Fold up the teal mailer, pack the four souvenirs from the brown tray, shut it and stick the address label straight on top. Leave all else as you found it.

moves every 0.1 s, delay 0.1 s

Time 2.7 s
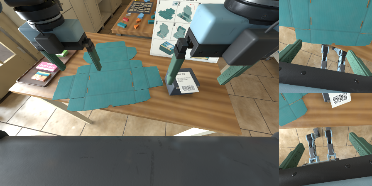C559 R535540285500600500600500500110e612498279 L455552309500600500600500499110e385511278

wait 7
B502502503
B507509509
B513517517
B518525525
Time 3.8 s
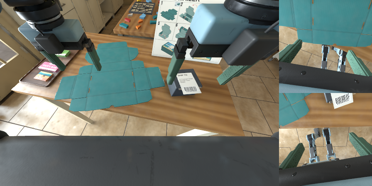C559 R535540285500600500600500500110e611498279 L455552309499600500600501499110e385511278

B522529530
B523530531
B522529529
B518525525
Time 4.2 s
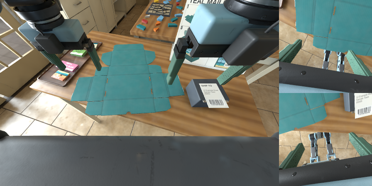C559 R535540285500600500600500500110e612498278 L455552309500600500600500499110e385511278

B513518519
B507509511
hold
hold
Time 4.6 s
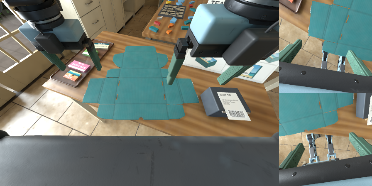C559 R536540285500600500600500500110e612498278 L455552309500600500600500499110e386511278

hold
hold
hold
hold
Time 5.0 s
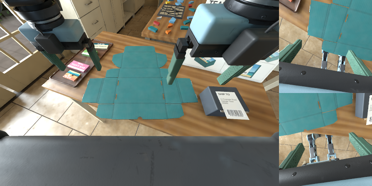C559 R535540285500600500600500500110e612498279 L455552309500600500600500499110e386511278

hold
hold
R499500500
R498500498498501501500
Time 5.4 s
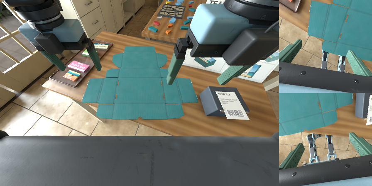C559 R535540285500600500600500500110e611498279 L455552309500600500600500499110e385511278

R496501496496503503500
R495501494495505505500
R492501492493506506500
R490500489491508506500
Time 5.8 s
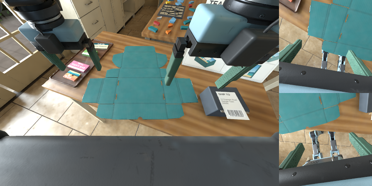C559 R533540282494600492600506494110e612500279 L455552309500600500600500499110e385511278

R488498488489510508500
R487497486487511509500
R485495485485512509500
R483492484482514510500e506507499
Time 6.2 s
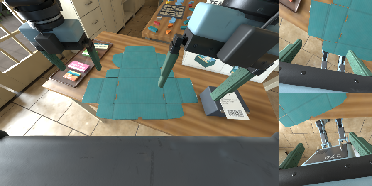C559 R527539276479595476596515475110e614503280 L455552309500600500600500499110e385511278

R482489484480516511500
R481485485477517511500
R481481486475517510500
R482477489473517510500e508511498
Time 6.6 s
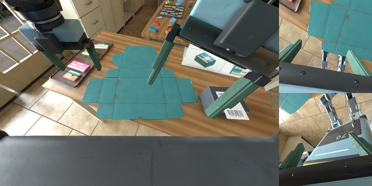C559 R518531269454575452581514444110e617508279 L455552309500600500600500499110e385511278

R483472492471518510500
R484468497470518510500
R486466502468518510500e511515496
R489464508467517510500e512513494
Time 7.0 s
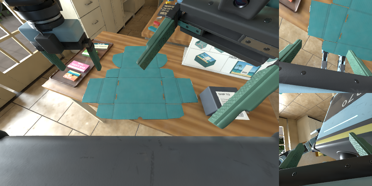C559 R512519268433546441564496423110e621513278 L455552309500600500600500499110e385511278

R492462515466517510500e513514493
R495462523464518510500e512516493
R498464531462518509500e513516492
R502466539460518509500e511515492
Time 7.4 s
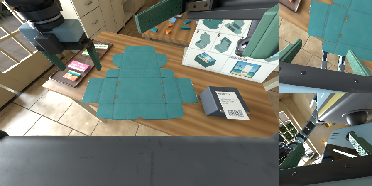C559 R510502277414504449545460421110e626519275 L455552309500600500600500499110e385511278

R507470546459517509500e511514491
R512476554457517509500e513516489
R515484560455517508500e511516490
R517492567452518507500e510512491
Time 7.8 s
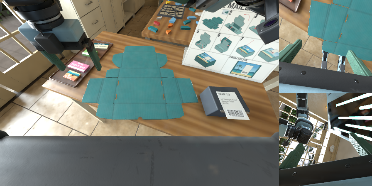C559 R515491304406467488535417457110e630525271 L455552309500600500600500499110e385511278

R517499570451517506500
R514508566451515504500
R509513559454514503500
R505516550457513502500
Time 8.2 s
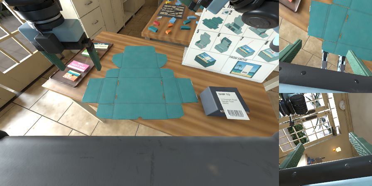C559 R520494329410468529536407509110e632527270 L455552309500600500600500499110e385511278

R503519543459512502500
R503523538460512502500
R504526531461512502500e494497508
R506529526462512502500e494495507
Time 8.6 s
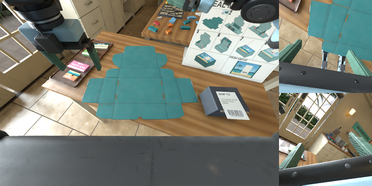C559 R522506347419497559545433558110e629526273 L455552309500600500600500499110e385511278

R507531520462513502500e493493507 Le501499500
R508534514463514502500e492493507
R509535508464514501500e493493506
R510533502465514501500e493494506
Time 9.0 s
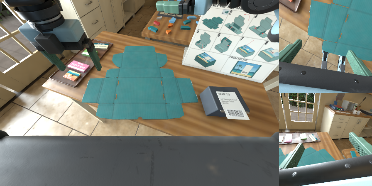C559 R525519352430526567559467574110e627523275 L455552309500600500600500499110e385510278

R511534497466515500500
R511532492469515498500
R511528488471515498500
R512527485472515497500
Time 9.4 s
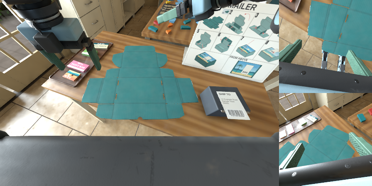C559 R530532349446558560575502566110e624520277 L455552309500600500600500499110e385510278

R513524481473514496500e494496505
R513521479475514495500e493497506
R514519478476514494500e493497506
R514515477479513494500e493496505
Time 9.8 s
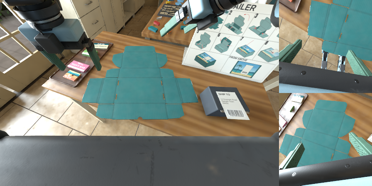C559 R536542340462582543588517544110e621519280 L455552309500600500600500499110e385510278

R514512477480512493500e493496505
R513509477482511493500
R513506478484511493500
R513505479486510492500
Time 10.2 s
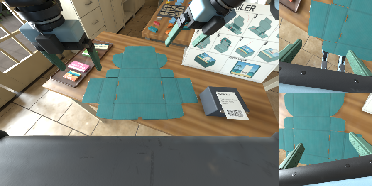C559 R542547330477594525596517523110e619517281 L455552309500600500600500499110e385511278

R512502481488509492500e494497504
R511501482489507493500e494498504
R510500484490506493500e496499503
R509499486492506494500
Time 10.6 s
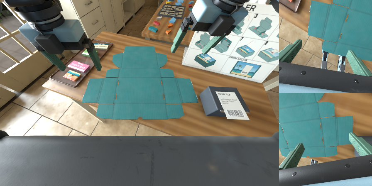C559 R547547322490599510599509509110e617516282 L455552309500600500600500499110e385510278

R508499488493505494500
R507499490494504495500
R506499492495503496500
R504499494497502497500
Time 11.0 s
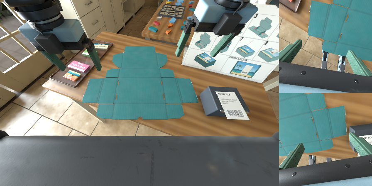C559 R550546318498600502600502502110e616515282 L455552309500600500600500499110e385510278

R503499497498502498500
hold
hold
R500499500
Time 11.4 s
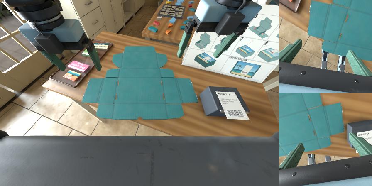C559 R551546317500600500600500500110e616514282 L455552309500600500600500499110e385510278

R500496499e498505503 L500496500e500505503
R500490499e497506505 L500490500e501507505
R499483500e495501505 L500483500501500500500e503503506
R499477500501500500500e494494504 L500477500e503497505
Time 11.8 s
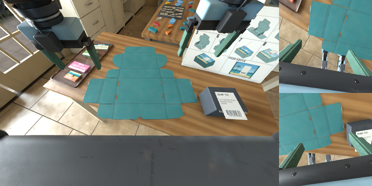C559 R551545318500600500600500500110e615518285 L455551310500600501600500499110e386515280

R500473500e495489502 L499473500e503491503
R501475500e495486501 L500475499e503488502
R500477499e496484500 L500476500e503486501
R500478500e496483499 L500477500e503485500
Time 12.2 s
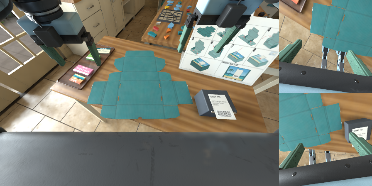C559 R551544321500600501600500500110e613524289 L455550314500600501600500499110e387522285

R500478500e497482498 L500479500501500500500e503485499
R500481499e498483497 L500482500e502486498
R500480499501500500500e498482496 L500480500e503485498
R500478500e497479495 L500478499e504483498
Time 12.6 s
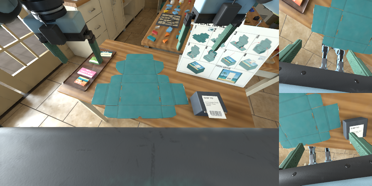C559 R551545325500600502600500500110e612525292 L455551317500600502600500499110e389524288

R500479500e497479495 L500479499e504484497
R500482500e496481495 L500482500e505487497
R500486501499500500500e497482493 L500486501499500500500e505489496
Re498485493 L500493501e504493495
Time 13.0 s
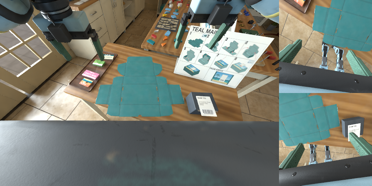C559 R551547331500600501600500500110e610528296 L455554324500600501600500499110e390529293

R500502502499500500500 L500501501499500500500e504503499
R500503501499500500500 L500503501
R500501500
hold
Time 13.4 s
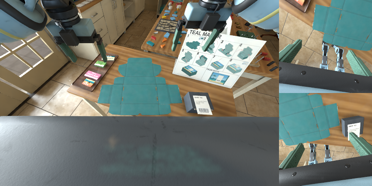C559 R551551334500600500600500500110e610530297 L455558326500600500600500499110e391534294

hold
R502523509500500500460e506498496 L498522512500500500460e496497497
R505548519500500500460e510496493 L496545525499500500460e494493495
R507558524500500500460e507504496 L495554531499499500460e498501498
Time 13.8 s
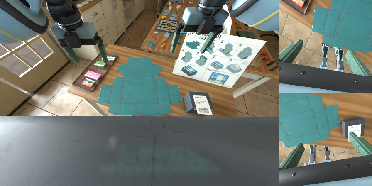C559 R552565339500600499600500500089e612529296 L454570333500600499600500499084e390532294

R506556524501500500460e502515500 L495552531501499500460e503512503
R506557522501500500460e498523503 L495554529501500500460e506521505
R505557521501500500460e496526504 L496554529501500500460e509523506
R505556522501500500460 L496553530501500500460e512526507
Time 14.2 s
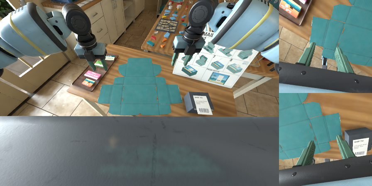C559 R554586348500600500600500500039e612537296 L453590344499600500600501500034e393540296

R506558522500500500461 L495555530500500500466e515529507
R506557523e487530505 L496554531
R505556522501499500500e485530505 L496552530
R505553520e484526504 L496547525
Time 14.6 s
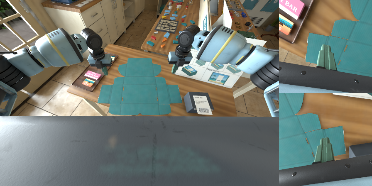C559 R556611357500600499600500500000e606550298 L451614357499600499600501500000e401551299

R504543517e484519504 L497537521501499500500
R502525510 L499521512
L500508504501500500500
hold
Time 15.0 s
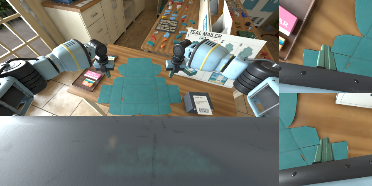C559 R557623362500600500600500501000e601555300 L450624363499600499600501500000e406556301

hold
R499516501 L502517500
R497531501 L503532500
R497530500 L503530499
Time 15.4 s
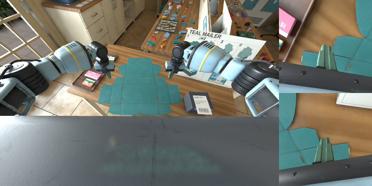C559 R557630362500600500600500501000e599559300 L451631363499600499600501500000e408560301

R498515501 L502515501
R500507500 L501507500
hold
hold
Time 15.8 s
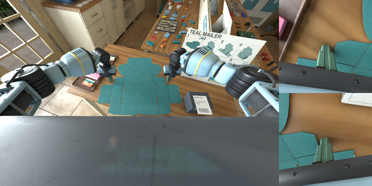C559 R556635362500600500600500501000e598561300 L451635363499600500600501500000e409562301

hold
R500501500
R500502500
R500502501
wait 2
R494501500 L507500499
R488499500 L512499499
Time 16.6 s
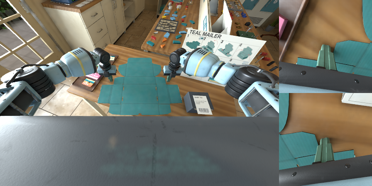C559 R555635362500600500600500500000e597561300 L453635363499600500600501500000e410562301

R488499500 L511499500
hold
hold
R497496501 L503496500500500498500
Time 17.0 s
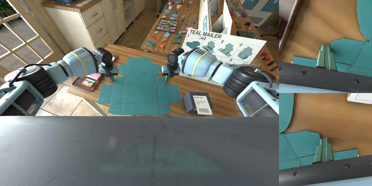C559 R554635362501600500600499500000e596561300 L454635363499600500600501500000e411562301

R497493501500500503500 L503493500500500496500
R496491500500500510500 L503491500500500491500
R495491500500500516500 L504490500500500485500
R494489500501500519500 L505489500501500481500
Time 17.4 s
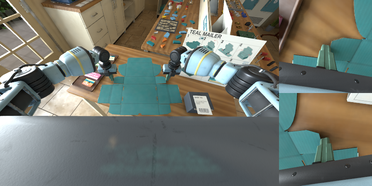C559 R553631362485599500599515500000e600562299 L454631363514599500599486501000e406562299

R493488500501500520500e519503490 L507488500501500479500
R489489500500499517500 L511489500500500482500
R485491500500499513500 L515490501500500487500e496501498
R478493500500500508500 L521492501
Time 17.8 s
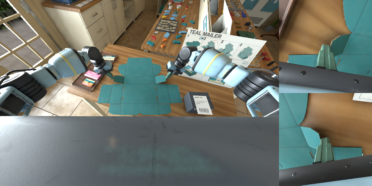C559 R550626363464593501593536500000e606562296 L457626364536593501593464501000e401563296

R472496500 L527495501500501497500
R475494501 L527494500
R476491500 L529491499
R472494500500499500500 L535498498499501500500
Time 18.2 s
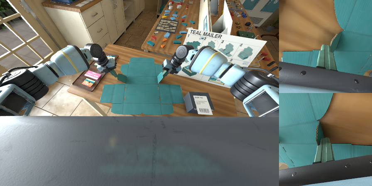C559 R538623362464593500593536500000e602563298 L468622363536593500593464500000e405562298

R472499501500500497500 L537506499499501503500
R473504501500500492500 L529505502500499508500
R474510500500500489500e469494513 L524511500501499511500
R480516500500500488500 L519517499500500511500
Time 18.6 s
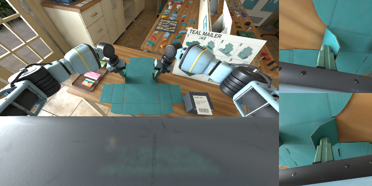C559 R528625362473596500596527500000e590561302 L479625363527596500596473501000e416562303

R486519500501500490500 L514519500500500510500
R492518500501500494500 L509518501500500507500
R496514500500500498500 L504514500
R499508500 L501508500
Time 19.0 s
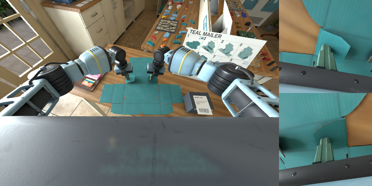C559 R523632362483599500599517500000e582563304 L484633363517599500599483501000e425564305

hold
hold
L499501500
hold
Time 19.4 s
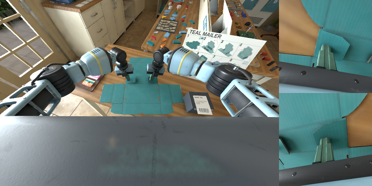C559 R523632362483599500599517500000e582563304 L484633363517599500599483501000e426564305

hold
hold
hold
R515486501500500496500 L493481501500501505500e498484504
R532471500500500491500 L484464500500501511500e493472507
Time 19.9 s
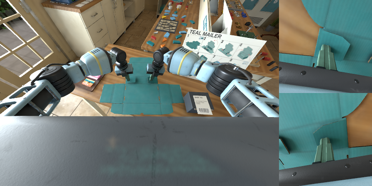C559 R528628362487599500599513500000e584562304 L482628363512599500599488500000e425562305

R544468494500501489500 L472465490500500512500
R546482480499501490500 L464485473499500510500
R536491466500500493500e543490485 L467495459
R525499452e545495480 L477502447500500502500
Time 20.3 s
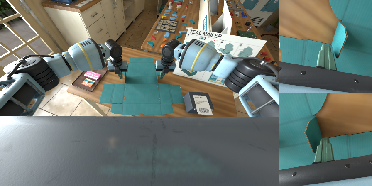C559 R544621354500600501600500500000e599555301 L469621353500600500600500500000e410555303

R519504442e544500476 L482505441
R519507439e542502474 L483506438
R518506438e538502472 L482506438
R517506438e535502470 L482507438
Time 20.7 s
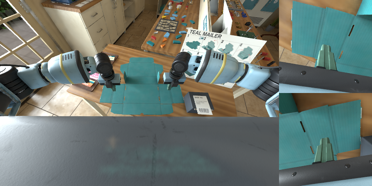C559 R553623325500600501600500500000e618555289 L460624324499600501600501500000e392556293

R516506441e531501471 L484507444
R516510445e526503472 L487511452
R511518462 L492517470
R505524481 L497522487
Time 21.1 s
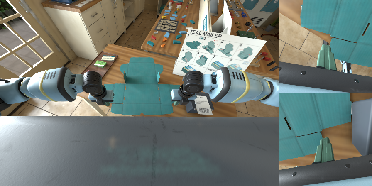C559 R559629306500600501600500500000e629556278 L455630307499600500600501500000e383559284

R502523494 L499521497
R501515499 L500515500
R500507500 L500507500
L500503499
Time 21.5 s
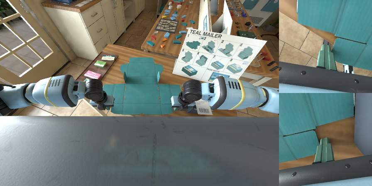C559 R559635305500600501600500500000e628560277 L455635306499600500600501500000e383562283

hold
hold
R495500500 L506500500
R490499500 L512500499
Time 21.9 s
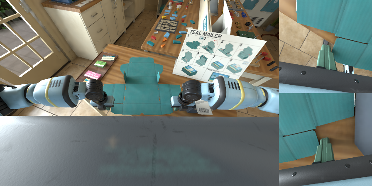C559 R558635305500600500600500500000e628560277 L457635306499600500600501500000e384562283

L509500499
R496499501
hold
hold
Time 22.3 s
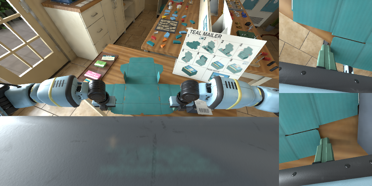C559 R557635305501600500600499500000e627560279 L457636306498600500600502500000e385563285

R496496501 L505495500
R496492501500500503500 L505490500500500496500
R495490501500500508500 L506488500500500492500
R495490500500500512500 L506489500500501488500e487492490
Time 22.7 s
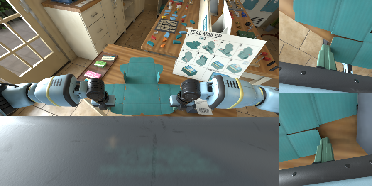C559 R557632305497600500600503499000e628559277 L457632306502600500600498500000e384561283

R494489499500499514500 L506489500500500486500
R493488500500499515500 L507488500500500485500
R491487500500500513500 L509487500501500487500
R488487500500500509500 L512488500501500491500
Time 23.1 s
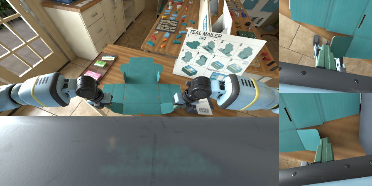C559 R555627305479598500598521500000e634557271 L459627306521598500598479500000e377558277

R482489500500500505500e497497506 L517490499500500495500
R476491500e490500514 L523492499
R472493500e486503518 L527493500
R471492501e484504520 L527492501500500499500
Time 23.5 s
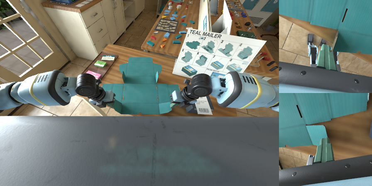C559 R545623305475597500597525500000e631557275 L469623306525597500597475500000e381559282

R471496500e481506521 L528496501500500500500
R471502500500500499500e477509522 L530502500500500501500
R472509501500500497500e474510522 L529509500500500503500
R475514500500500496500 L525514500500500505500
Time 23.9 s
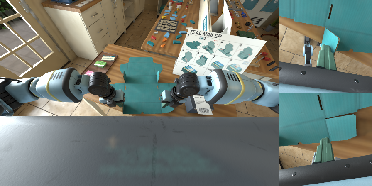C559 R533625305478597500597522500000e621560285 L482625306522598500598478500000e392562290

R480517500500500495500 L520518500500500505500
R486519500500500496500 L515520499500500504500
R492517500501500498500 L508517500
R496514499 L504513500
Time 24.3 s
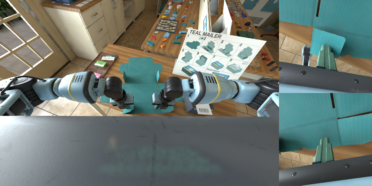C559 R527631305482598500598518500000e612565290 L487631306517599500599483500000e401567295

R498507500 L501508500
R499502500
hold
hold
R514485504500499495500 L500502500
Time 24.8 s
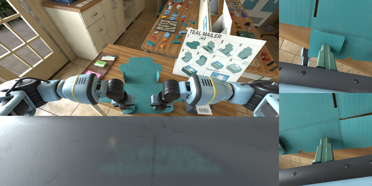C559 R527633305482598501598518500000e611567290 L487633306517599500599483500000e402568294

R530472507500498491500 L500503500
R546477509500499491500e524474491 L500504500
R556492507499500492500e532480481 L500505500
R558500506499500494500e532486476
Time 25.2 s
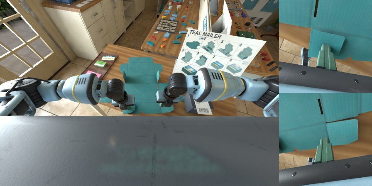C559 R542625308494600501600506501000e621557286 L488633306517598500598483500000e402568295

R549505505500500495500e526491477
R530515503500500496500
R512523501
R498518501
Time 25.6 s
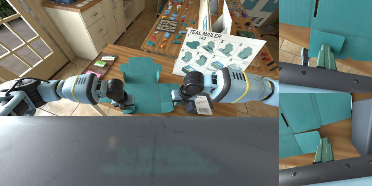C559 R559630310500600500600500501000e628557279 L487633306517599500599483500000e402568295

R490505501500500501500
R490496501500500503500
R493492501500500505500
R491490501501500509500
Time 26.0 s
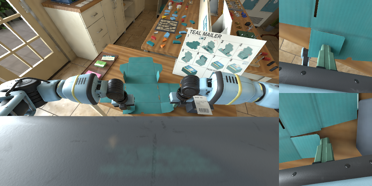C559 R557632310498600500600502501000e627557280 L487633306517599500599483500000e402568294

R489488501501500513500
R486488500500500515500
R482489500500500515500
R479491500500500510500
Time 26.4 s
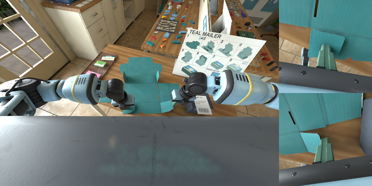C559 R553626310481598500598519501000e631556275 L487633306517599500599483500000e401568295

R477493500
R477493500
R477493500e487500516
R475496500500500500500e483501518
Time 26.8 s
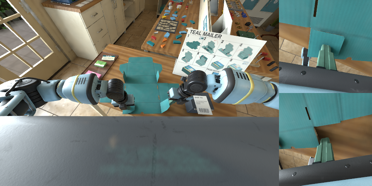C559 R543622309475597500597525501000e627557280 L487633306517599500599483500000e402568295

R474501501500500499500e480505519
R474508501500500497500e475508521
R476514500500500495500
R480517501500500495500
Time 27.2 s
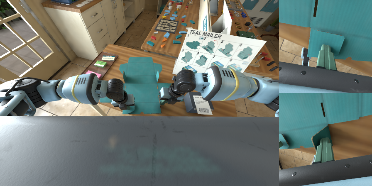C559 R533624309478598500598522502000e617560289 L487633306517599500599483500000e402568295

R486519500500500496500
R492518500
R496514500
R499508500500500500500
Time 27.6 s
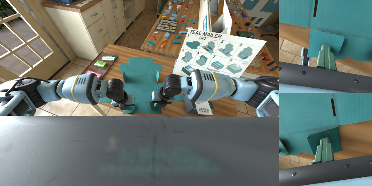C559 R527632309483598500598517501000e611564291 L487633306517599500599483500000e402568294

hold
hold
R494493519500500497540 L502484503506500502540e503490506
R489486537500500495540 L502463506514499505540e506479512
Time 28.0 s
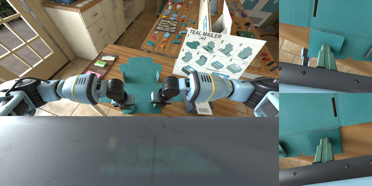C559 R527633310483599500599517501000e609564293 L487633306516599501599484500000e402567296

R490483543500500494540 L500453507518498506540
R496487538500500494540 L495458503518498506528
R507493532500500495540 L484472497519498507500
R518498528500500495540 L474488491521497508500
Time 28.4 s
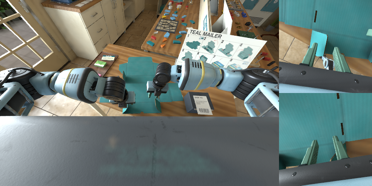C559 R525626329493600500600507501058e600559299 L485614308506595531600494499045e404558299

R524502525500500495540e502492501 L476507491520497506500e498506497
R525503523501500496536 L484519494518498504500
R520507517501500497500 L493520497512499502500
R514511511500500497500 L498515498507500501500
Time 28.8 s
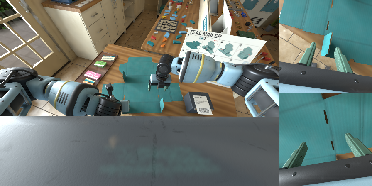C559 R534627338498600500600502501108e601557299 L477618305499585553600500502045e404563298

R507511506 L500508500
R502509502 L500504500501500500500
L500501500
R499502499
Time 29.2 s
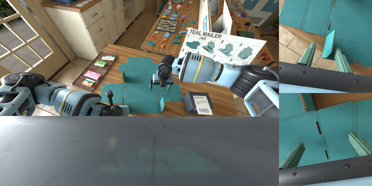C559 R537631340500600500600500502108e600559299 L477621305499582557600500502045e405565297

hold
hold
R498502502 L500499501500500500460
R497503503500499500500 L501498501500499500460
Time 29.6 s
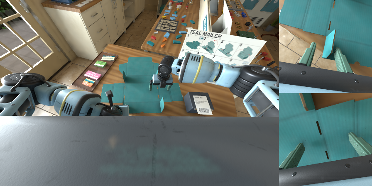C559 R536632340500600500600500501108e599559300 L477621305499582557600500502045e405565297

R498505503 L500499501500499500461
R500506501 L500500500
R500507500
R500507500
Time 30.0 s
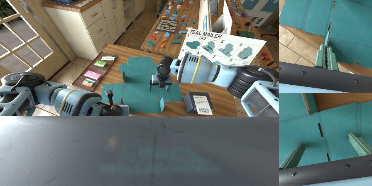C559 R536634341500600500600500502108e598560300 L477620305498582557600500503002e405565297

hold
hold
R501510500 L500498504495500500500
R501514500 L499495509490500500500
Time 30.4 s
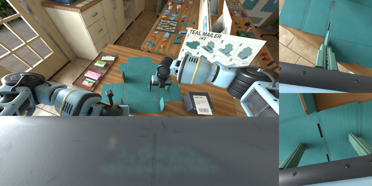C559 R535634341500600500600500503108e598561300 L477620306498584555600500502002e404564298

L499493514486500500500
L499493517484500500500e492481502
R501514499 L499494522482499499500
L499496525481499499500
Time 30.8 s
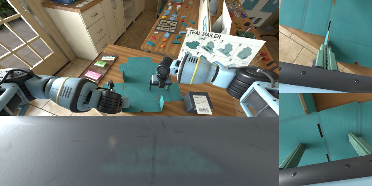C559 R535634342500600501600500502108e598561300 L477618311498594535600501501002e401557299

L500499528480499499500
L500504529480499499500
L499509530480499499500
L499515527479498499500
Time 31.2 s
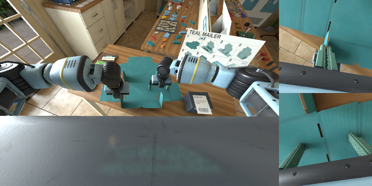C558 R535634342500600501600500501108e598561301 L477617322500600497600500501003e403554301

L499520523478498500500
R501514498500498499500 L500523519479499500500
R501514498503498499500 L500526514484500500500
R502514498506498499500 L500527509489500500500
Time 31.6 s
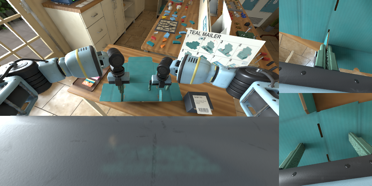C559 R535634342500600502600500501108e599561300 L477620330501595469600500502003e414558304

R502513499510498499500 L500525502494499501500
R502513499513498499500e510503495 L501521497
R502513498516499499500e510504494
R502513498517500499500e510507493
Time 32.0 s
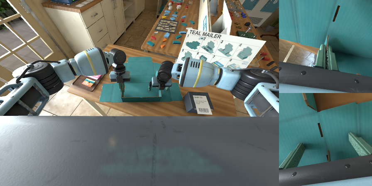C559 R535634342499597523600500502108e604560298 L477625332501592462600500502002e417560304

R502513498517500499500
R502512498516500499500
R502513498509500499500
R502513498502500499500
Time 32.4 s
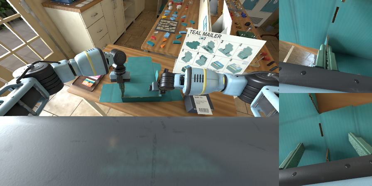C559 R535633341499590544600500502108e607562295 L477625332501592462600500502002e417560304

hold
hold
L500511495500500501540
R502514498 L500509498501500501540
R502517498 L499503515505500501540e504495502
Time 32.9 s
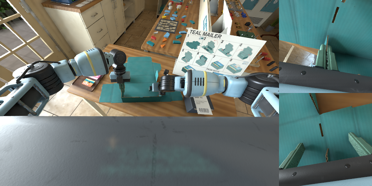C559 R535633341499590545600500502108e607562295 L477626331501592461600500502008e417561304

R502519498 L498489539509500500529e510485507
R502520498 L498489553512500500500e517485508
L498496557513500501500e521490507
L497496561515500501500e525490507
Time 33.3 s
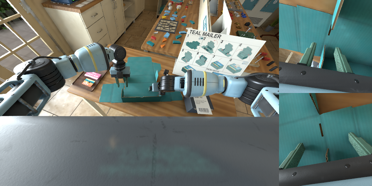C559 R535633342499589545600500502108e607563295 L476623348501597475600500502045e424556308

L497497557514500501500
L498497544511500501500
L499500527507500501500
L500501514504500500500
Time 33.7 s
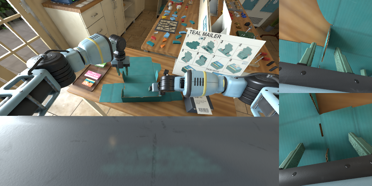C559 R535633342499589545600500502108e607563295 L475621369500600493600501502045e434554309

L500501506
hold
hold
hold
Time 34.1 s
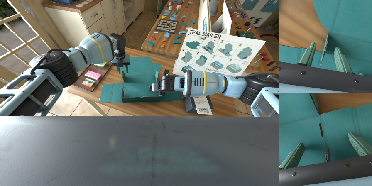C559 R535633342499589545600500502108e607563295 L475621370500600495600500503045e434553309

hold
L500502503
L501503504
hold
hold
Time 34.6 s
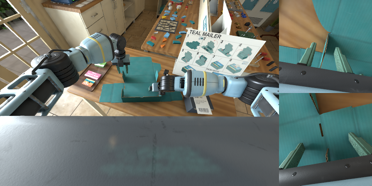C559 R535633342499589545600500502108e607563295 L475621371500600495600500503045e435554309

hold
L499502501500500500460
L499502501500500500460
L499502502500500500463
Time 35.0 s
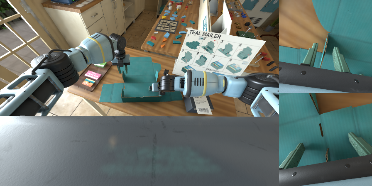C559 R535633342499589545600500502108e607563295 L475621371500600495600500503015e434554309

L500502502
hold
L498502502499499501500
hold
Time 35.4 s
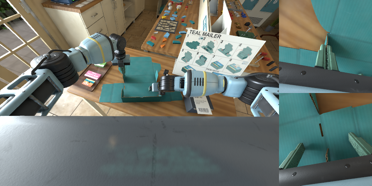C559 R535633342498589545600500502108e607563295 L475621371501600495600499503002e434554309

hold
L498499498
L498496494
L499493489
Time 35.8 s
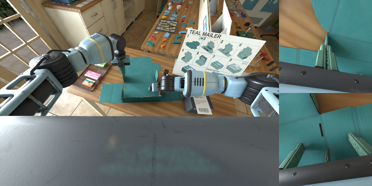C559 R535633341498589545600501504108e607562295 L475620369500600496600500503002e432554309

L500491486499500501500
L500492487506500501500
L500494488513500501500e466492494
L501495487517500501500
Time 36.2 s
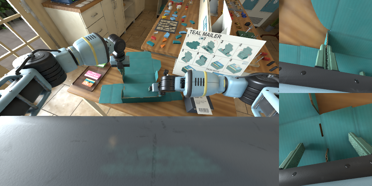C559 R535633341497589545600501505108e607562295 L475618365499600509600501504002e420551307

L501496485521501501500
L501498484524501500500
L501502484522501500500
L502505486517501500500
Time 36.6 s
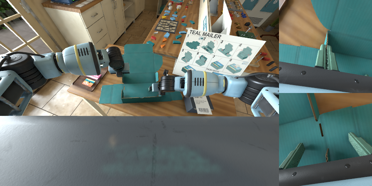C558 R535633342497589545600501505108e607562295 L475616358498588547600500504002e407551303

L502507492507500500500
hold
L501508498497501500500
hold
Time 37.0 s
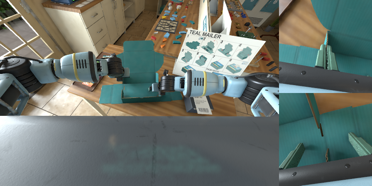C559 R535633342497589545600500505108e607562295 L475616357498586552600500504002e405552302

hold
L501510491496500500500e500500501
L501512484495500500500
L501515479494500500500
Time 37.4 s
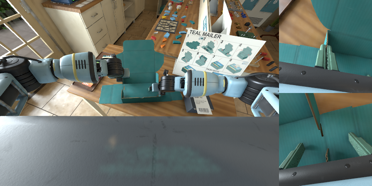C559 R535633341497589545600500505108e607562295 L475616354498586551600500504003e405552302

L501517479494500500500
L501519482494500500500
L500521484493500499500
L500524486493499499500
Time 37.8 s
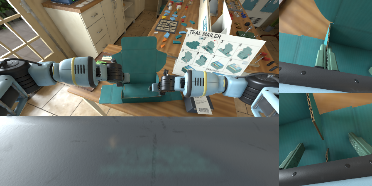C558 R535633342497589545600500505108e607562296 L476620346498588548600500504003e404554301

L500526487493499500500
L499526491
L498526494494499499500
L498522498e501505499
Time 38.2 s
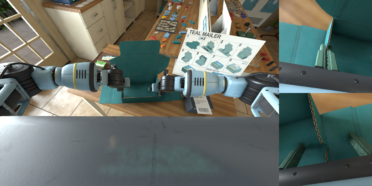C558 R535633342497589545600501505108e607562296 L476626342497590544600500505002e404557301

hold
hold
hold
R505516498499503499460
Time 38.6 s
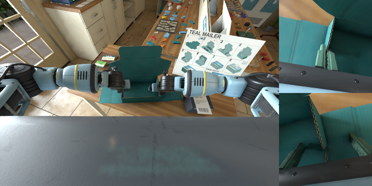C558 R535633342498589545600501504108e607562296 L476627341498590543600500505002e404557301

R505512498499503499460
R504511499499502499460
R502512499499501499460 L497510505
R503511499500501499460
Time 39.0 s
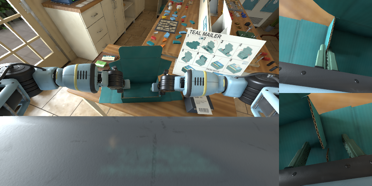C558 R535633341498590544600500503064e607562296 L476626341498590543600500505002e404557300

R504511499500501499460
R503511500500500499460
R502511500500500499465
hold
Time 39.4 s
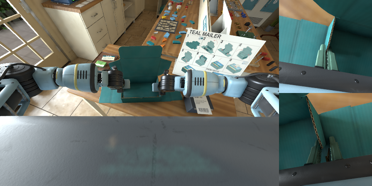C558 R535633341499590544600500503006e607562295 L476627341498590543600500505002e404557301

hold
hold
L497509504499499500510
L497505503
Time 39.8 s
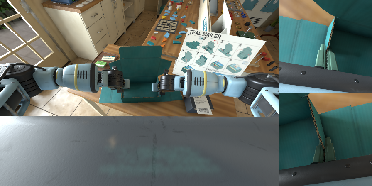C559 R535633341499590544600500503003e607562295 L475628341498591542600500505012e404557300

L501484498500500500500
L503462491
L494462488498501497500
L480473489495502493500e466482483
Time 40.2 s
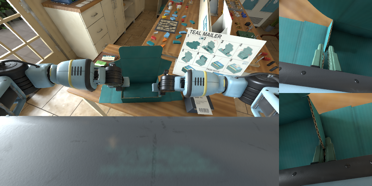C559 R535633341498590544600500503003e607562295 L473614337501591541600497504012e400552299

L463490490492503488500e449488467
L450503490489504484500e439495451
R503510500 L444511489488505482500e442498443
L442511490488505480500e451497441
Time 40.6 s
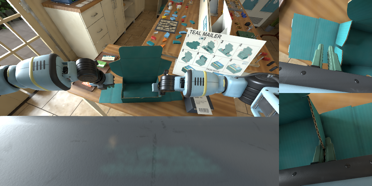C559 R535633341498590544600500503003e607562295 L452615333526593525596473500012e377548280

R504508500500501501500 L443511490488505480500e463498446
R504506500500501503500 L447513491489505482500e476500458
R503506500500500506500 L461521493493505483500e488506474
R502506500500500509500 L477528496496503485500
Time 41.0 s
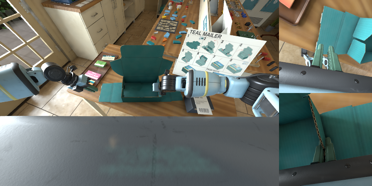C559 R535633341494590544600505502003e609563293 L433620330549586511587450499012e365549262

R502506500499500509500 L496522499498502491500
R502506499499500508500 L511510501
R502506499500500505500 L523500501500500499500
L530493501500500501500
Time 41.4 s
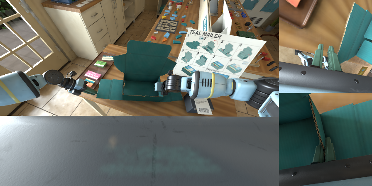C559 R535633341484589544599516503003e614563290 L437625329557582509582443499011e366552263

R502506500500501497500 L529482502499500505500
R500506499500500494500 L529473503498500509500
R498506499500500493500e488500509 L530471505497499515500e515484531
R499507499500500493500e487499509 L528472506496498519500
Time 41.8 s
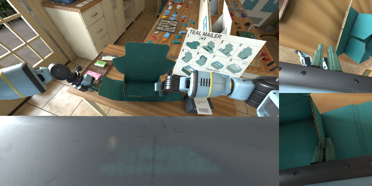C559 R536633341492589544600507502003e611562293 L447615330545589508589455501012e370548271

R499508499500500493500 L529474507495499522500
R500510499500500495500 L532477507495499523500
R500510499500500497500 L535482508496499522500
R501511499 L536485507497499519500
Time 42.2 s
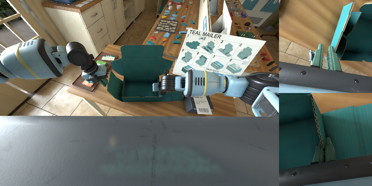C559 R535633341499590544600500502003e607562295 L460605333514599502599486504012e387540292

L531490505497500514500
L524495504498500509500e533491521
L513498503e517494510
hold
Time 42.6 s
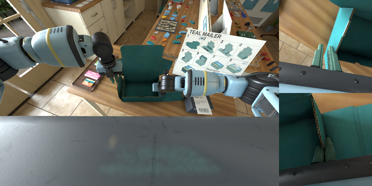C559 R535633341499590544600500502003e607562295 L471602334499600499600501505012e401536301

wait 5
L500500501
hold
hold
L510504508504502500533
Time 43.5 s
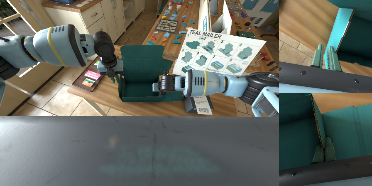C559 R535633341499590544600500502003e607562295 L470602334500600500600500505012e401536301

L520509515508503500500
R501511499 L523516513511502500500
L520522509514501500500
L511526507515500500500
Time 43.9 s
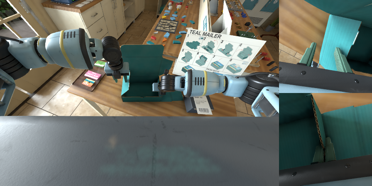C559 R535633341499590544600500502003e607562295 L480609339500598519600500501045e407539304

L502526506514500501500
L497518504509500501500e499505499
hold
L498502502
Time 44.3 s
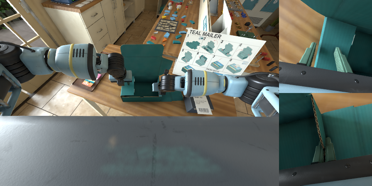C559 R535633341499590544600500502003e607562295 L480614340500596530600500501045e407542304

hold
hold
L498510504503499500500
L497521507510499501500
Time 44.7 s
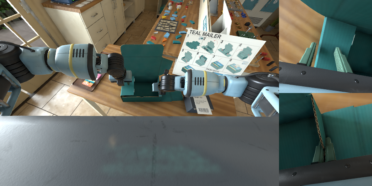C559 R535633341499590544600500502003e607562295 L480615341500595531600500501045e407543304

L496529508514499501500
L496530509514500501500
L497524507510500500500
L498513504505500500500
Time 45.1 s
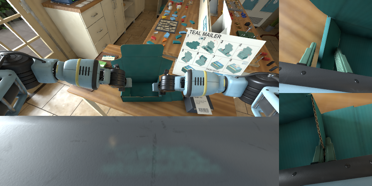C559 R535633341499590544600500502003e607562295 L479626343499588548600500501045e408551303

L498505502
hold
L499502501
hold
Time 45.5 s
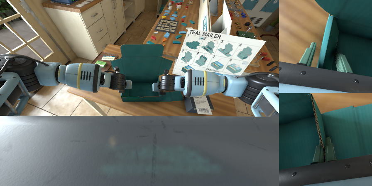C559 R535633341499590544600500502003e607562295 L478627344499587549600500501045e407551303

hold
L498501501500499502467
L495502501500498503500
L494501502500498503500e503496503
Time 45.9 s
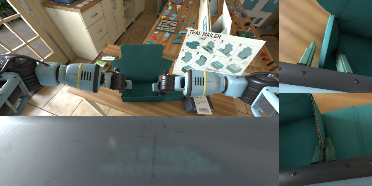C559 R535633341499590544600500502003e607562295 L477628344496587549600502503024e408551303

L494501502500498503500
L495500502500498504500
L493500502500498504500
L493502503
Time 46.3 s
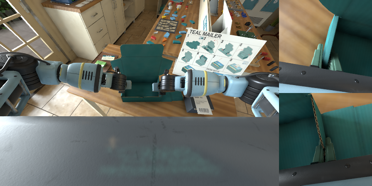C559 R535633341499590544600500502003e607562295 L476627343493587549600506505014e409550304

L493505503
L494507503
L494508503
L493510502
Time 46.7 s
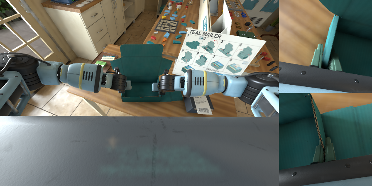C559 R535633341499590544600500502003e607562295 L476628344493586550600505504014e409551304

L493510502
L493510501
L493510501
L493509501
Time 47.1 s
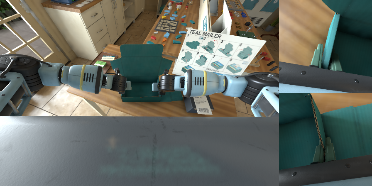C559 R535633341499590544600500502003e607562295 L476630344493586551600505504014e409552304

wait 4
L493507501
L493508501
hold
L493509501
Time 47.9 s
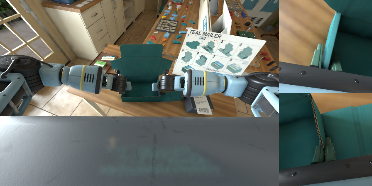C559 R535633341499590544600500502003e607562295 L476630344493586550600505504014e409552304

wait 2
L493507501
L493506501499499503500
L493505501
L493505501499498503500
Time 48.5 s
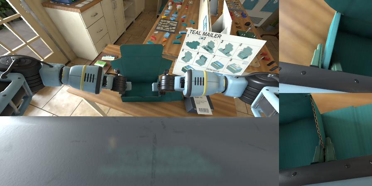C559 R535633341499590544600500502003e607562295 L476630344493586550600506504015e409552304

L493506501
L493507501
L493509501
L493511501
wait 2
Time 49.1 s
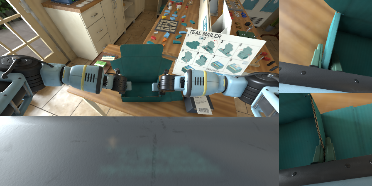C559 R535633341499590544600500502003e607562295 L476631344493586550600506504014e410553304

L492509501500498504500
L492507501
L492506501
L491505501500498504507
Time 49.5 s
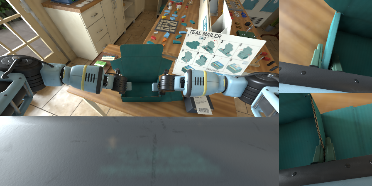C559 R535633341499590544600500502003e607562295 L476630344492586550600507504015e410552304

L491506501
L492508502
L492510502
L492512502e504502500
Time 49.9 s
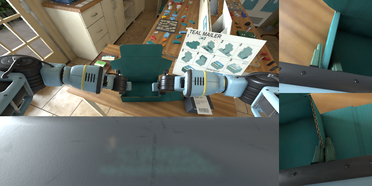C559 R535633341499590544600500502003e607562295 L476631344491587549600508504015e410553304

hold
L492512502
hold
hold
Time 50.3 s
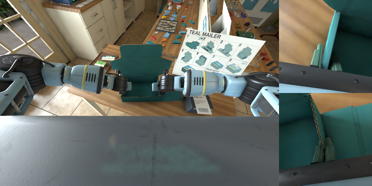C559 R535633342499590544600500502003e606562296 L476631344491586549600508504015e410552304

L492509502
L491507502500498504500
L491505502
L491504502500499504500
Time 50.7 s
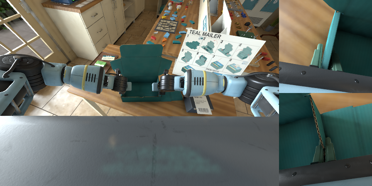C559 R535633341499590544600500502003e606562295 L475631344490586549600509504016e410552304

L491506502
L492508503
L492510503501498503500
L492512503
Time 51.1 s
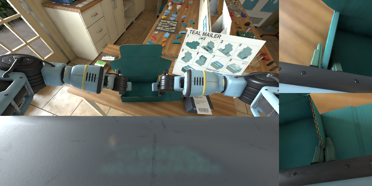C559 R535633342499590544600500502003e606562296 L475631344490587549599509504015e411552304

hold
hold
L491510503501498504500
L491508503
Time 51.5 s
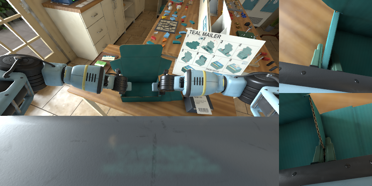C559 R535633342499590544600500502003e606562296 L475631344490587549600509504015e411552304

L491506503501498505500
L491505503
L491507503
L491509503
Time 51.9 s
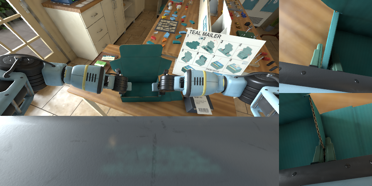C559 R535633341499590544600500502003e606562296 L475631344489587549599511503016e411552304

L491511503
L491514503
hold
hold
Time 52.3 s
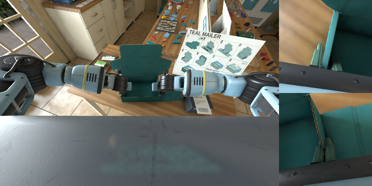C558 R535633342499590544600500502003e606562296 L475631344490586549599510503015e411553305

L491508502501497502500
L492502501501497500500
L492496500501498498500
L493491501501499497500e490492497
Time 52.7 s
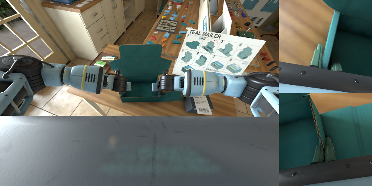C559 R534633341498590544600501503003e606562295 L474630343492587549600507505014e409552303

L495492502501499498500
hold
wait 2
L496502502
L496504502
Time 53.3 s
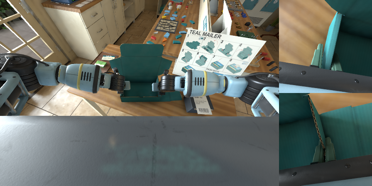C559 R534633341497590544600502503003e607562295 L474629343493587549600505505014e408551303

L496505502
L496505502
L496505502
L496505502
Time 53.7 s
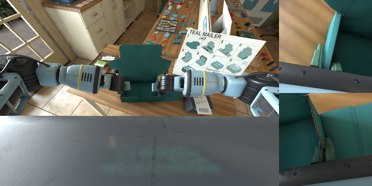C559 R534633341498590544600500502003e606562295 L474630343494587549600505505014e408552303

L496506502
L496506502
hold
hold
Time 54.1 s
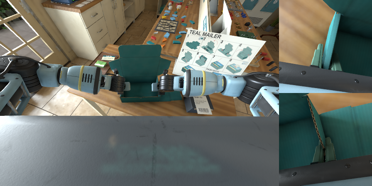C559 R534633341499590544600500502003e606562296 L474631343494587549600504505014e408552303

L495506501
L494507501
L494508501
L494509501
L494509501
L494510501
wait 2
R505510499500500499510
R505510499500500499509
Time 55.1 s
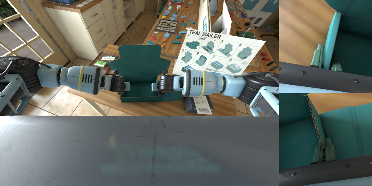C559 R535633342500590544600499502010e606562296 L474631343494587549600504505014e407553303

R502509499
hold
R501508499
hold
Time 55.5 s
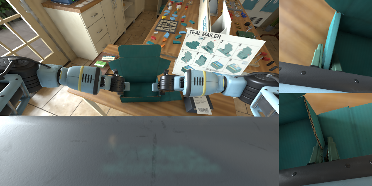C559 R535633342499590544600500502012e606562296 L474631343494587549600504505014e407553303

L494510502
hold
L494511502
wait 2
L494510502
L495508502
L496507502
L497506502
L498504502
L498503502
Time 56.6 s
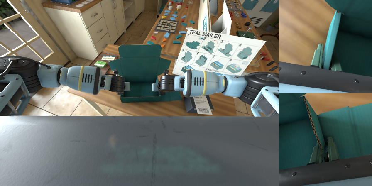C559 R535633341499590544600500502012e607562295 L474631343494587549600504505014e407553303

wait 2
L498505502
L498506502
L498508502
L498509502
L498511502
L498512502
L497512502501499502510
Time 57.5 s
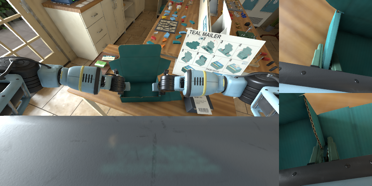C559 R535633342499590544600500502012e607562296 L474632343494587549600504505013e408553303

L497513502
L497513502501499501491
hold
hold
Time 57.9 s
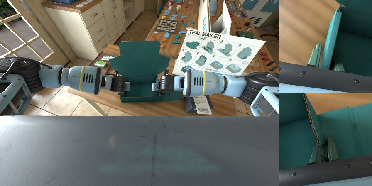C559 R535633342499590544600500502012e607562296 L474632343494588548600504505013e408554303

hold
hold
hold
R501486496 L500509502502501499487
R501464494500500500500 L502507501503502496500e496502499
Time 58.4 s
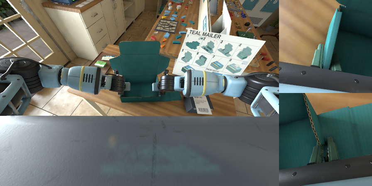C559 R535633341499590544600500502012e607561295 L474632343494588548600504505012e407554303

R503452496500500501500 L502506501e498502499
R511458494497499502500
R524471497493498506500
R538488499488498509500e538484473
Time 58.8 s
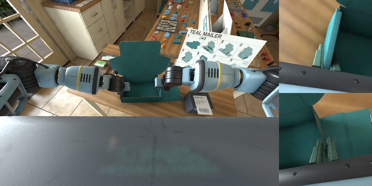C559 R541614338495592539600504504012e617552291 L475632342498588547600500503009e407552302

R550501502485498512500e541488465
R557508503483497514500e537494463 L501505501503500500500
R559511503482496515500e529498467 L500503501503500499500
R558512503482496515500 L500501501503500498500
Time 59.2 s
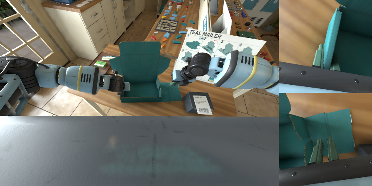C559 R561615338478596519598521505012e632548276 L475632342498588547600500503009e406552302

R548517503486497514500 L500501501503500495500
R535522502490498512500 L500501501502500491500
R517523500494498508500 L500502500502500489500
R501517500498499505500 L500502500502500490500
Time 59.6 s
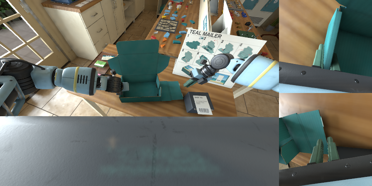C559 R580622339459591500591541503012e634552272 L475631342506587549600491503009e401554299

R483509499 L500502500502500493500
R471500499
R470487499500500498500 L501502500501500501500
R474476499500500496500e495487510 L501503500501500504500
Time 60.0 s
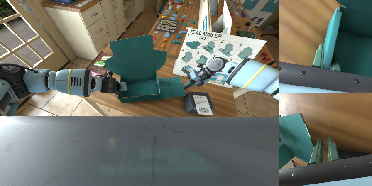C559 R572624339457590499590543503010e632553275 L474631342512586549599484503009e398554297

R470471497500500491500 L505502501502500505500
R469471496500500486500 L506502501502501506500
R467473496500500483500 L505503501502500506500
R467475496501500482500 L504503501502500506500e513500507
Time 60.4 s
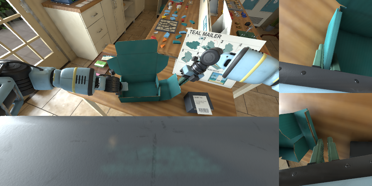C559 R559610338475597499597525503012e626546283 L475632342501588548600497503009e404553301

R464479496500500483500 L502505501e509501504
R463483496500500485500 L501506501
R465489497500500488500 L501507501
R471495498500500492500
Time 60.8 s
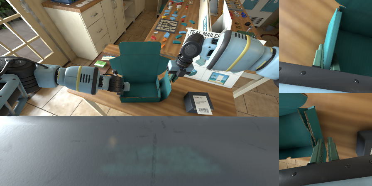C559 R545603336495600500600505503012e612541297 L475632343499588548600500502009e406552302

R483498499
R495499500500500499500
hold
hold
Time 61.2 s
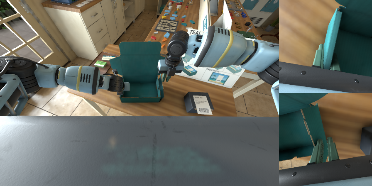C559 R539602336500600500600500503012e607540299 L475632343499588547600500502009e406552302

R488507502506500500533e495499503
R478515503512501501500e490502505
R480522504515500501500
R488526505515500500500
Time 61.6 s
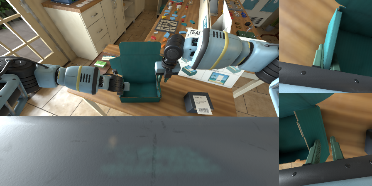C559 R533607337500599515600500502045e605542301 L475632343499588547600500502009e406553302

R496524505513500500500
R502519504509500500500
R504510503505500500500
R502504502
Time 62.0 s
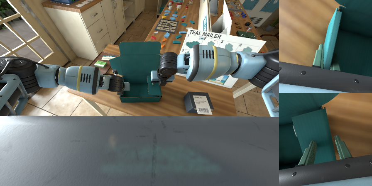C559 R532614338499596530600500502045e605546300 L475632343498588547600500503009e406553302

hold
hold
R502514504506500499500
R503526507512500499500
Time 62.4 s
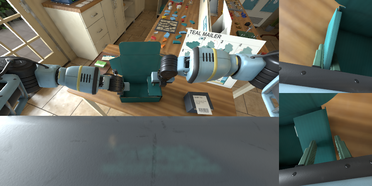C559 R532618339499593536600500502045e605547300 L475632343498588547600500503009e406553302

R503531508514500500500
R504531509513500500500e499519497
R503519506509500500500
R502508503
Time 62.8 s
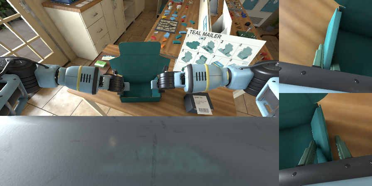C559 R533627341499587549600500502045e605554298 L475632343498588547600500503009e406553302

hold
hold
R501502501
hold
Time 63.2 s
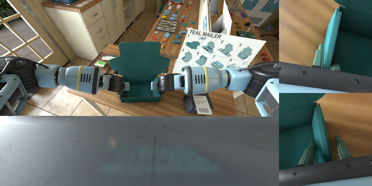C559 R533627342499587550600500502045e605554298 L475632343498588547600500503009e406553302

R501502501500501499467
R502501501
R504501501500501498500
R507501502500502497500 L498506501503499501500
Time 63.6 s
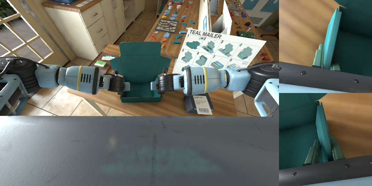C559 R533627342499586550600500502022e605555298 L476632343499588547600499502009e406553302

R509502502500502496500
R510502503500503494500
R510502503
R509504503500503494500
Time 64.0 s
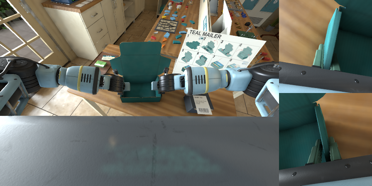C559 R534627342501586550600499501017e605555298 L476632343499588547600500503009e407553302

R509507503500502495494
R509508503
hold
hold
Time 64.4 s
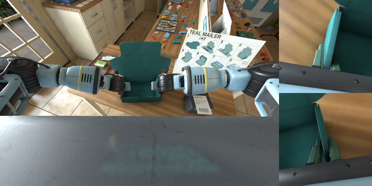C559 R534627342501586551600498501016e605555299 L476632343499588547600500503009e407553302

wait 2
R506510502
R505511502
R505513502
R505514502
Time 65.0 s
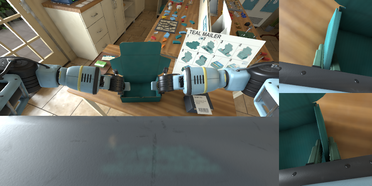C559 R534628342502586551600497501017e604555299 L476632343499588547600500503009e407553302

R505515502
R505515502
R506515502
R505515501
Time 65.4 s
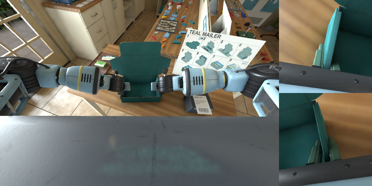C559 R534630342502586551600498501016e604556299 L476632343499588547600500503009e407553302

R505514501
R504513501
hold
hold
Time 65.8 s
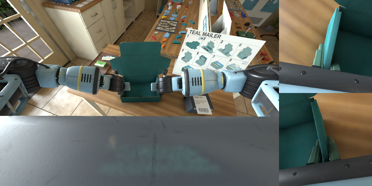C559 R534631342502586550600497501015e604557299 L476632343499588548600500503009e407553302

R505503503
R506496504e499493503
R507494504
R505494504501501498494
R506497503
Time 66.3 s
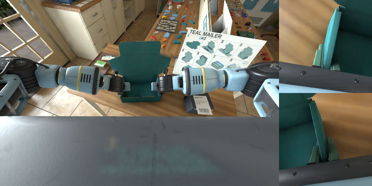C559 R535629342503587550600496501012e604555299 L476632342500588548600499503009e406553302

hold
R507500503500503498503
hold
R504500502501502498500
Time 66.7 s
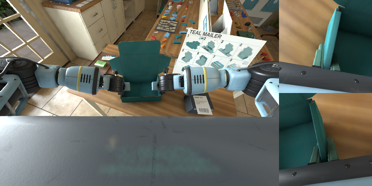C559 R535629342503587549600496501015e604554299 L476632343500588548600499503009e406553302

hold
hold
R500500500500500500500 L500500500500500500500
hold
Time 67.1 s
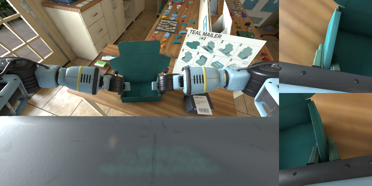C559 R535629342503587550600496501014e604554298 L476632342500588548600498503009e406553302

hold
hold
hold
R501503501 L500503500
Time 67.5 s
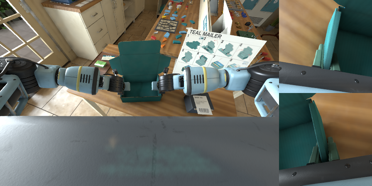C559 R535628342503587550600496501013e604554298 L476632343500588548600498503009e406553301

R502504501 L500504500
R502505500 L500505500
R502505501 L499506500
R502506501
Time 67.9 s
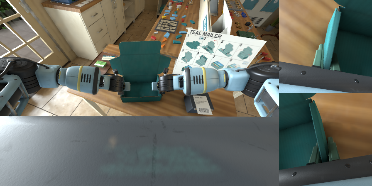C559 R535630343503587550600496501014e604555299 L476632343499588547600499503009e407553302

R502506501
R502506501
R502507501
R502508501
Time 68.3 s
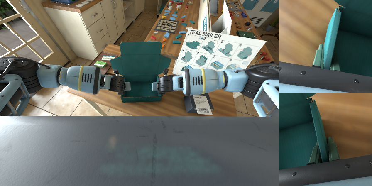C559 R535631343503586550600496501014e604556298 L476632343499588547600500503009e407553302

R502510501
R502511501
R502512501
hold
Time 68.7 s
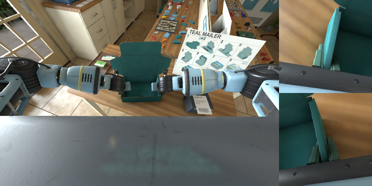C559 R535632343503587549600496501013e604557299 L476632343499588547600500503009e407553303

R502511502501500499497
R502511502501500499496
R502511502502501499490
hold
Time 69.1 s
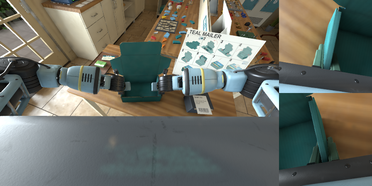C559 R535632343501588548600498501011e604556299 L476632343499588547600500503009e407553303

R503511503502501498500
hold
hold
R503510503502501497540 L499505500501500499540
R503506502501501497540 L499501499500500499540
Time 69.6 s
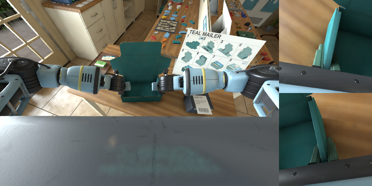C559 R535632343500588548600499502010e605557298 L476632343499588547600500503009e407553303

R502487500497501499540e501488502 L499484497497500500540
R502464498494500501536e509474501 L498465496494501500540
R506447497492499503500e516466496 L496451497493503500535
R515451494489498504500e523470490 L491455496492506500500
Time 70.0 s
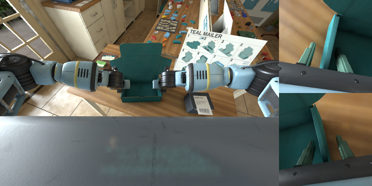C559 R537619341499592540600500502066e609547297 L475619341499592540600500502069e404544302

R529460496489497507500e534476479 L483465500494513500500
R542472497489497510500e544484467 L473481504496520500500
R552476498489497513500 L467491507499525500500
R555480498489496514500 L462498508500529500500
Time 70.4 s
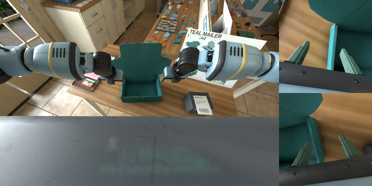C559 R554604340485596524599514506066e626540284 L464609342508594533597500475075e391537294

R541489498492497510500 L460501509500530500500
R523494499496499505500 L460501510500529500500
R509498500498500502500 L460502509500528500500
R503500500 L461501508500528501500e483499481
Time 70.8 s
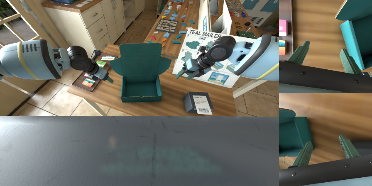C559 R566600340474595517597525507066e634539275 L449609346520594527580500440075e378537283

L463501507500528501500e487500485
L463501507501528500500e490503488
L470502505500522500500
L483500504500513500500
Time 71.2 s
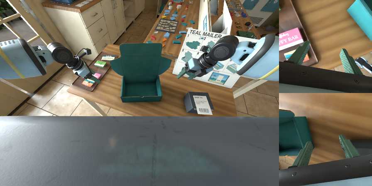C559 R566600339474595516597525507066e634539275 L431609349530594516547500412075e374537277

L495501501
hold
hold
hold
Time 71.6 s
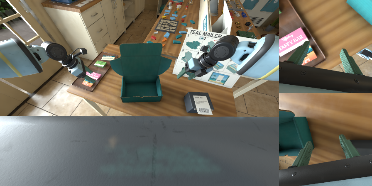C559 R566600339474595516597525507066e634539275 L430609350531594515543500410075e373538277

hold
R500501500
hold
R500502500 L500500499
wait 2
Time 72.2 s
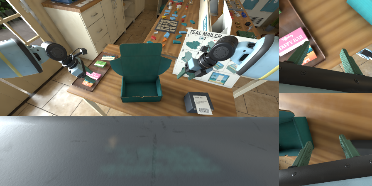C559 R566600339474595516597525507066e634540275 L430609349531594515543500410075e373538277

hold
B500501499
B501504494
R500500500 B502509488
B504515482
B505520476
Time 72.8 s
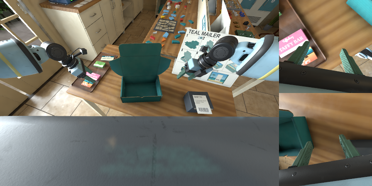C559 R566600339474595516597525507066e633540275 L430609349531594515543500410075e373538277

B506524471
B506527466
B507530461
B508532458
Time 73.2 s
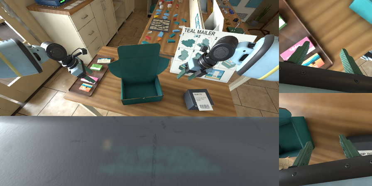C559 R566600339474595516597525507066e633540273 L430609349531594515543500410075e372538280

B509534457
B510536455
B510537454
B509536454
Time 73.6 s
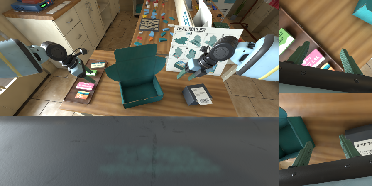C559 R566600339474595516597525507066e634540275 L430609349531594515543500410075e373538277

B509535455
L501500500 B509534457
B508531461
B507529464
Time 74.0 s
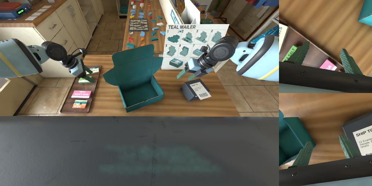C559 R566600339474595516597525507066e633540274 L430609349531594515543500410075e373538280

B506525468
B505521473
B504517478
B503512484
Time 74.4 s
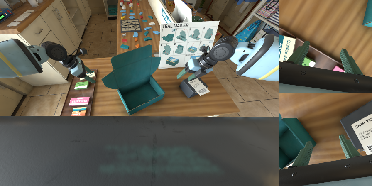C559 R566600339474595516597525507066e634540275 L430609349531594515543500410075e374538277

B502507490
hold
hold
hold
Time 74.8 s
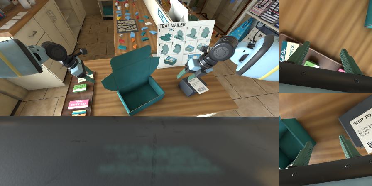C559 R566600339474595516597525507066e634540275 L430609349531594515543500410075e373538277

hold
hold
L475506511
L450511523
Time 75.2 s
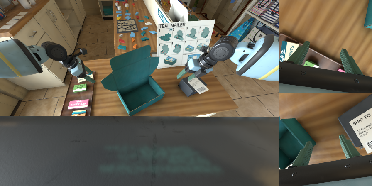C559 R566600339474595516597525507066e634540275 L426610351531594515543500410075e373539277

L440513527500501500500
L441512526500501500500e507509508
L447511524e511508513
L455509520
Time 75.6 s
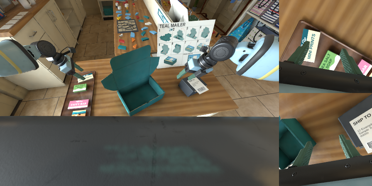C559 R566600339474595516597525507066e634540275 L404615361531594514542500409075e376543280

L473507512
hold
hold
hold
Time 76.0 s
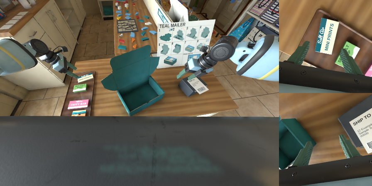C559 R566600339474595516597525507066e634540275 L394617366531594514542500409075e378545283

hold
L506509503
L514517506
L518521508
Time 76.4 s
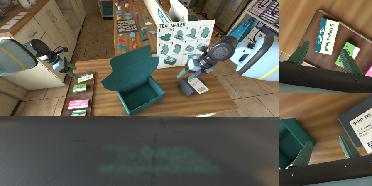C559 R566600339474595516597525507066e634540275 L396619367531594515543500410075e380547285

L516521507
L509524504
L503526501
L500517500
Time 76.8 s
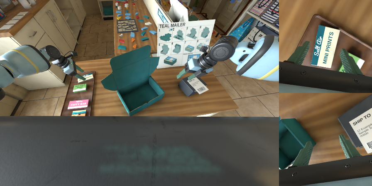C559 R566600339474595516597525507066e634540275 L402629369531594514543500409075e385553288

hold
hold
hold
hold
hold
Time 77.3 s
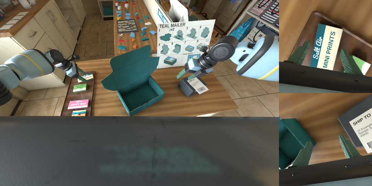C559 R566600339474595516597525507066e634540275 L402632369531594515543500410075e385554288

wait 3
L499501500500500500473
L499502500
L500502500
hold
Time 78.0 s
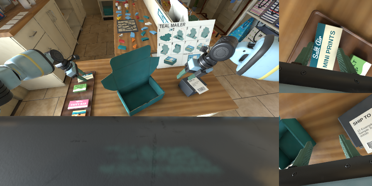C559 R566600339474595516597525507066e634540275 L401632369531594515543500410057e385554288

hold
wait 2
L502481499e493486497
L505463496500498500500e484475491
L512462487500492500500e477473482
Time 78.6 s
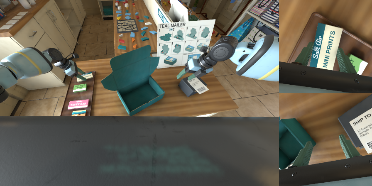C559 R566600339474595516597525507066e634540275 L402624368531594515544500410057e382548286

L519475477499487500500e475478476
L524482472500484500500e476481474
L529489466500481499500e479485474
L533493462500479499500
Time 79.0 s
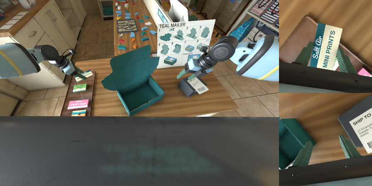C559 R566600339474595516597525507066e634540275 L414616354525594523567501426057e372540275

L534496460499478499500
L533497460499478499500
L533495460499478500500
L534495459499477500500
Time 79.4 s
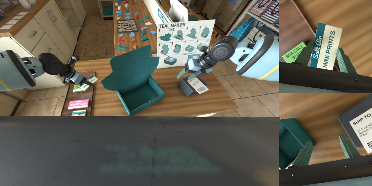C559 R566601339474595516597525507066e634540275 L426614339517594529585501448057e367538268

L535495460499476500500
L537496457499475500500
L539497455499475500500
L542496457499474500500
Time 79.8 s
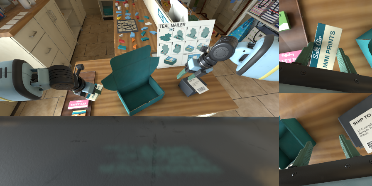C559 R566600339474595516597525507066e634540275 L444612317503594533599501487057e370539273

L545494462499473500500
L552494473499474500500e554508556
L558494487499476500500e568508557
L560494504500480500500e572507548
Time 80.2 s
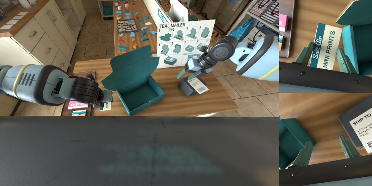C559 R566601339474595516597525507066e634540275 L468609308491594532597501524057e393543295

L559494519501484499500e567504536
L557494528501487499500e562502526
L555495533501490499500e558502518
L555495536501491499500e557501513
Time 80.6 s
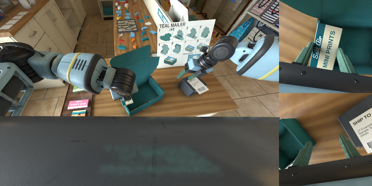C559 R566600339474595516597525507066e634539275 L493607320485594531591501542057e421544308

L555497535501490499500e558502508
L547507530501492500500e551506503
L536520524501496500500
L522536516500498499500
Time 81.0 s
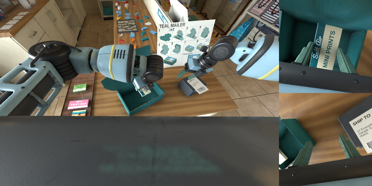C559 R566601339474595516597525507066e634540275 L512612332482594529586501551057e443548310

L511544510
L504540505
L501530503501501500500
L499524502
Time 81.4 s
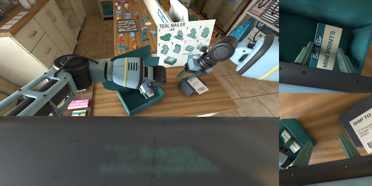C559 R566600339474595516597525507066e634540275 L514626334482594529586500552057e449557307

L499523501
L499515500
L499506500
hold
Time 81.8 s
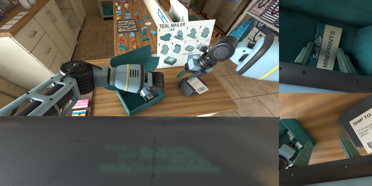C559 R566600339474595516597525507066e634540275 L514633334483594530586500551057e449561306

hold
L500500500500500500520
L499496500
L499480501
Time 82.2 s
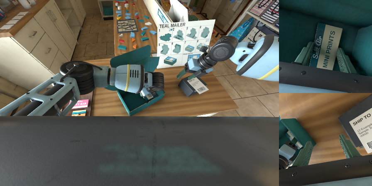C559 R566601339474595516597525507066e634540275 L514631334482594530586500551076e449561306

L498463502
L495454501499499499500
L491451497498498499500e485474506
L480452490497496498500e475474505
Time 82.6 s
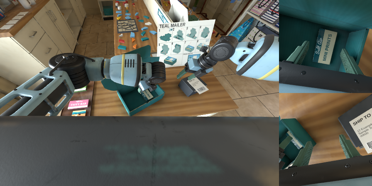C559 R566601339474595516597525507066e634540275 L511614334483594529585500552077e444552309

L470455483496494496500e463479503
L460462477495491495500e453486499
L454468472494489494500e448490494
L451468471493488494500e445489490
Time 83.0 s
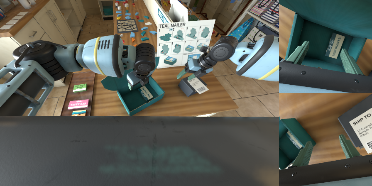C559 R566600339474595516597525507066e634540275 L493594323488597519577497564077e424544309

L451468471493488494500e444478486
L450470472494488494500e443477480
L448472474494487494500e442484472
L447472478495485494500
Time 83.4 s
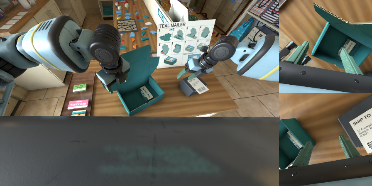C559 R566600339474595516597525507066e634540275 L473583313494599510565496576077e399536300

L446472486496483495500
L444486501496482496500
L443501517497481497500
L443511529498479498500
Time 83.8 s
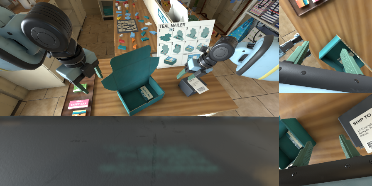C559 R566601340474595516597525507066e634540275 L449576313500600505543496590077e378536283

L447518534499479499500
L454531533498482499500
L461542531498485500500
L462545531499485501500
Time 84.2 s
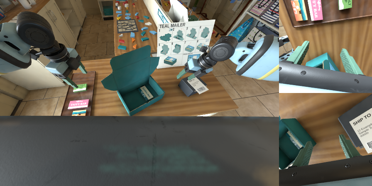C559 R566601340474595516597525507066e634540275 L429589327501600502517498599077e371541274

L461543532500483501500
L463545531500484500500
L467547529499486500500
L469544528499487500500
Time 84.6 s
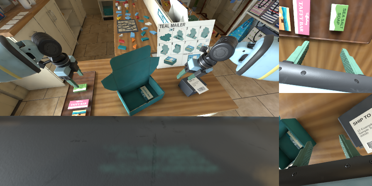C559 R566601340474595516597525507066e634540275 L413608340500600500493500600077e372548274

L471536525500488500500
L482522515501493501500
hold
hold
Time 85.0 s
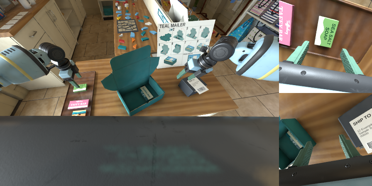C559 R566601340474595516597525507066e634540275 L405618347500600500482500598077e374552276

hold
L500500501500500500500
hold
L498505499500500500497
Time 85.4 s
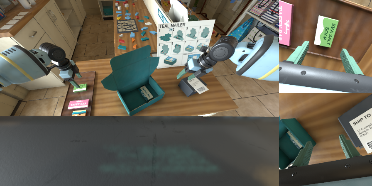C559 R566601340474595516597525507066e634540275 L405618347500600500482500598077e374552276

L492513495500500500497
L487519493500499500500e495502493
L486520492
L489522494
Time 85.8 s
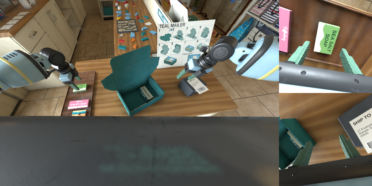C559 R566601339474595516597525507066e634540275 L400625344500600500481500598074e373553274

L495526497
L500522500
L500511500
hold
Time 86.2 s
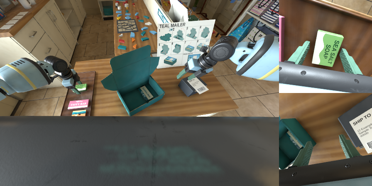C559 R566601339474595516597525507066e634540275 L399633344500600500481500598074e373556273

hold
hold
L500502501500500500473
L500503501
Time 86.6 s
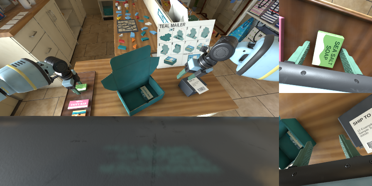C559 R566600339474595516597525507066e634540275 L399634344500600500481500598061e373556273

hold
hold
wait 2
L501480500500501500490
L501461499500502500500
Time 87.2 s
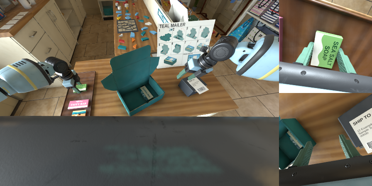C559 R566601339474595516597525507066e634540275 L399631344500600500482500598054e373555273

L503460499500508500500
L507472498499516500500
L510483498500523500500e499491501
L511490498500527500500e499493501
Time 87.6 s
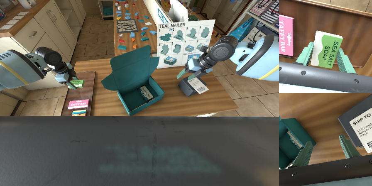C559 R566601339474595516597525507066e634540275 L401618343500600500503500600054e371550272

L512494496500530500500e500496502
L513495496499530500500
L512493497500530500500
L513494497500530500500
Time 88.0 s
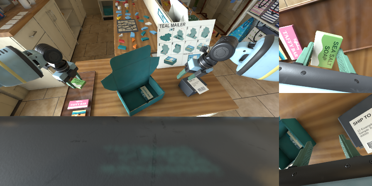C559 R566600339474595516597525507066e634540275 L406615342500600500542500591054e371549273

L512494497500530500500
L512494497500530499500
L512494496499530499500
L512494496500530500500e502495504
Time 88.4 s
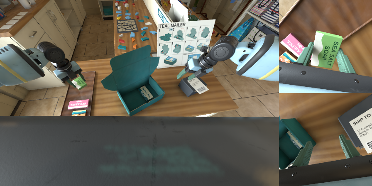C559 R566600339474595516597525507066e634540275 L412612340500600500581500558054e372549273

L513494497500530500500
L512494497500530500500
L512495496500529500500
L510495497500525500500
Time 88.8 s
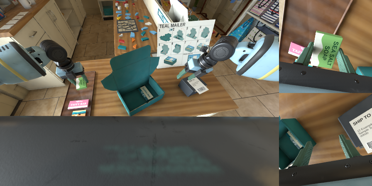C559 R566601339474595516597525507066e634540275 L417610339500600500598500522054e372547275

L506496498500515500500
L502499500500505500500
L500500500
hold
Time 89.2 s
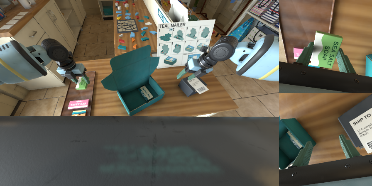C559 R566600339474595516597525507066e634540275 L419609338500600500600500503054e373547275

hold
B499497504
B499492510
B498487517
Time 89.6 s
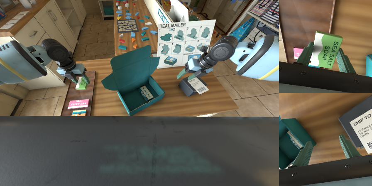C559 R566600339474595516597525507066e634540274 L419609338500600500600500503054e373547276

B497482523
B496478529
B496474534
B496470539
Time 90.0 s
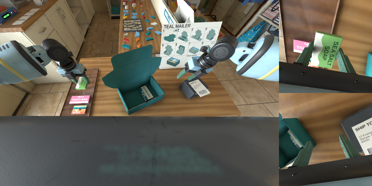C559 R566600339474595516597525507066e634540275 L419609338500600500600500503054e373547275

B496467543
B495465545
B495464547
B495464548
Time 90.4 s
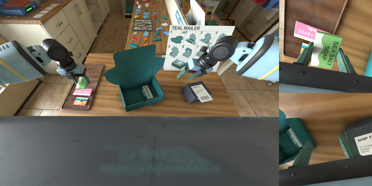C559 R566600339474595516597525507066e634540275 L419609338500600500600500503054e373547275

B495463549
B495464547
B495466544
B496469541
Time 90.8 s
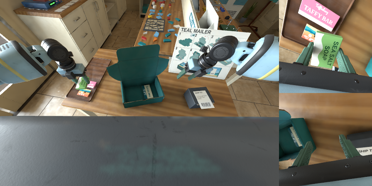C559 R566601339474595516597525507066e634540275 L419609338500600500600500503054e372547275

B496472537
B496475533
B497480527
B498484521
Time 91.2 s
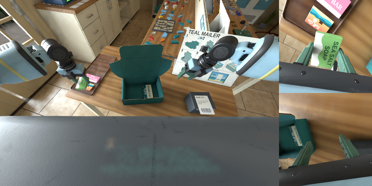C559 R566600339474595516597525507066e633540274 L419609338500600500600500503054e372547277

B498489514
B499494508
hold
hold
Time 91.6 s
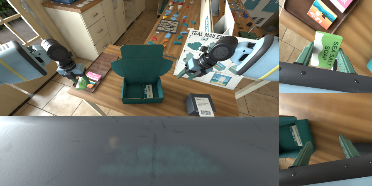C559 R566600339474595516597525507066e634540275 L419609338500600500600500503054e373547275

hold
hold
hold
R500498506493509504500 L528499499
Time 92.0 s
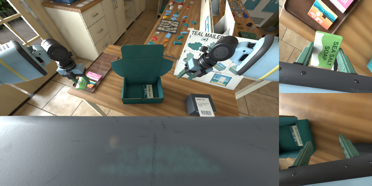C559 R566600339474595516597525507066e634540275 L419609338500600500600500503054e373547275

R499496513486518508500 L556498498
R499496517483522509500 L568497498
R499497516483522509500 L567497498e534503533
R498496515484521509500 L566497498e537502533
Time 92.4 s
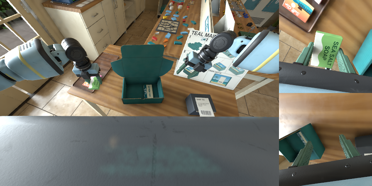C559 R565599346465594503589534471066e629541281 L445608337500600500600500503054e384550288

R498495515484521510500 L566497498e541503532
R499496516483522509500 L566498497e545505529
R498493518484522509500 L566496498e549503527
R498494517484522509500 L563500498e550503523
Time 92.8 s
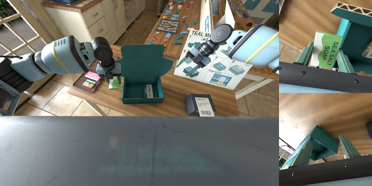C559 R565596353451587494569534436066e624542286 L474607336500600500600500503054e404551301

R498496516483522509500 L559506498e549506518
R498494517484521510500 L546517499500501499500e540510511
R498494517484521510500 L531532499
R498494518484522509500 L517546501
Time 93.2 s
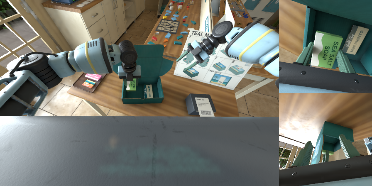C559 R564594360437577491539521411066e618545291 L495615335500600499600500503054e422556306

R497494518484521509500 L508551502
R494495518485520508500 L502544500
R490495518487518507500 L500529500
R480497514491512505500e486500509 L499513500
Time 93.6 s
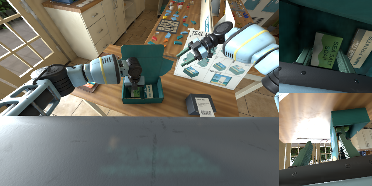C559 R560591369425566495507500400066e613547295 L497633335500600500600500503054e426565304

R470499511495507503500
R469499508 L499500500
R475500505
R486500502
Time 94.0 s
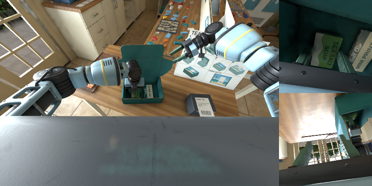C559 R549591372424564496503497400066e607547298 L497634335500600500600500502054e427566304

hold
R500500500
hold
L500500500500500501521
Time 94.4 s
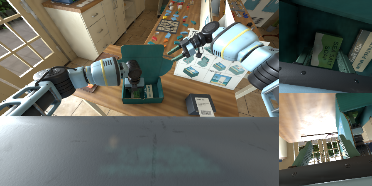C559 R548591372424564496503498400066e606547299 L497634335500600500600500503054e426566304

hold
L500496500500500500500
L500480499e496488503
L500463499e494480505
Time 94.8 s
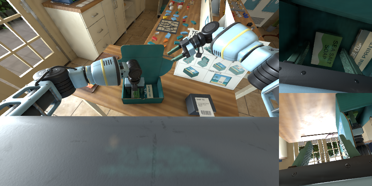C559 R548591372424564496503498400066e606547299 L497630335500600500600500503075e426564305

L498453498500499500500e491476505
L491453496500498500500e486477503
L474461497500495500500e472481498
L456474497499492500500e459487491
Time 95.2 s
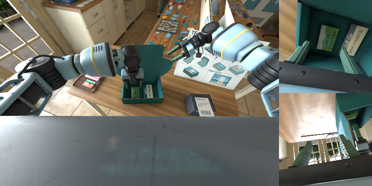C559 R548591372424564496503498400066e606547299 L489610334500600501600500508075e418554306

L444487497499489500500e450493484
L437495499500487500500e446495477
L435503502500483500500e449498473
L435505508500480500500
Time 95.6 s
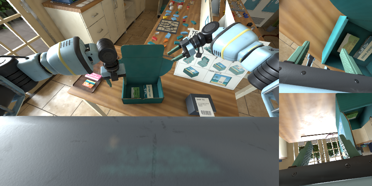C559 R548591372424564496503498400066e606547299 L462608334501600501595499530075e396551297

L439508519500476500500
L443510530500473500500
L450512537499471500500
L455513542499470500500
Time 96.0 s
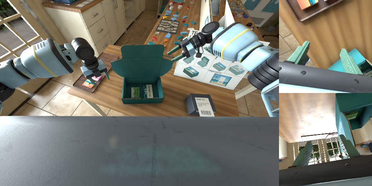C559 R548591372424564496503498400066e606547299 L440612346501600500578499562075e386553289

L458514545500470501500e510501508
L460514545500471501500e516501512
L468510537500476501500e517502513
L478508527500483501500e516502511
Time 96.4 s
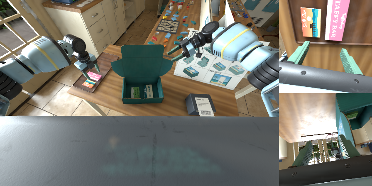C559 R548591372424564496503498400066e606547299 L424617364501600499546501589075e392554293

L489504515501491501500
hold
hold
hold
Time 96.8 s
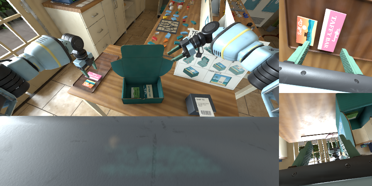C559 R548591372424564496503498400066e606547299 L421618367500600500539500592075e394554295

L490518507
L482534514
L487537510
L496529504
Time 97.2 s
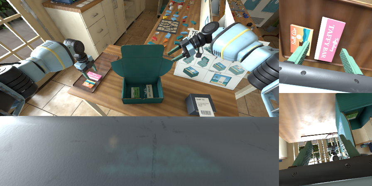C559 R548591372424564496503498400066e606547299 L416629371500600500539500592075e400559297

L500518500
hold
hold
hold
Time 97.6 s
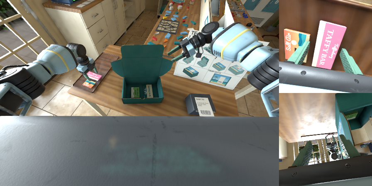C559 R548591372424564496503498400066e606547299 L415632372499600499539501592075e402560298

L503487499
L506467497
L511461497e484481496
L514474494
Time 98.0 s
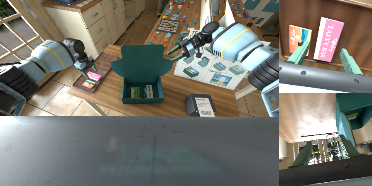C559 R548591372424564496503498400066e607547299 L418621370500600500539500592075e397555296

L510489495
L503496499
hold
hold
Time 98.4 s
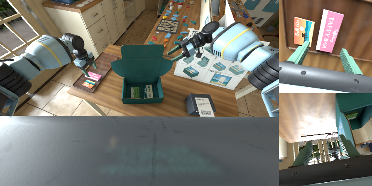C559 R548591372424564496503498400066e607547299 L420618369500600500539500592075e396554296

L491517505
L482534508
L485538506
L495530503
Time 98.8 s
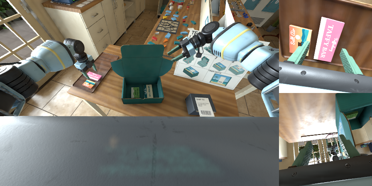C559 R548591372424565496503498400066e607547298 L415631371500600500539500592075e400559297

L500518500
hold
hold
hold
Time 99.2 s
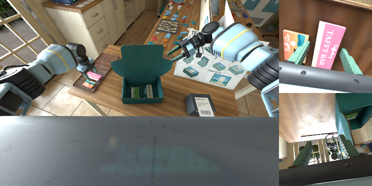C559 R548591372424564496503498400066e606547299 L415632372499600499539501592075e402560298

L503487498
L506467497e483483495
L510461497
L514475493
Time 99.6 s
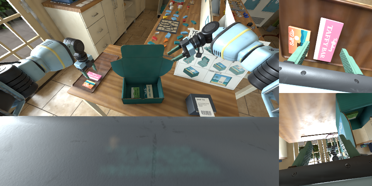C559 R548591372424564497503498400066e606547299 L418621371500600500539500592075e397555296

L511489495
hold
hold
hold
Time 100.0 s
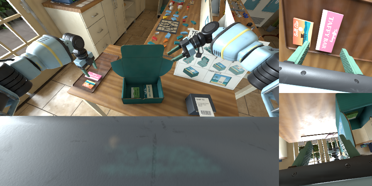C559 R548591372424564496503498400066e606547299 L420618369500600500539500592075e396554296

L489517504
L481534508
L485538506
L495530503
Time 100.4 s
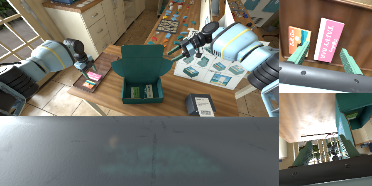C559 R548591372424564496503498400066e606547299 L415629371500600500539500592075e400559297

L500517500
L500508499
hold
hold
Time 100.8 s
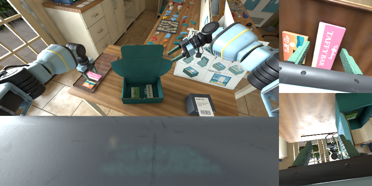C559 R548591372424564496503498400066e606547299 L415632372499600499539501592075e402560298

L503487498
L507467497e482483495
L511461497
L514474494
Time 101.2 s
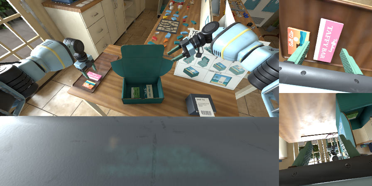C559 R548591372424564496503498400066e607547299 L418621370500600500539500592075e397555296

L510489496
hold
L500500500
hold
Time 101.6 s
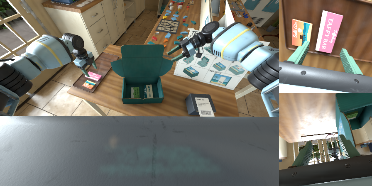C559 R548591372424564496503498400066e606547299 L420618369500600500539500592075e396554296

L498502500
L491517503
L485533506
L489537505
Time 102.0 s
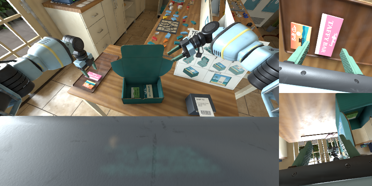C559 R548591372424564496503498400066e606547299 L416626371500600500539500592075e398557297

L497529502
L500517500
hold
hold
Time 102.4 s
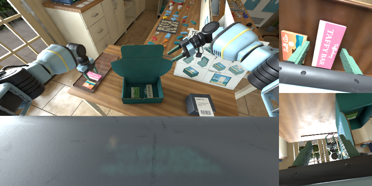C559 R548591372424564496503498400066e606547299 L415632372500600500539501592074e401560298

hold
L500502500501501499492
L500497500
L500496501
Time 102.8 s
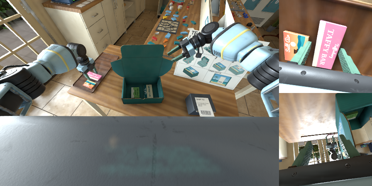C559 R548591372424564496503498400066e606547299 L416631371500600499540501592067e401560297

L500497501
L500502501
L500506500
L501507500
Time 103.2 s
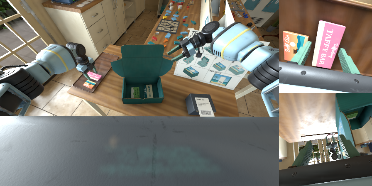C559 R548591372424564496503498400066e606547299 L415632372500600500540500592067e401560297

L500508500
hold
hold
hold
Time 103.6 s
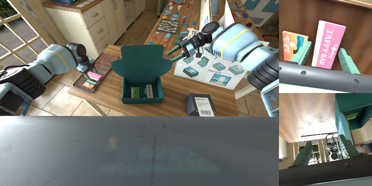C559 R548591372424564496503498400066e606547299 L415632372500600499540501592067e402560298

hold
L500506498501500499512
L499504496
L498503496
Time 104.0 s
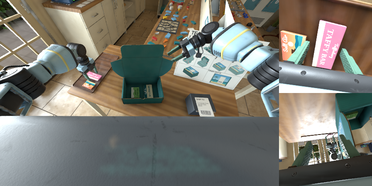C559 R548591372424564496503498400066e606547299 L415632371500600499540501592078e401560297

L498502496
L498498497
L499494500
L501493502
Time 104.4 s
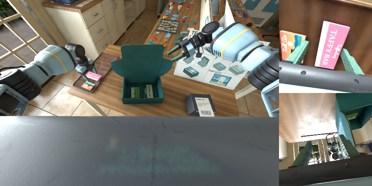C559 R548591372424564496503498400066e607547299 L415631370500600499540501592079e399560296

L502496503
L502500504
L502503505
L502506504
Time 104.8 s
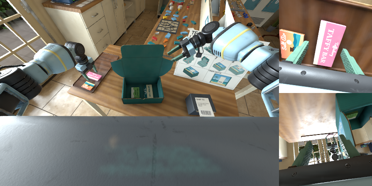C559 R548591372424564496503498400066e606547299 L416630371501600500540500592079e400560297

L501507501
L500508500
L499508500e502500501
L500505500
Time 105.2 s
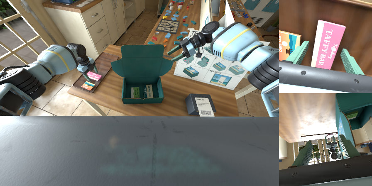C559 R548591372424564496503498400066e606547299 L416633372500600500540500592079e402560297

hold
hold
hold
L500502499500500501468
hold
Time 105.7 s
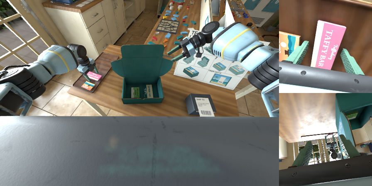C559 R548591372424564496503498400066e606547299 L416634372500600500540500592071e402560298

hold
L499501500
hold
hold
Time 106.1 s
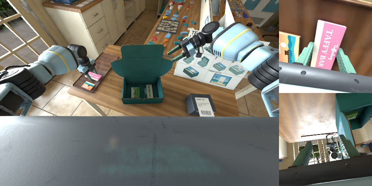C559 R548591372424564496503498400066e606547299 L416634372500600500540500592054e402560298

hold
L500501500500500500490
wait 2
L502481498
L505462495500503499500
L515457486501510499500
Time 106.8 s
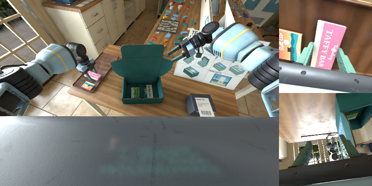C559 R548591372424564496503498400066e606547299 L417623370500600500543500590054e398557296

L527467473500517500500
L538476463500524500500e478489487
L544483457500528500500e482491488
L546486454501529500500
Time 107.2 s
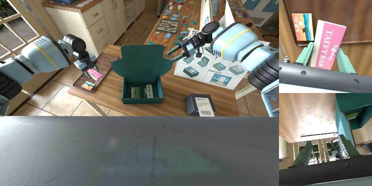C559 R548591372424564496503498400066e606547299 L431615356500600502569499573054e388552291

L547486454501529500500
L549487456500528500500
L553488461500526500500
L559489472499523500500e525498520
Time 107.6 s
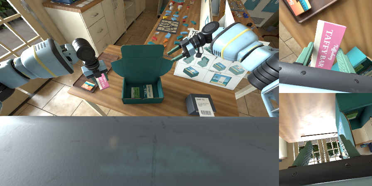C559 R548591372424564496503498400066e606547299 L456608336500600503594499535054e388552291

L562491483498520500500e537497527
L565494491498516500500e547500529
L567496497499512500500e554501527
L568497500499509500500e559501524
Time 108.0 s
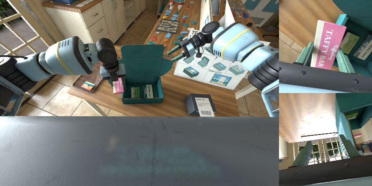C559 R548591372424564496503498400066e606547299 L484606332500600501599500513054e408552303

L566498503499507500500e560500519
L565502507499506500500e562501514
L563505510500506499500e563502508
L552517508501504499500e552507502
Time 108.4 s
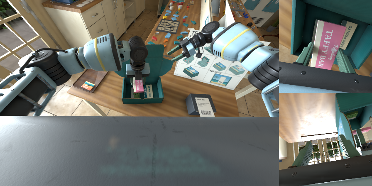C559 R548591372424564496503498400066e606547299 L509607334500600499600500505054e435552309

L536530505501502500500
L521545503
L510551503
L502543501
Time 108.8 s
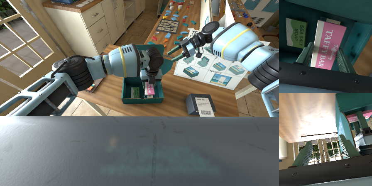C559 R548591372424564496503498400066e606547299 L520624336499600499600501503054e449560307

L499529500
L499515500
hold
hold
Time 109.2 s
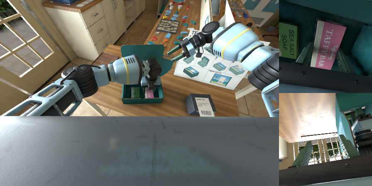C559 R548591372424564496503498400066e606547299 L520631336500600500600500503054e450564305

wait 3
L499501500
hold
hold
L499500500500500500520
L499496500
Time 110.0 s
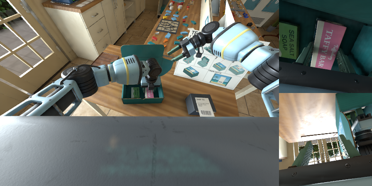C559 R548591372424564496503498400066e606547299 L520631336499600501600500503068e449564305

L500480499e497487504
L501463498e495479507
L497453498e490476507
L490454497499499500500e484478507
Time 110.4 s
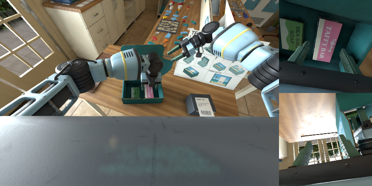C559 R548591372424564496503498400066e606547299 L519615335500600500600500503074e447557308

L476462497499498500500e472482505
L461475496499497500500e459490502
L447487496500496500500e447495497
L437495495500495500500e440498491
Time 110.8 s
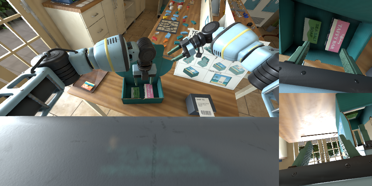C559 R548591372424564496503498400066e606547299 L504606333500600500600500507074e429552308

L435499495500494500500e439500486
L435501495499494500500e441499481
L435502497499492501500
L438502500500489501500
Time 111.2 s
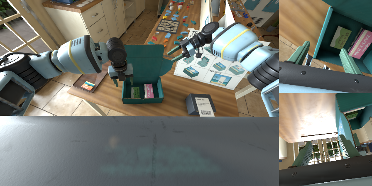C559 R548591372424564496503498400066e606547299 L472606332500600501598500519074e404551301

L440506504499485500500
L443508508499481500500
L446510513500477501500e471498478
L450512516500474501500e477499481
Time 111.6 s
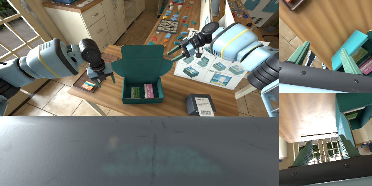C559 R548591372424564496503498400066e606547299 L448610336500600500588500548074e387552290

L451513519500471500500e482501484
L452514520500470500500
L451513520500470500500
L454513519500471500500
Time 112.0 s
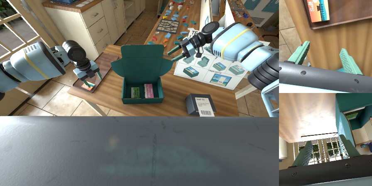C559 R548591372424564496503498400066e606547299 L429615344501600500562500578074e380552283

L463512515500477501500
L473508511501484501500
L486504506501491500500
hold
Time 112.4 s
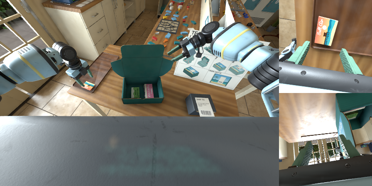C559 R548591372424564496503498400066e606547299 L417618349501600500539500592074e379554281

hold
hold
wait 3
L501499501
hold
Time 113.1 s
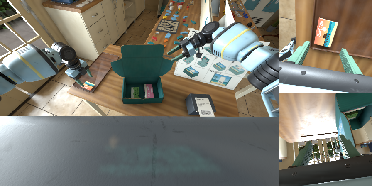C559 R548591372424564496503498400066e606547299 L417618349500600500539500592074e379554281

hold
hold
L492517497500501500506
L485533495500502500500e498508495
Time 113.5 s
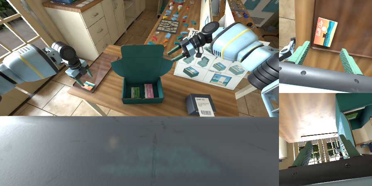C559 R548591372424564496503498400066e606547299 L416621349500600500540500592074e379555281

L488536496
L496526500500501500500
L500516499
hold
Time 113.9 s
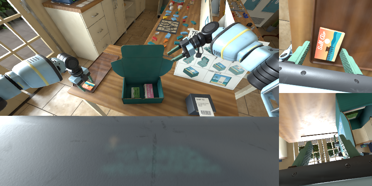C559 R548591372424564496503498400066e606547299 L413633348500600500541500591080e380558281

hold
hold
hold
hold
L500500501500500500466
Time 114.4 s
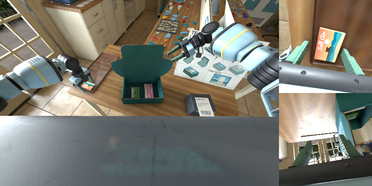C559 R548591372424564496503498400066e606547299 L413633348500600500541500591080e380559280

hold
hold
L501500500
hold
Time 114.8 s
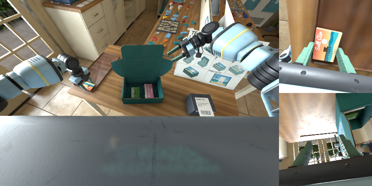C559 R548591372424564496503498400066e606547299 L413633348500600500541500591054e380559281

hold
hold
L500503500
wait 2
L500491500
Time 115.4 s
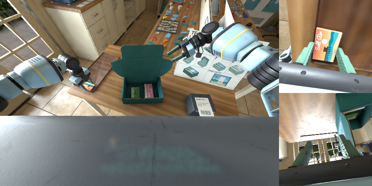C559 R548591372424564496503498400066e606547299 L413633348500600499541501591054e380559281

L500481500
L499483501
hold
L500499500
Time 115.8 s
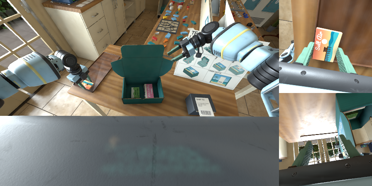C559 R548591372424564496503498400066e606547299 L413628348500600500541500591054e379557280

hold
L501497500
L505482498500503500500
L512468496500507500500
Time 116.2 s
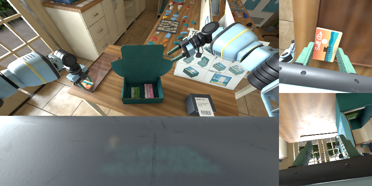C559 R548591372424564496503498400066e606547299 L413626348500600499542500591054e378555280

L527470490500516500500
L542481485500525500500e505492508
L550486483500529500500e509494512
L551486482500530500500
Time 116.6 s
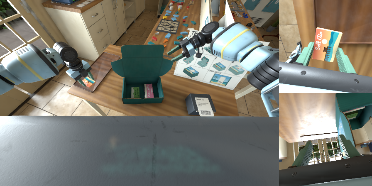C559 R548591372424564496503498400066e606547299 L427615343500600500566500575054e380552283

L551487481499531500500
L551487482499530500500
L552487485500528500500
L554489488500525500500e528497524
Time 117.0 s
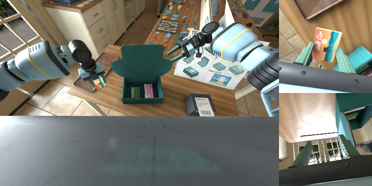C559 R548591372424564496503498400066e606547299 L449609335500600500592500538054e388552291

L556491493499520500500e536497527
L558494498500516499500e542499527
L560497503500512499500
L559502506500508500500
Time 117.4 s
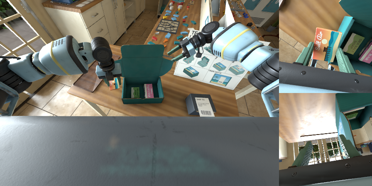C559 R548591372424564496503498400066e607547299 L474605332500600500599500510054e406551302

L550508507500505500500
L538515505500503499500
L524524503
L513531502501501500500
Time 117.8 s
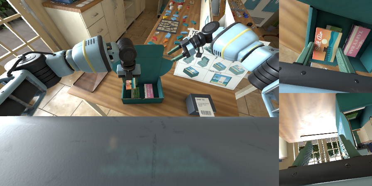C559 R548591372424564496503498400066e606547299 L494610335500600499600500503054e422555306

L507535502e509514498
L504536501e507514497
L501531501e504514496
L500524500e502512497
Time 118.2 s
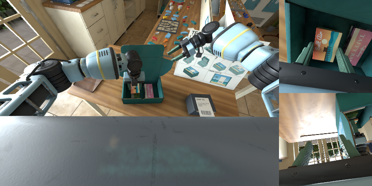C559 R548591372424564496503498400066e606547299 L497625335499600500600501502054e426562305

L500513500e501506498
hold
hold
hold
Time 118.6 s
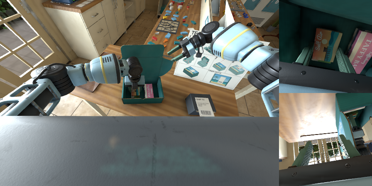C559 R548591372424564496503498400066e606547299 L497630336499600500600501503054e427563305

R501500494 L500505500
R501500486 L500507500
R502500476501501501500
R500499469502501501500 L499508500
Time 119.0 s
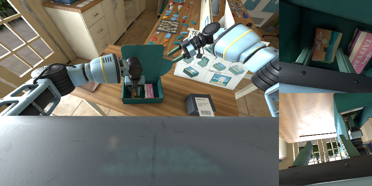C559 R548591368424564497503498400066e614548294 L497630336499600500600501502054e427563306

R493498468e529495478
R484498470e519494485
R474499477500499500500e508496494
R467500484
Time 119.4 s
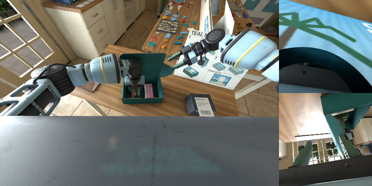C559 R544591354424564499502500400065e623546287 L497630336499600500600501502054e426563305

R464500495499499500500
R466500504499498501500
R474499508500496501500
R484500508500496500500
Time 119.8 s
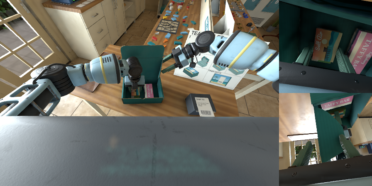C559 R529590352423564495506500400066e616546293 L497629336500600501600500502054e427563305

R493500505500498500500
hold
hold
hold
hold
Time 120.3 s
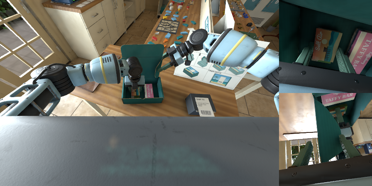C559 R527590353424564494508500400066e614547294 L497629336500600501600500502054e427563305

R499500502
R499500503
hold
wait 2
R499500502500500500460
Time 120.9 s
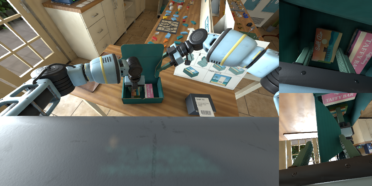C559 R527590354424564494508500400066e614547294 L497629336500600501600500502054e427563305

R499500503500500500460
R500500503500500500460
R500501503500500500460
R500501503500501500465
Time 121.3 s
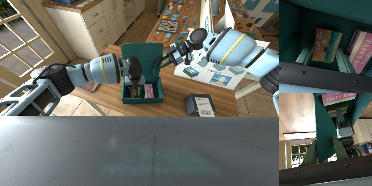C559 R527590355423564494508500400014e613547295 L497629336500600501600500502054e427563305

hold
hold
hold
L499507499499500500516
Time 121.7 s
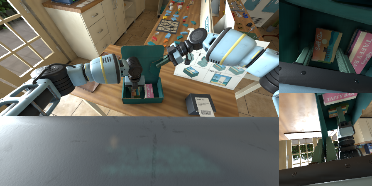C559 R527590355423564494507500400006e613547295 L497629336500600501600500502054e427563305

L499503499
L501480499
L501456498501499499500
L495450498501499498500e486475503
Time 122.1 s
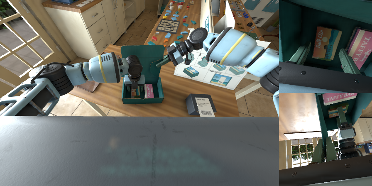C559 R527590354423564494507500400006e613547294 L497621335500600501600500503070e425560306

L485454498500500496500e475477500
L469466500501501492500e456486491
L454478501502501488500e439495479
L444484503503500485500e431499467
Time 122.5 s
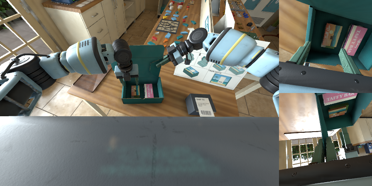C559 R527590355423564494507500400006e613547295 L482605335515599504599485502070e407553302

L441487504503500484500e432501459
L441489507504501483500e439500455
L446489512504501484500
L455489524505501485500
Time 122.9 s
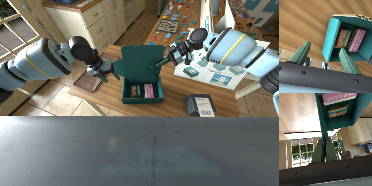C559 R527590355423564494507500400006e614547295 L457599340539592509592461499070e381553283

L466490537505501486500
L479491549505501488500
L490492554506502489500
L509495542504501493500
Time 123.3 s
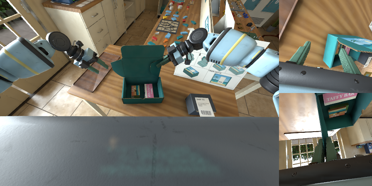C559 R527590355423564494507500400006e613547294 L450595358554583514584446494070e381555283

L523498525502500496500
L527499506e512500511
L520500491501500500500
L511500480
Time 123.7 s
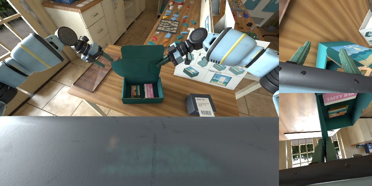C559 R527590355423564494507500400006e613547294 L459595362557581516582443493070e386556287

L505501473
L505500467
L510500463
L517501467
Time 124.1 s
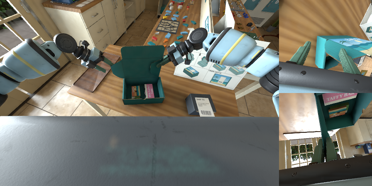C559 R527590354424564492510500400007e613547295 L462595349557581517582444493070e379556281

L522501475
R500502500503503500500 L525502483e504499505
R501502497507503500500 L525504488
R501503491514503500500 L519507489
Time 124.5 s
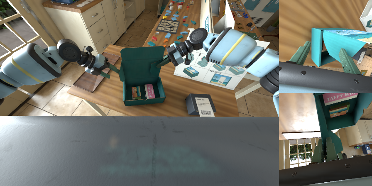C559 R527590352423564497510507401007e615547293 L472596340557581517582443493070e380556282

R501505486521503500500e527497478 L511511488
R501508481525502500500e529497474 L506516485
R500510480527501500500e527499474 L503519484
R500513480528501500500 L501522485
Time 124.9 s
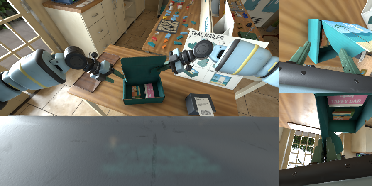C559 R528593344423559523508544410007e626546283 L474602333557580516582443493070e379559280

R500514481527501500500 L500522487
R500513484522500501500 L500519490
R499511487517499501500e508512487 L500516494
R499508490512499500500e506517488 L499513496
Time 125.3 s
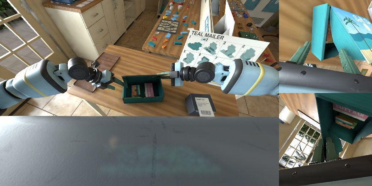C559 R528597339422549539506568427007e633549275 L474609329557580516582443492070e378562277

R499505493
hold
hold
R498504497504499501500 L492480497504500502460
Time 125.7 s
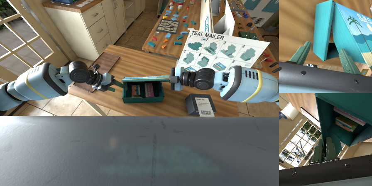C559 R528598337423547542507572431006e633552273 L474611328557581516582443492070e378562276

R498507494508499501500 L485458492508499504460
R499508493509500500500 L491445489510499505460
R500508494508500500500 L502445488511499506500
R500506497505500500500 L515447489513498506500e506479515
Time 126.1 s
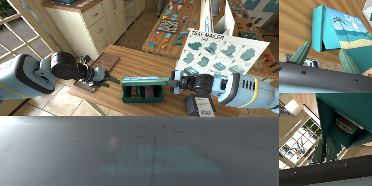C559 R528600335422541547506580441006e634560269 L471590324551581528586451486069e373554274

R500503499 L526455491513498506500e519482528
L540471495513497506460e535492542
L551487499512497506460e552500551
L559498500512497505500e565504551
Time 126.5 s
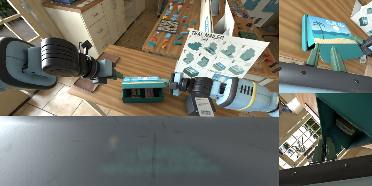C559 R528601335422540548506581442006e634561268 L487576321542578546591462481012e388549291

L561504500511497505500e571505544
L556509498509498503500e567506531
L551512495506499502500e560508521
L544516491e551510513
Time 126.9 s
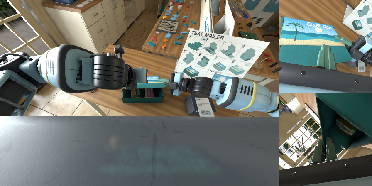C559 R528601335422540548506581442006e634561268 L514580319536573558593470479000e417552306

L537519489e542512507
L522525489e525515501
L508530489
L500533492
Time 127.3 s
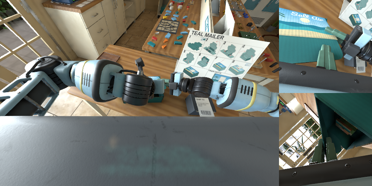C559 R528602334422541547507581442007e634561268 L522589315536573558593470480000e429558307

L499535495
L499537499e496517494
L499535502
L498526508
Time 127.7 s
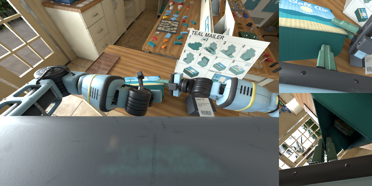C559 R528602335423541548508581442007e634561268 L523604315537572559593470479000e428565305

L497520513
L497513514
L498509512
L498505508
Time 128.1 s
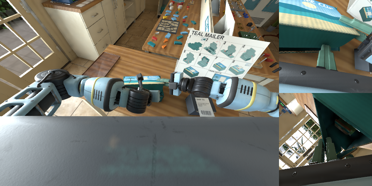C559 R528601335423541548507581442007e634561268 L522608320537573558593470479000e426567303

L498503504
hold
hold
R499506495507499501500 L498506502
R499513491515499501500 L497510503
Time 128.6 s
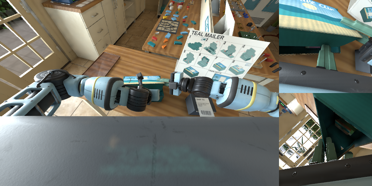C559 R528601335422540549507582443007e634564266 L522608320537573558593470479000e426567303

R500517489516499501500 L498511502
R500517491514499500500 L499507502e499500499
R500515493511499499500 L499504500
R500513494508499499500 L499502500501500500500
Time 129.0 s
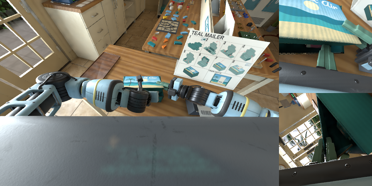C559 R528607333422525557505594466006e632578257 L522612320536573558593470479000e426569303

R500511495505500499500 L498496497
L496482492
L493473493500500501500
L488471504498499502500
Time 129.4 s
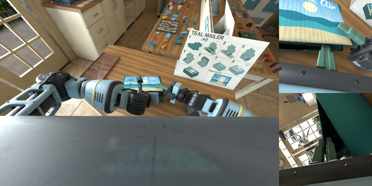C559 R528608332422522559505595471006e631582254 L521608317536573557593470479000e425567304

L483478516494497504500e488477506
L479488525490496506500
L479496526489495507500
L484499519491496506500
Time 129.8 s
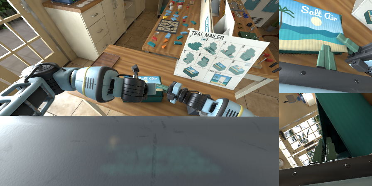C559 R528608332422522558505595471006e631582253 L514600325528581551596475486000e420559305

L491499511495498503500
L496500505498499501500
hold
hold
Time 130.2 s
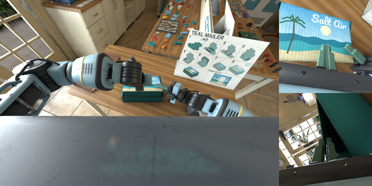C559 R528608332422522558505595471006e631582253 L510600329523586546597478491000e419557305

R500504498499499499520
R502503498
R513498500500500500500 L499504498500501500500
R524494500 L498507496
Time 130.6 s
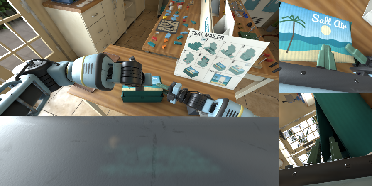C559 R529608331422523558506595470027e633580253 L510600329523586546597478491000e419558305

R532489498 L499508496500501500500
R534483497 L500508496
R530477497500500501500 L500516495
R523474498 L499523494e499510497
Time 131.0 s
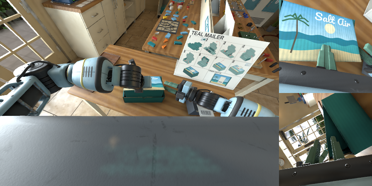C559 R544601331422522558505595470026e641566249 L510605327524585546597478489000e418561304

R512484499 L499524496
R504494500 L499520498
R500499500500500500500 L499514499
L499508500
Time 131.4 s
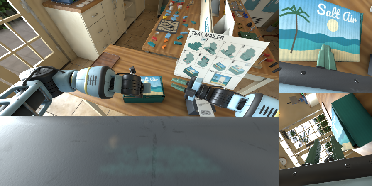C559 R547596330422522558505595470026e643561247 L510613325524585546597478489000e418565303

hold
L500501500
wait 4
R499500499
hold
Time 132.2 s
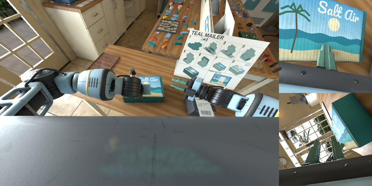C559 R547597330422522558505595470026e643561247 L510614325524586546597478489000e418565303

hold
hold
R498500502499506498504 L501492503499501501500
R496499504499512496500e493527488 L501484506
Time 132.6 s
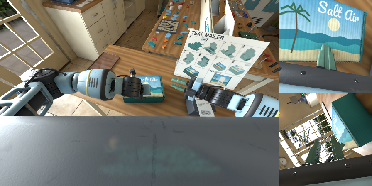C559 R546597330426524562505595469030e643563246 L510612326524586545597479489000e419564303

R496499504499515495500e491530489 L502480507500501501500
R497497505499516495500e488531492 L497482508498503502500
R498498505499515496500 L479486514493511507500
R498497504499513496500 L460489521489518511500
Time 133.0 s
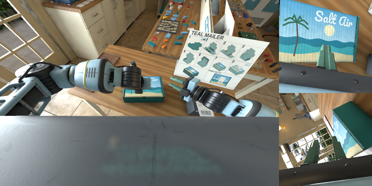C559 R545596333441529575504594467030e638576243 L506606330522589539597484482000e416557305

R498499502499508498500 L449493524487521513500
L446494524486522514500
L446494525486523514500
L448494524486522514500
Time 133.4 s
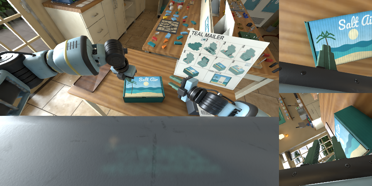C559 R545595333447531579504594466030e636580243 L483603341512598514588496453000e405548302

L456495519488518512500e499485502
L467496514492514509500
L483498507496508505500
L495499502
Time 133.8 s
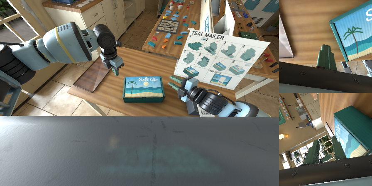C559 R545595333447531579504594466030e636580243 L469600347501600500577500436000e405543302

hold
hold
B499500498
B492500487
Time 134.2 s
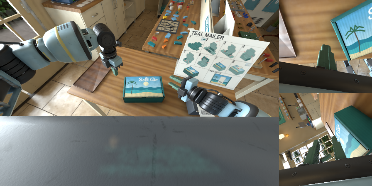C559 R545595333447531579504594466030e636580243 L469600347500600500577500436000e405543302

B481501470
B471502455
B467502450
B470501455
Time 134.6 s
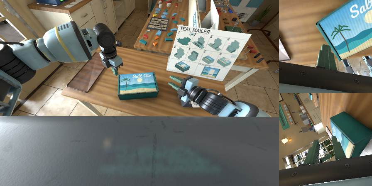C558 R545595333447531579504594466030e635580248 L469600347500600500577500436000e404544303

B480500470
hold
hold
hold
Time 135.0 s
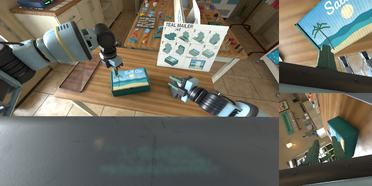C559 R545595333447531579504594466030e636580243 L469600347500600500577500436000e405543303

hold
hold
hold
hold
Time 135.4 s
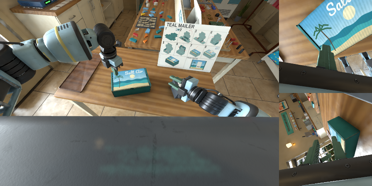C559 R545595333447531579504594466030e636580243 L469600347500600500577500436000e405543303

hold
hold
hold
R516505490 L487502512
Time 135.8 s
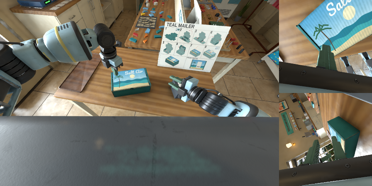C559 R545595333447531579504594466030e636580243 L469600347500600500577500436000e405543303

R532510480e521471469 L473505524
R536511477e521466466 L470505525
R529509481e514473472 L482503516
R524508484e509481475 L492502508
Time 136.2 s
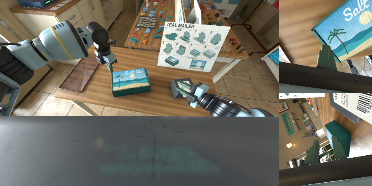C559 R559600324447531579504594466030e644568230 L459602356500600500577500436000e404544302

R522507485 L497501503
R521507485 L497500503
R523509486 L497499503
R527514486 L498501501
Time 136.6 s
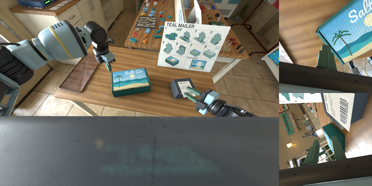C559 R568603318447531579504594466030e645563218 L458602358500600500577500436000e403544302

R531517485500500499500 L499501500
R531518484
R524515489500500500500
R516512495e497501490
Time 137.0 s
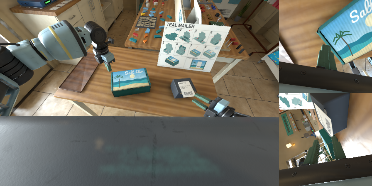C559 R581610312447531579504594466030e642563205 L457603358500600500577500436000e403544302

R508507499
hold
hold
hold
R496504510
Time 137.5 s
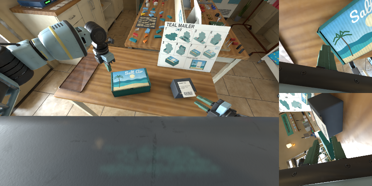C559 R583612311447531579504594466030e642563204 L457603358500600500577500436000e403544302

R492508519500501500500
R492506520
R493503515
R496501508
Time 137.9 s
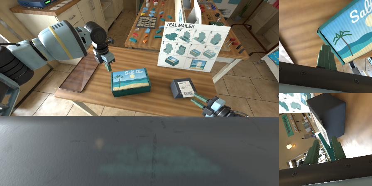C559 R579614319448531580504594466030e642568212 L457603358500600500577500436000e403544301

R499500502
hold
hold
R500499500500500500470
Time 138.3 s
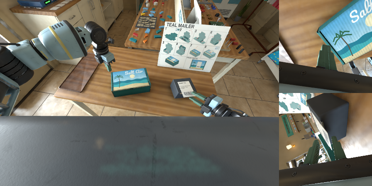C559 R579614320448531580504594466030e642568213 L457603358500600500577500436000e403544302

R500497501
hold
hold
hold
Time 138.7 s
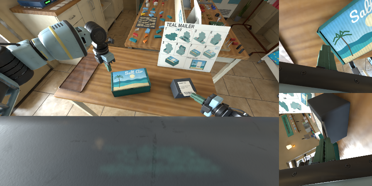C559 R579613320448531580504594466000e643568213 L457603358500600500577500436000e403544302

hold
hold
R500492500
R499484500
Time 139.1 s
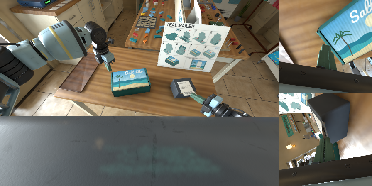C559 R579613320448531580504594466000e643567213 L457603358500600500577500436000e403544302

R499477500
R499472501
R495469503
R490471506
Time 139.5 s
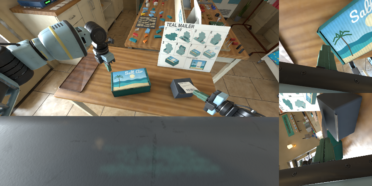C559 R579602320448531580504594466000e646559215 L457603358500600500577500436000e403544302

R483480508e502499514
R477489510501499500500e498513517
R475493510
R475493510
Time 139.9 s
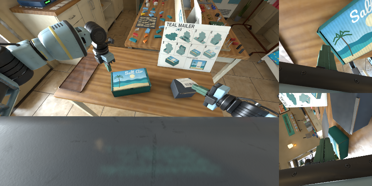C559 R569594324447531579504594467000e646561222 L457602358500600500577500436000e403544302

R472496511501500500500e490531518
R467498513501499500500e482544519
R462501514e476548524
R458502516499499500500e471546530
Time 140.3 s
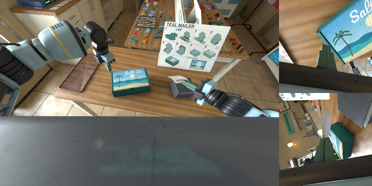C559 R555593330446530579505594467000e639578231 L457602358500600500577500436000e403544302

R450503519499499500500
R442502522500498500500
R438502523500498500500e446540544
R436501523499498500500e444531543
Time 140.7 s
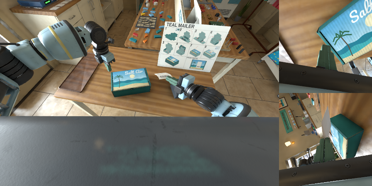C559 R534594338445530578505594467000e619598249 L457602358500600500577500436000e403544302

R437501521e442524538
R438503517500499500500e441520531
R437508509e441518520
R444510502
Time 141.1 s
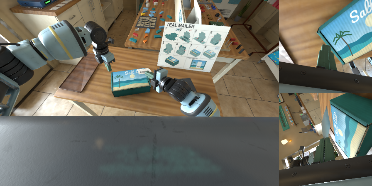C559 R502595346443531576507594467000e592607263 L457603357500600500577500436000e403544301

R466506499
R488505498
R499502500
hold
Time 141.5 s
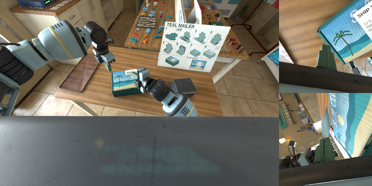C559 R493597346443531576506594467000e583610264 L457603358500600500577500436000e403544302

L500500500
hold
hold
hold
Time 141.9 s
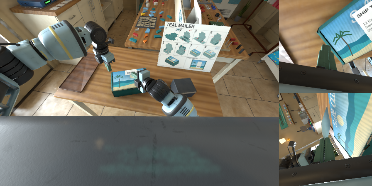C559 R493597346443531576506594466000e583610264 L457603358500600500577500436000e403544302

R501500500
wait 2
R500507500
R500514499 L503501501
R500516498 L521503503
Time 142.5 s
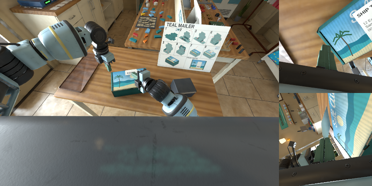C559 R493599346443531576506594466000e583611262 L457603358500600500577500436000e404544302

R501516497 L540506506
R502515495 L549508508
R502515495500499500500 L549508508e543503513
R501515495e505502494 L547508507e544502510
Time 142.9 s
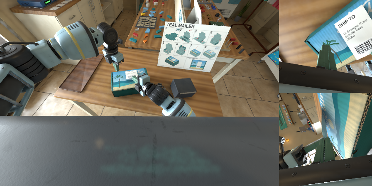C559 R493607344443531576506594467000e584612257 L477606361500600500577500436000e420546307

R500514496e503501494 L542510506e541504507
R500508498 L528515504
R500503499 L514521501
L504521500
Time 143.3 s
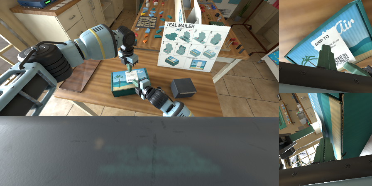C559 R494611343443531576506594467000e585613256 L490612362500600500577500436000e434549309

L500518500
L500509500
hold
L500506500
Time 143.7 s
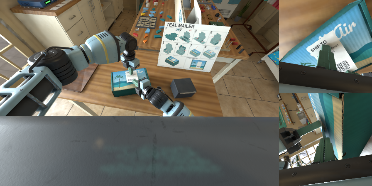C559 R494611344443531576506594467000e585613256 L490616363500600500577500436000e434551309

hold
R500500499500500500510
hold
hold
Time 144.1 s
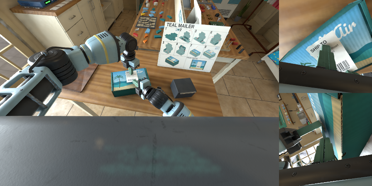C559 R494611343443530576506594467007e585613256 L490615363500600500577500436000e434551309

hold
hold
R502498498 L500505500
R505496494
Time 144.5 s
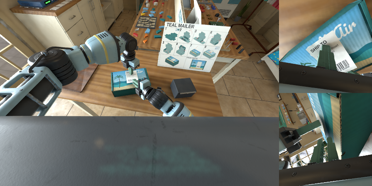C559 R494610342443531576506594467010e585613255 L490615363500600500577500436000e434551309

R511493489 L500504500
R517490486
R526487487
R535486492500498501500e540486497
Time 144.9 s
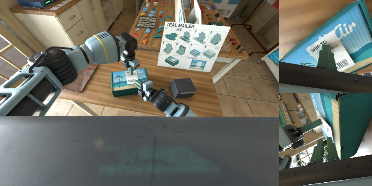C559 R500607337443531576506594467010e593612251 L490615363500600500577500436000e434551309

R542486503499494502500e556471508
R546486514499490503500e564456516
R547486519499488504500e564444518
R545487519499488505500e559434519
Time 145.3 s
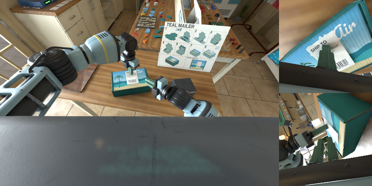C559 R518601339434529569507594467010e618595256 L490615363500600500577500436000e434551309

R538488517499490504500e545437518
R529491514499493503500e530446515
R516496509
R507498504
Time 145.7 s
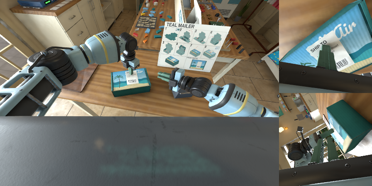C559 R532596345424526560506594466010e632573262 L490615362500600500577500436000e434551309

R501501500500499500500
hold
hold
hold
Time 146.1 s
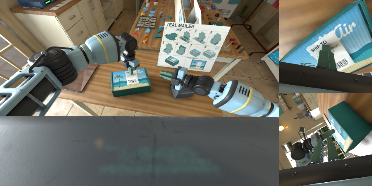C559 R533596345423526559506594467010e633572263 L490615363500600500577500436000e434551309

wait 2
R499501501
hold
R499500501
R500500501
hold
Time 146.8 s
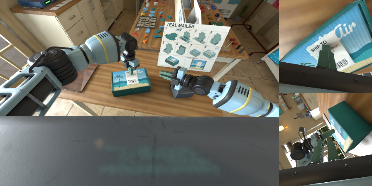C559 R533596346423526559506594467010e633572263 L490615363500600500577500436000e434551309

L500502499500499500521
L500497498500497500500
L500491497499491500500
L500489496499476500500
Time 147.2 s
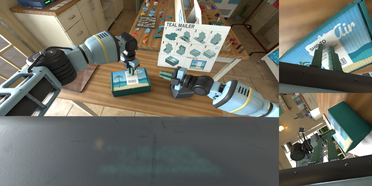C559 R533596345423526559506594467010e633572262 L490613361500600500584500445021e433551309

L501492493500465500500e495495500
L502497493500460500500e495497500
L502500494500461500500
L501506494499465500500
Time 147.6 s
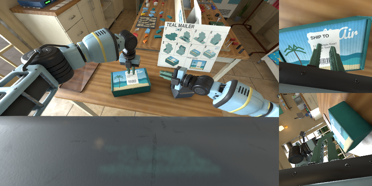C559 R533596345423526559506594467010e633572262 L491612358500600500600500500021e431550309

L500508497500473500500
L500512498500485500500
L500512499
L500507500
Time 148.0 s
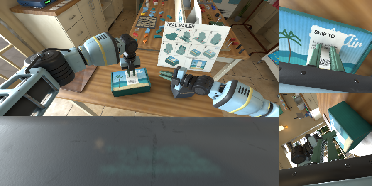C559 R533596346423526559506594467010e633572263 L491616358500600500598500519021e431553309

L500503500
L500497499
L501492493
L504492480
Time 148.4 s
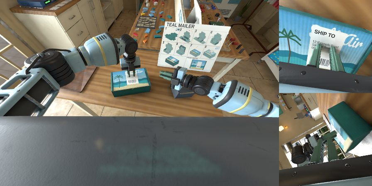C559 R533596345423526559506594467010e633572262 L491614356500600500598500519021e430552308

L506499472e487498498
L504508480
L501511493
L500509498
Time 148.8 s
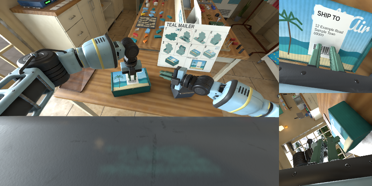C559 R533596346423526559506594467010e633572263 L493616349500600500598500519021e427553308

hold
hold
R500500500500500500540 L497486499500500500539
R500500501500500500540 L492470498500500499500
R500499500500500500540 L475466496500500497500
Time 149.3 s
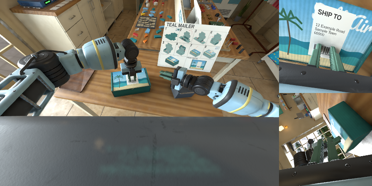C559 R533596345423526559506594467021e633572262 L492612348500600501598500519035e424550308

R499500499500500500531 L458476491500500496500
R499501500 L447482489501500496500e443491481
L443483488501500495500e442490475
R500500500 L443484487500500495500e445493470
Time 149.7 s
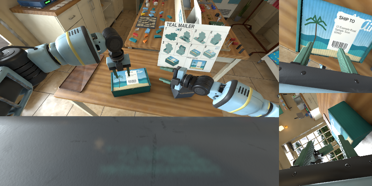C559 R533596346423526559506594467060e633572263 L470600344507600502598493519060e401546300

L446484488500500495500e450494468
L453488490500500496500
L464490492500500497500
L479494495
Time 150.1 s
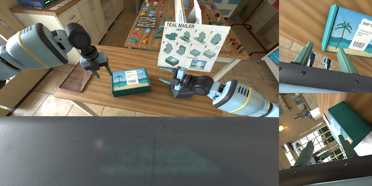C559 R533596345423526559506594467060e633572262 L451595340513599503597487519060e383544287

hold
L500500501
hold
hold
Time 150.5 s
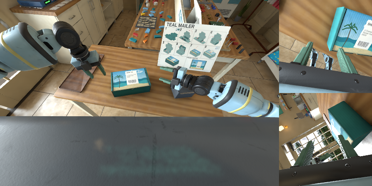C559 R533596345423526559506594467060e633572262 L448594339514599502597486519060e382544286

hold
hold
R500500499
hold
hold
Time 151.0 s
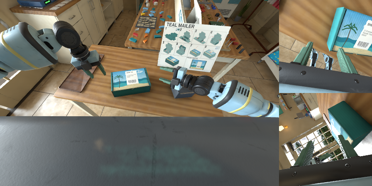C559 R532596345423526559506594467060e633572262 L448594339514599503597486519060e382544286

hold
hold
hold
hold
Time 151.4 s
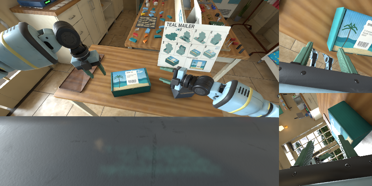C559 R533596345423526559506594467060e633572262 L448594339514599503597486519060e382544286

hold
hold
hold
hold
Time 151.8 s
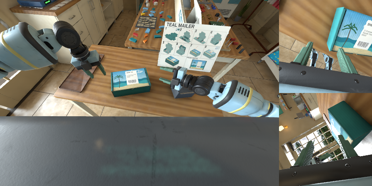C559 R533596345423526559506594467060e633572262 L448594339514599503597486519060e382544286

done
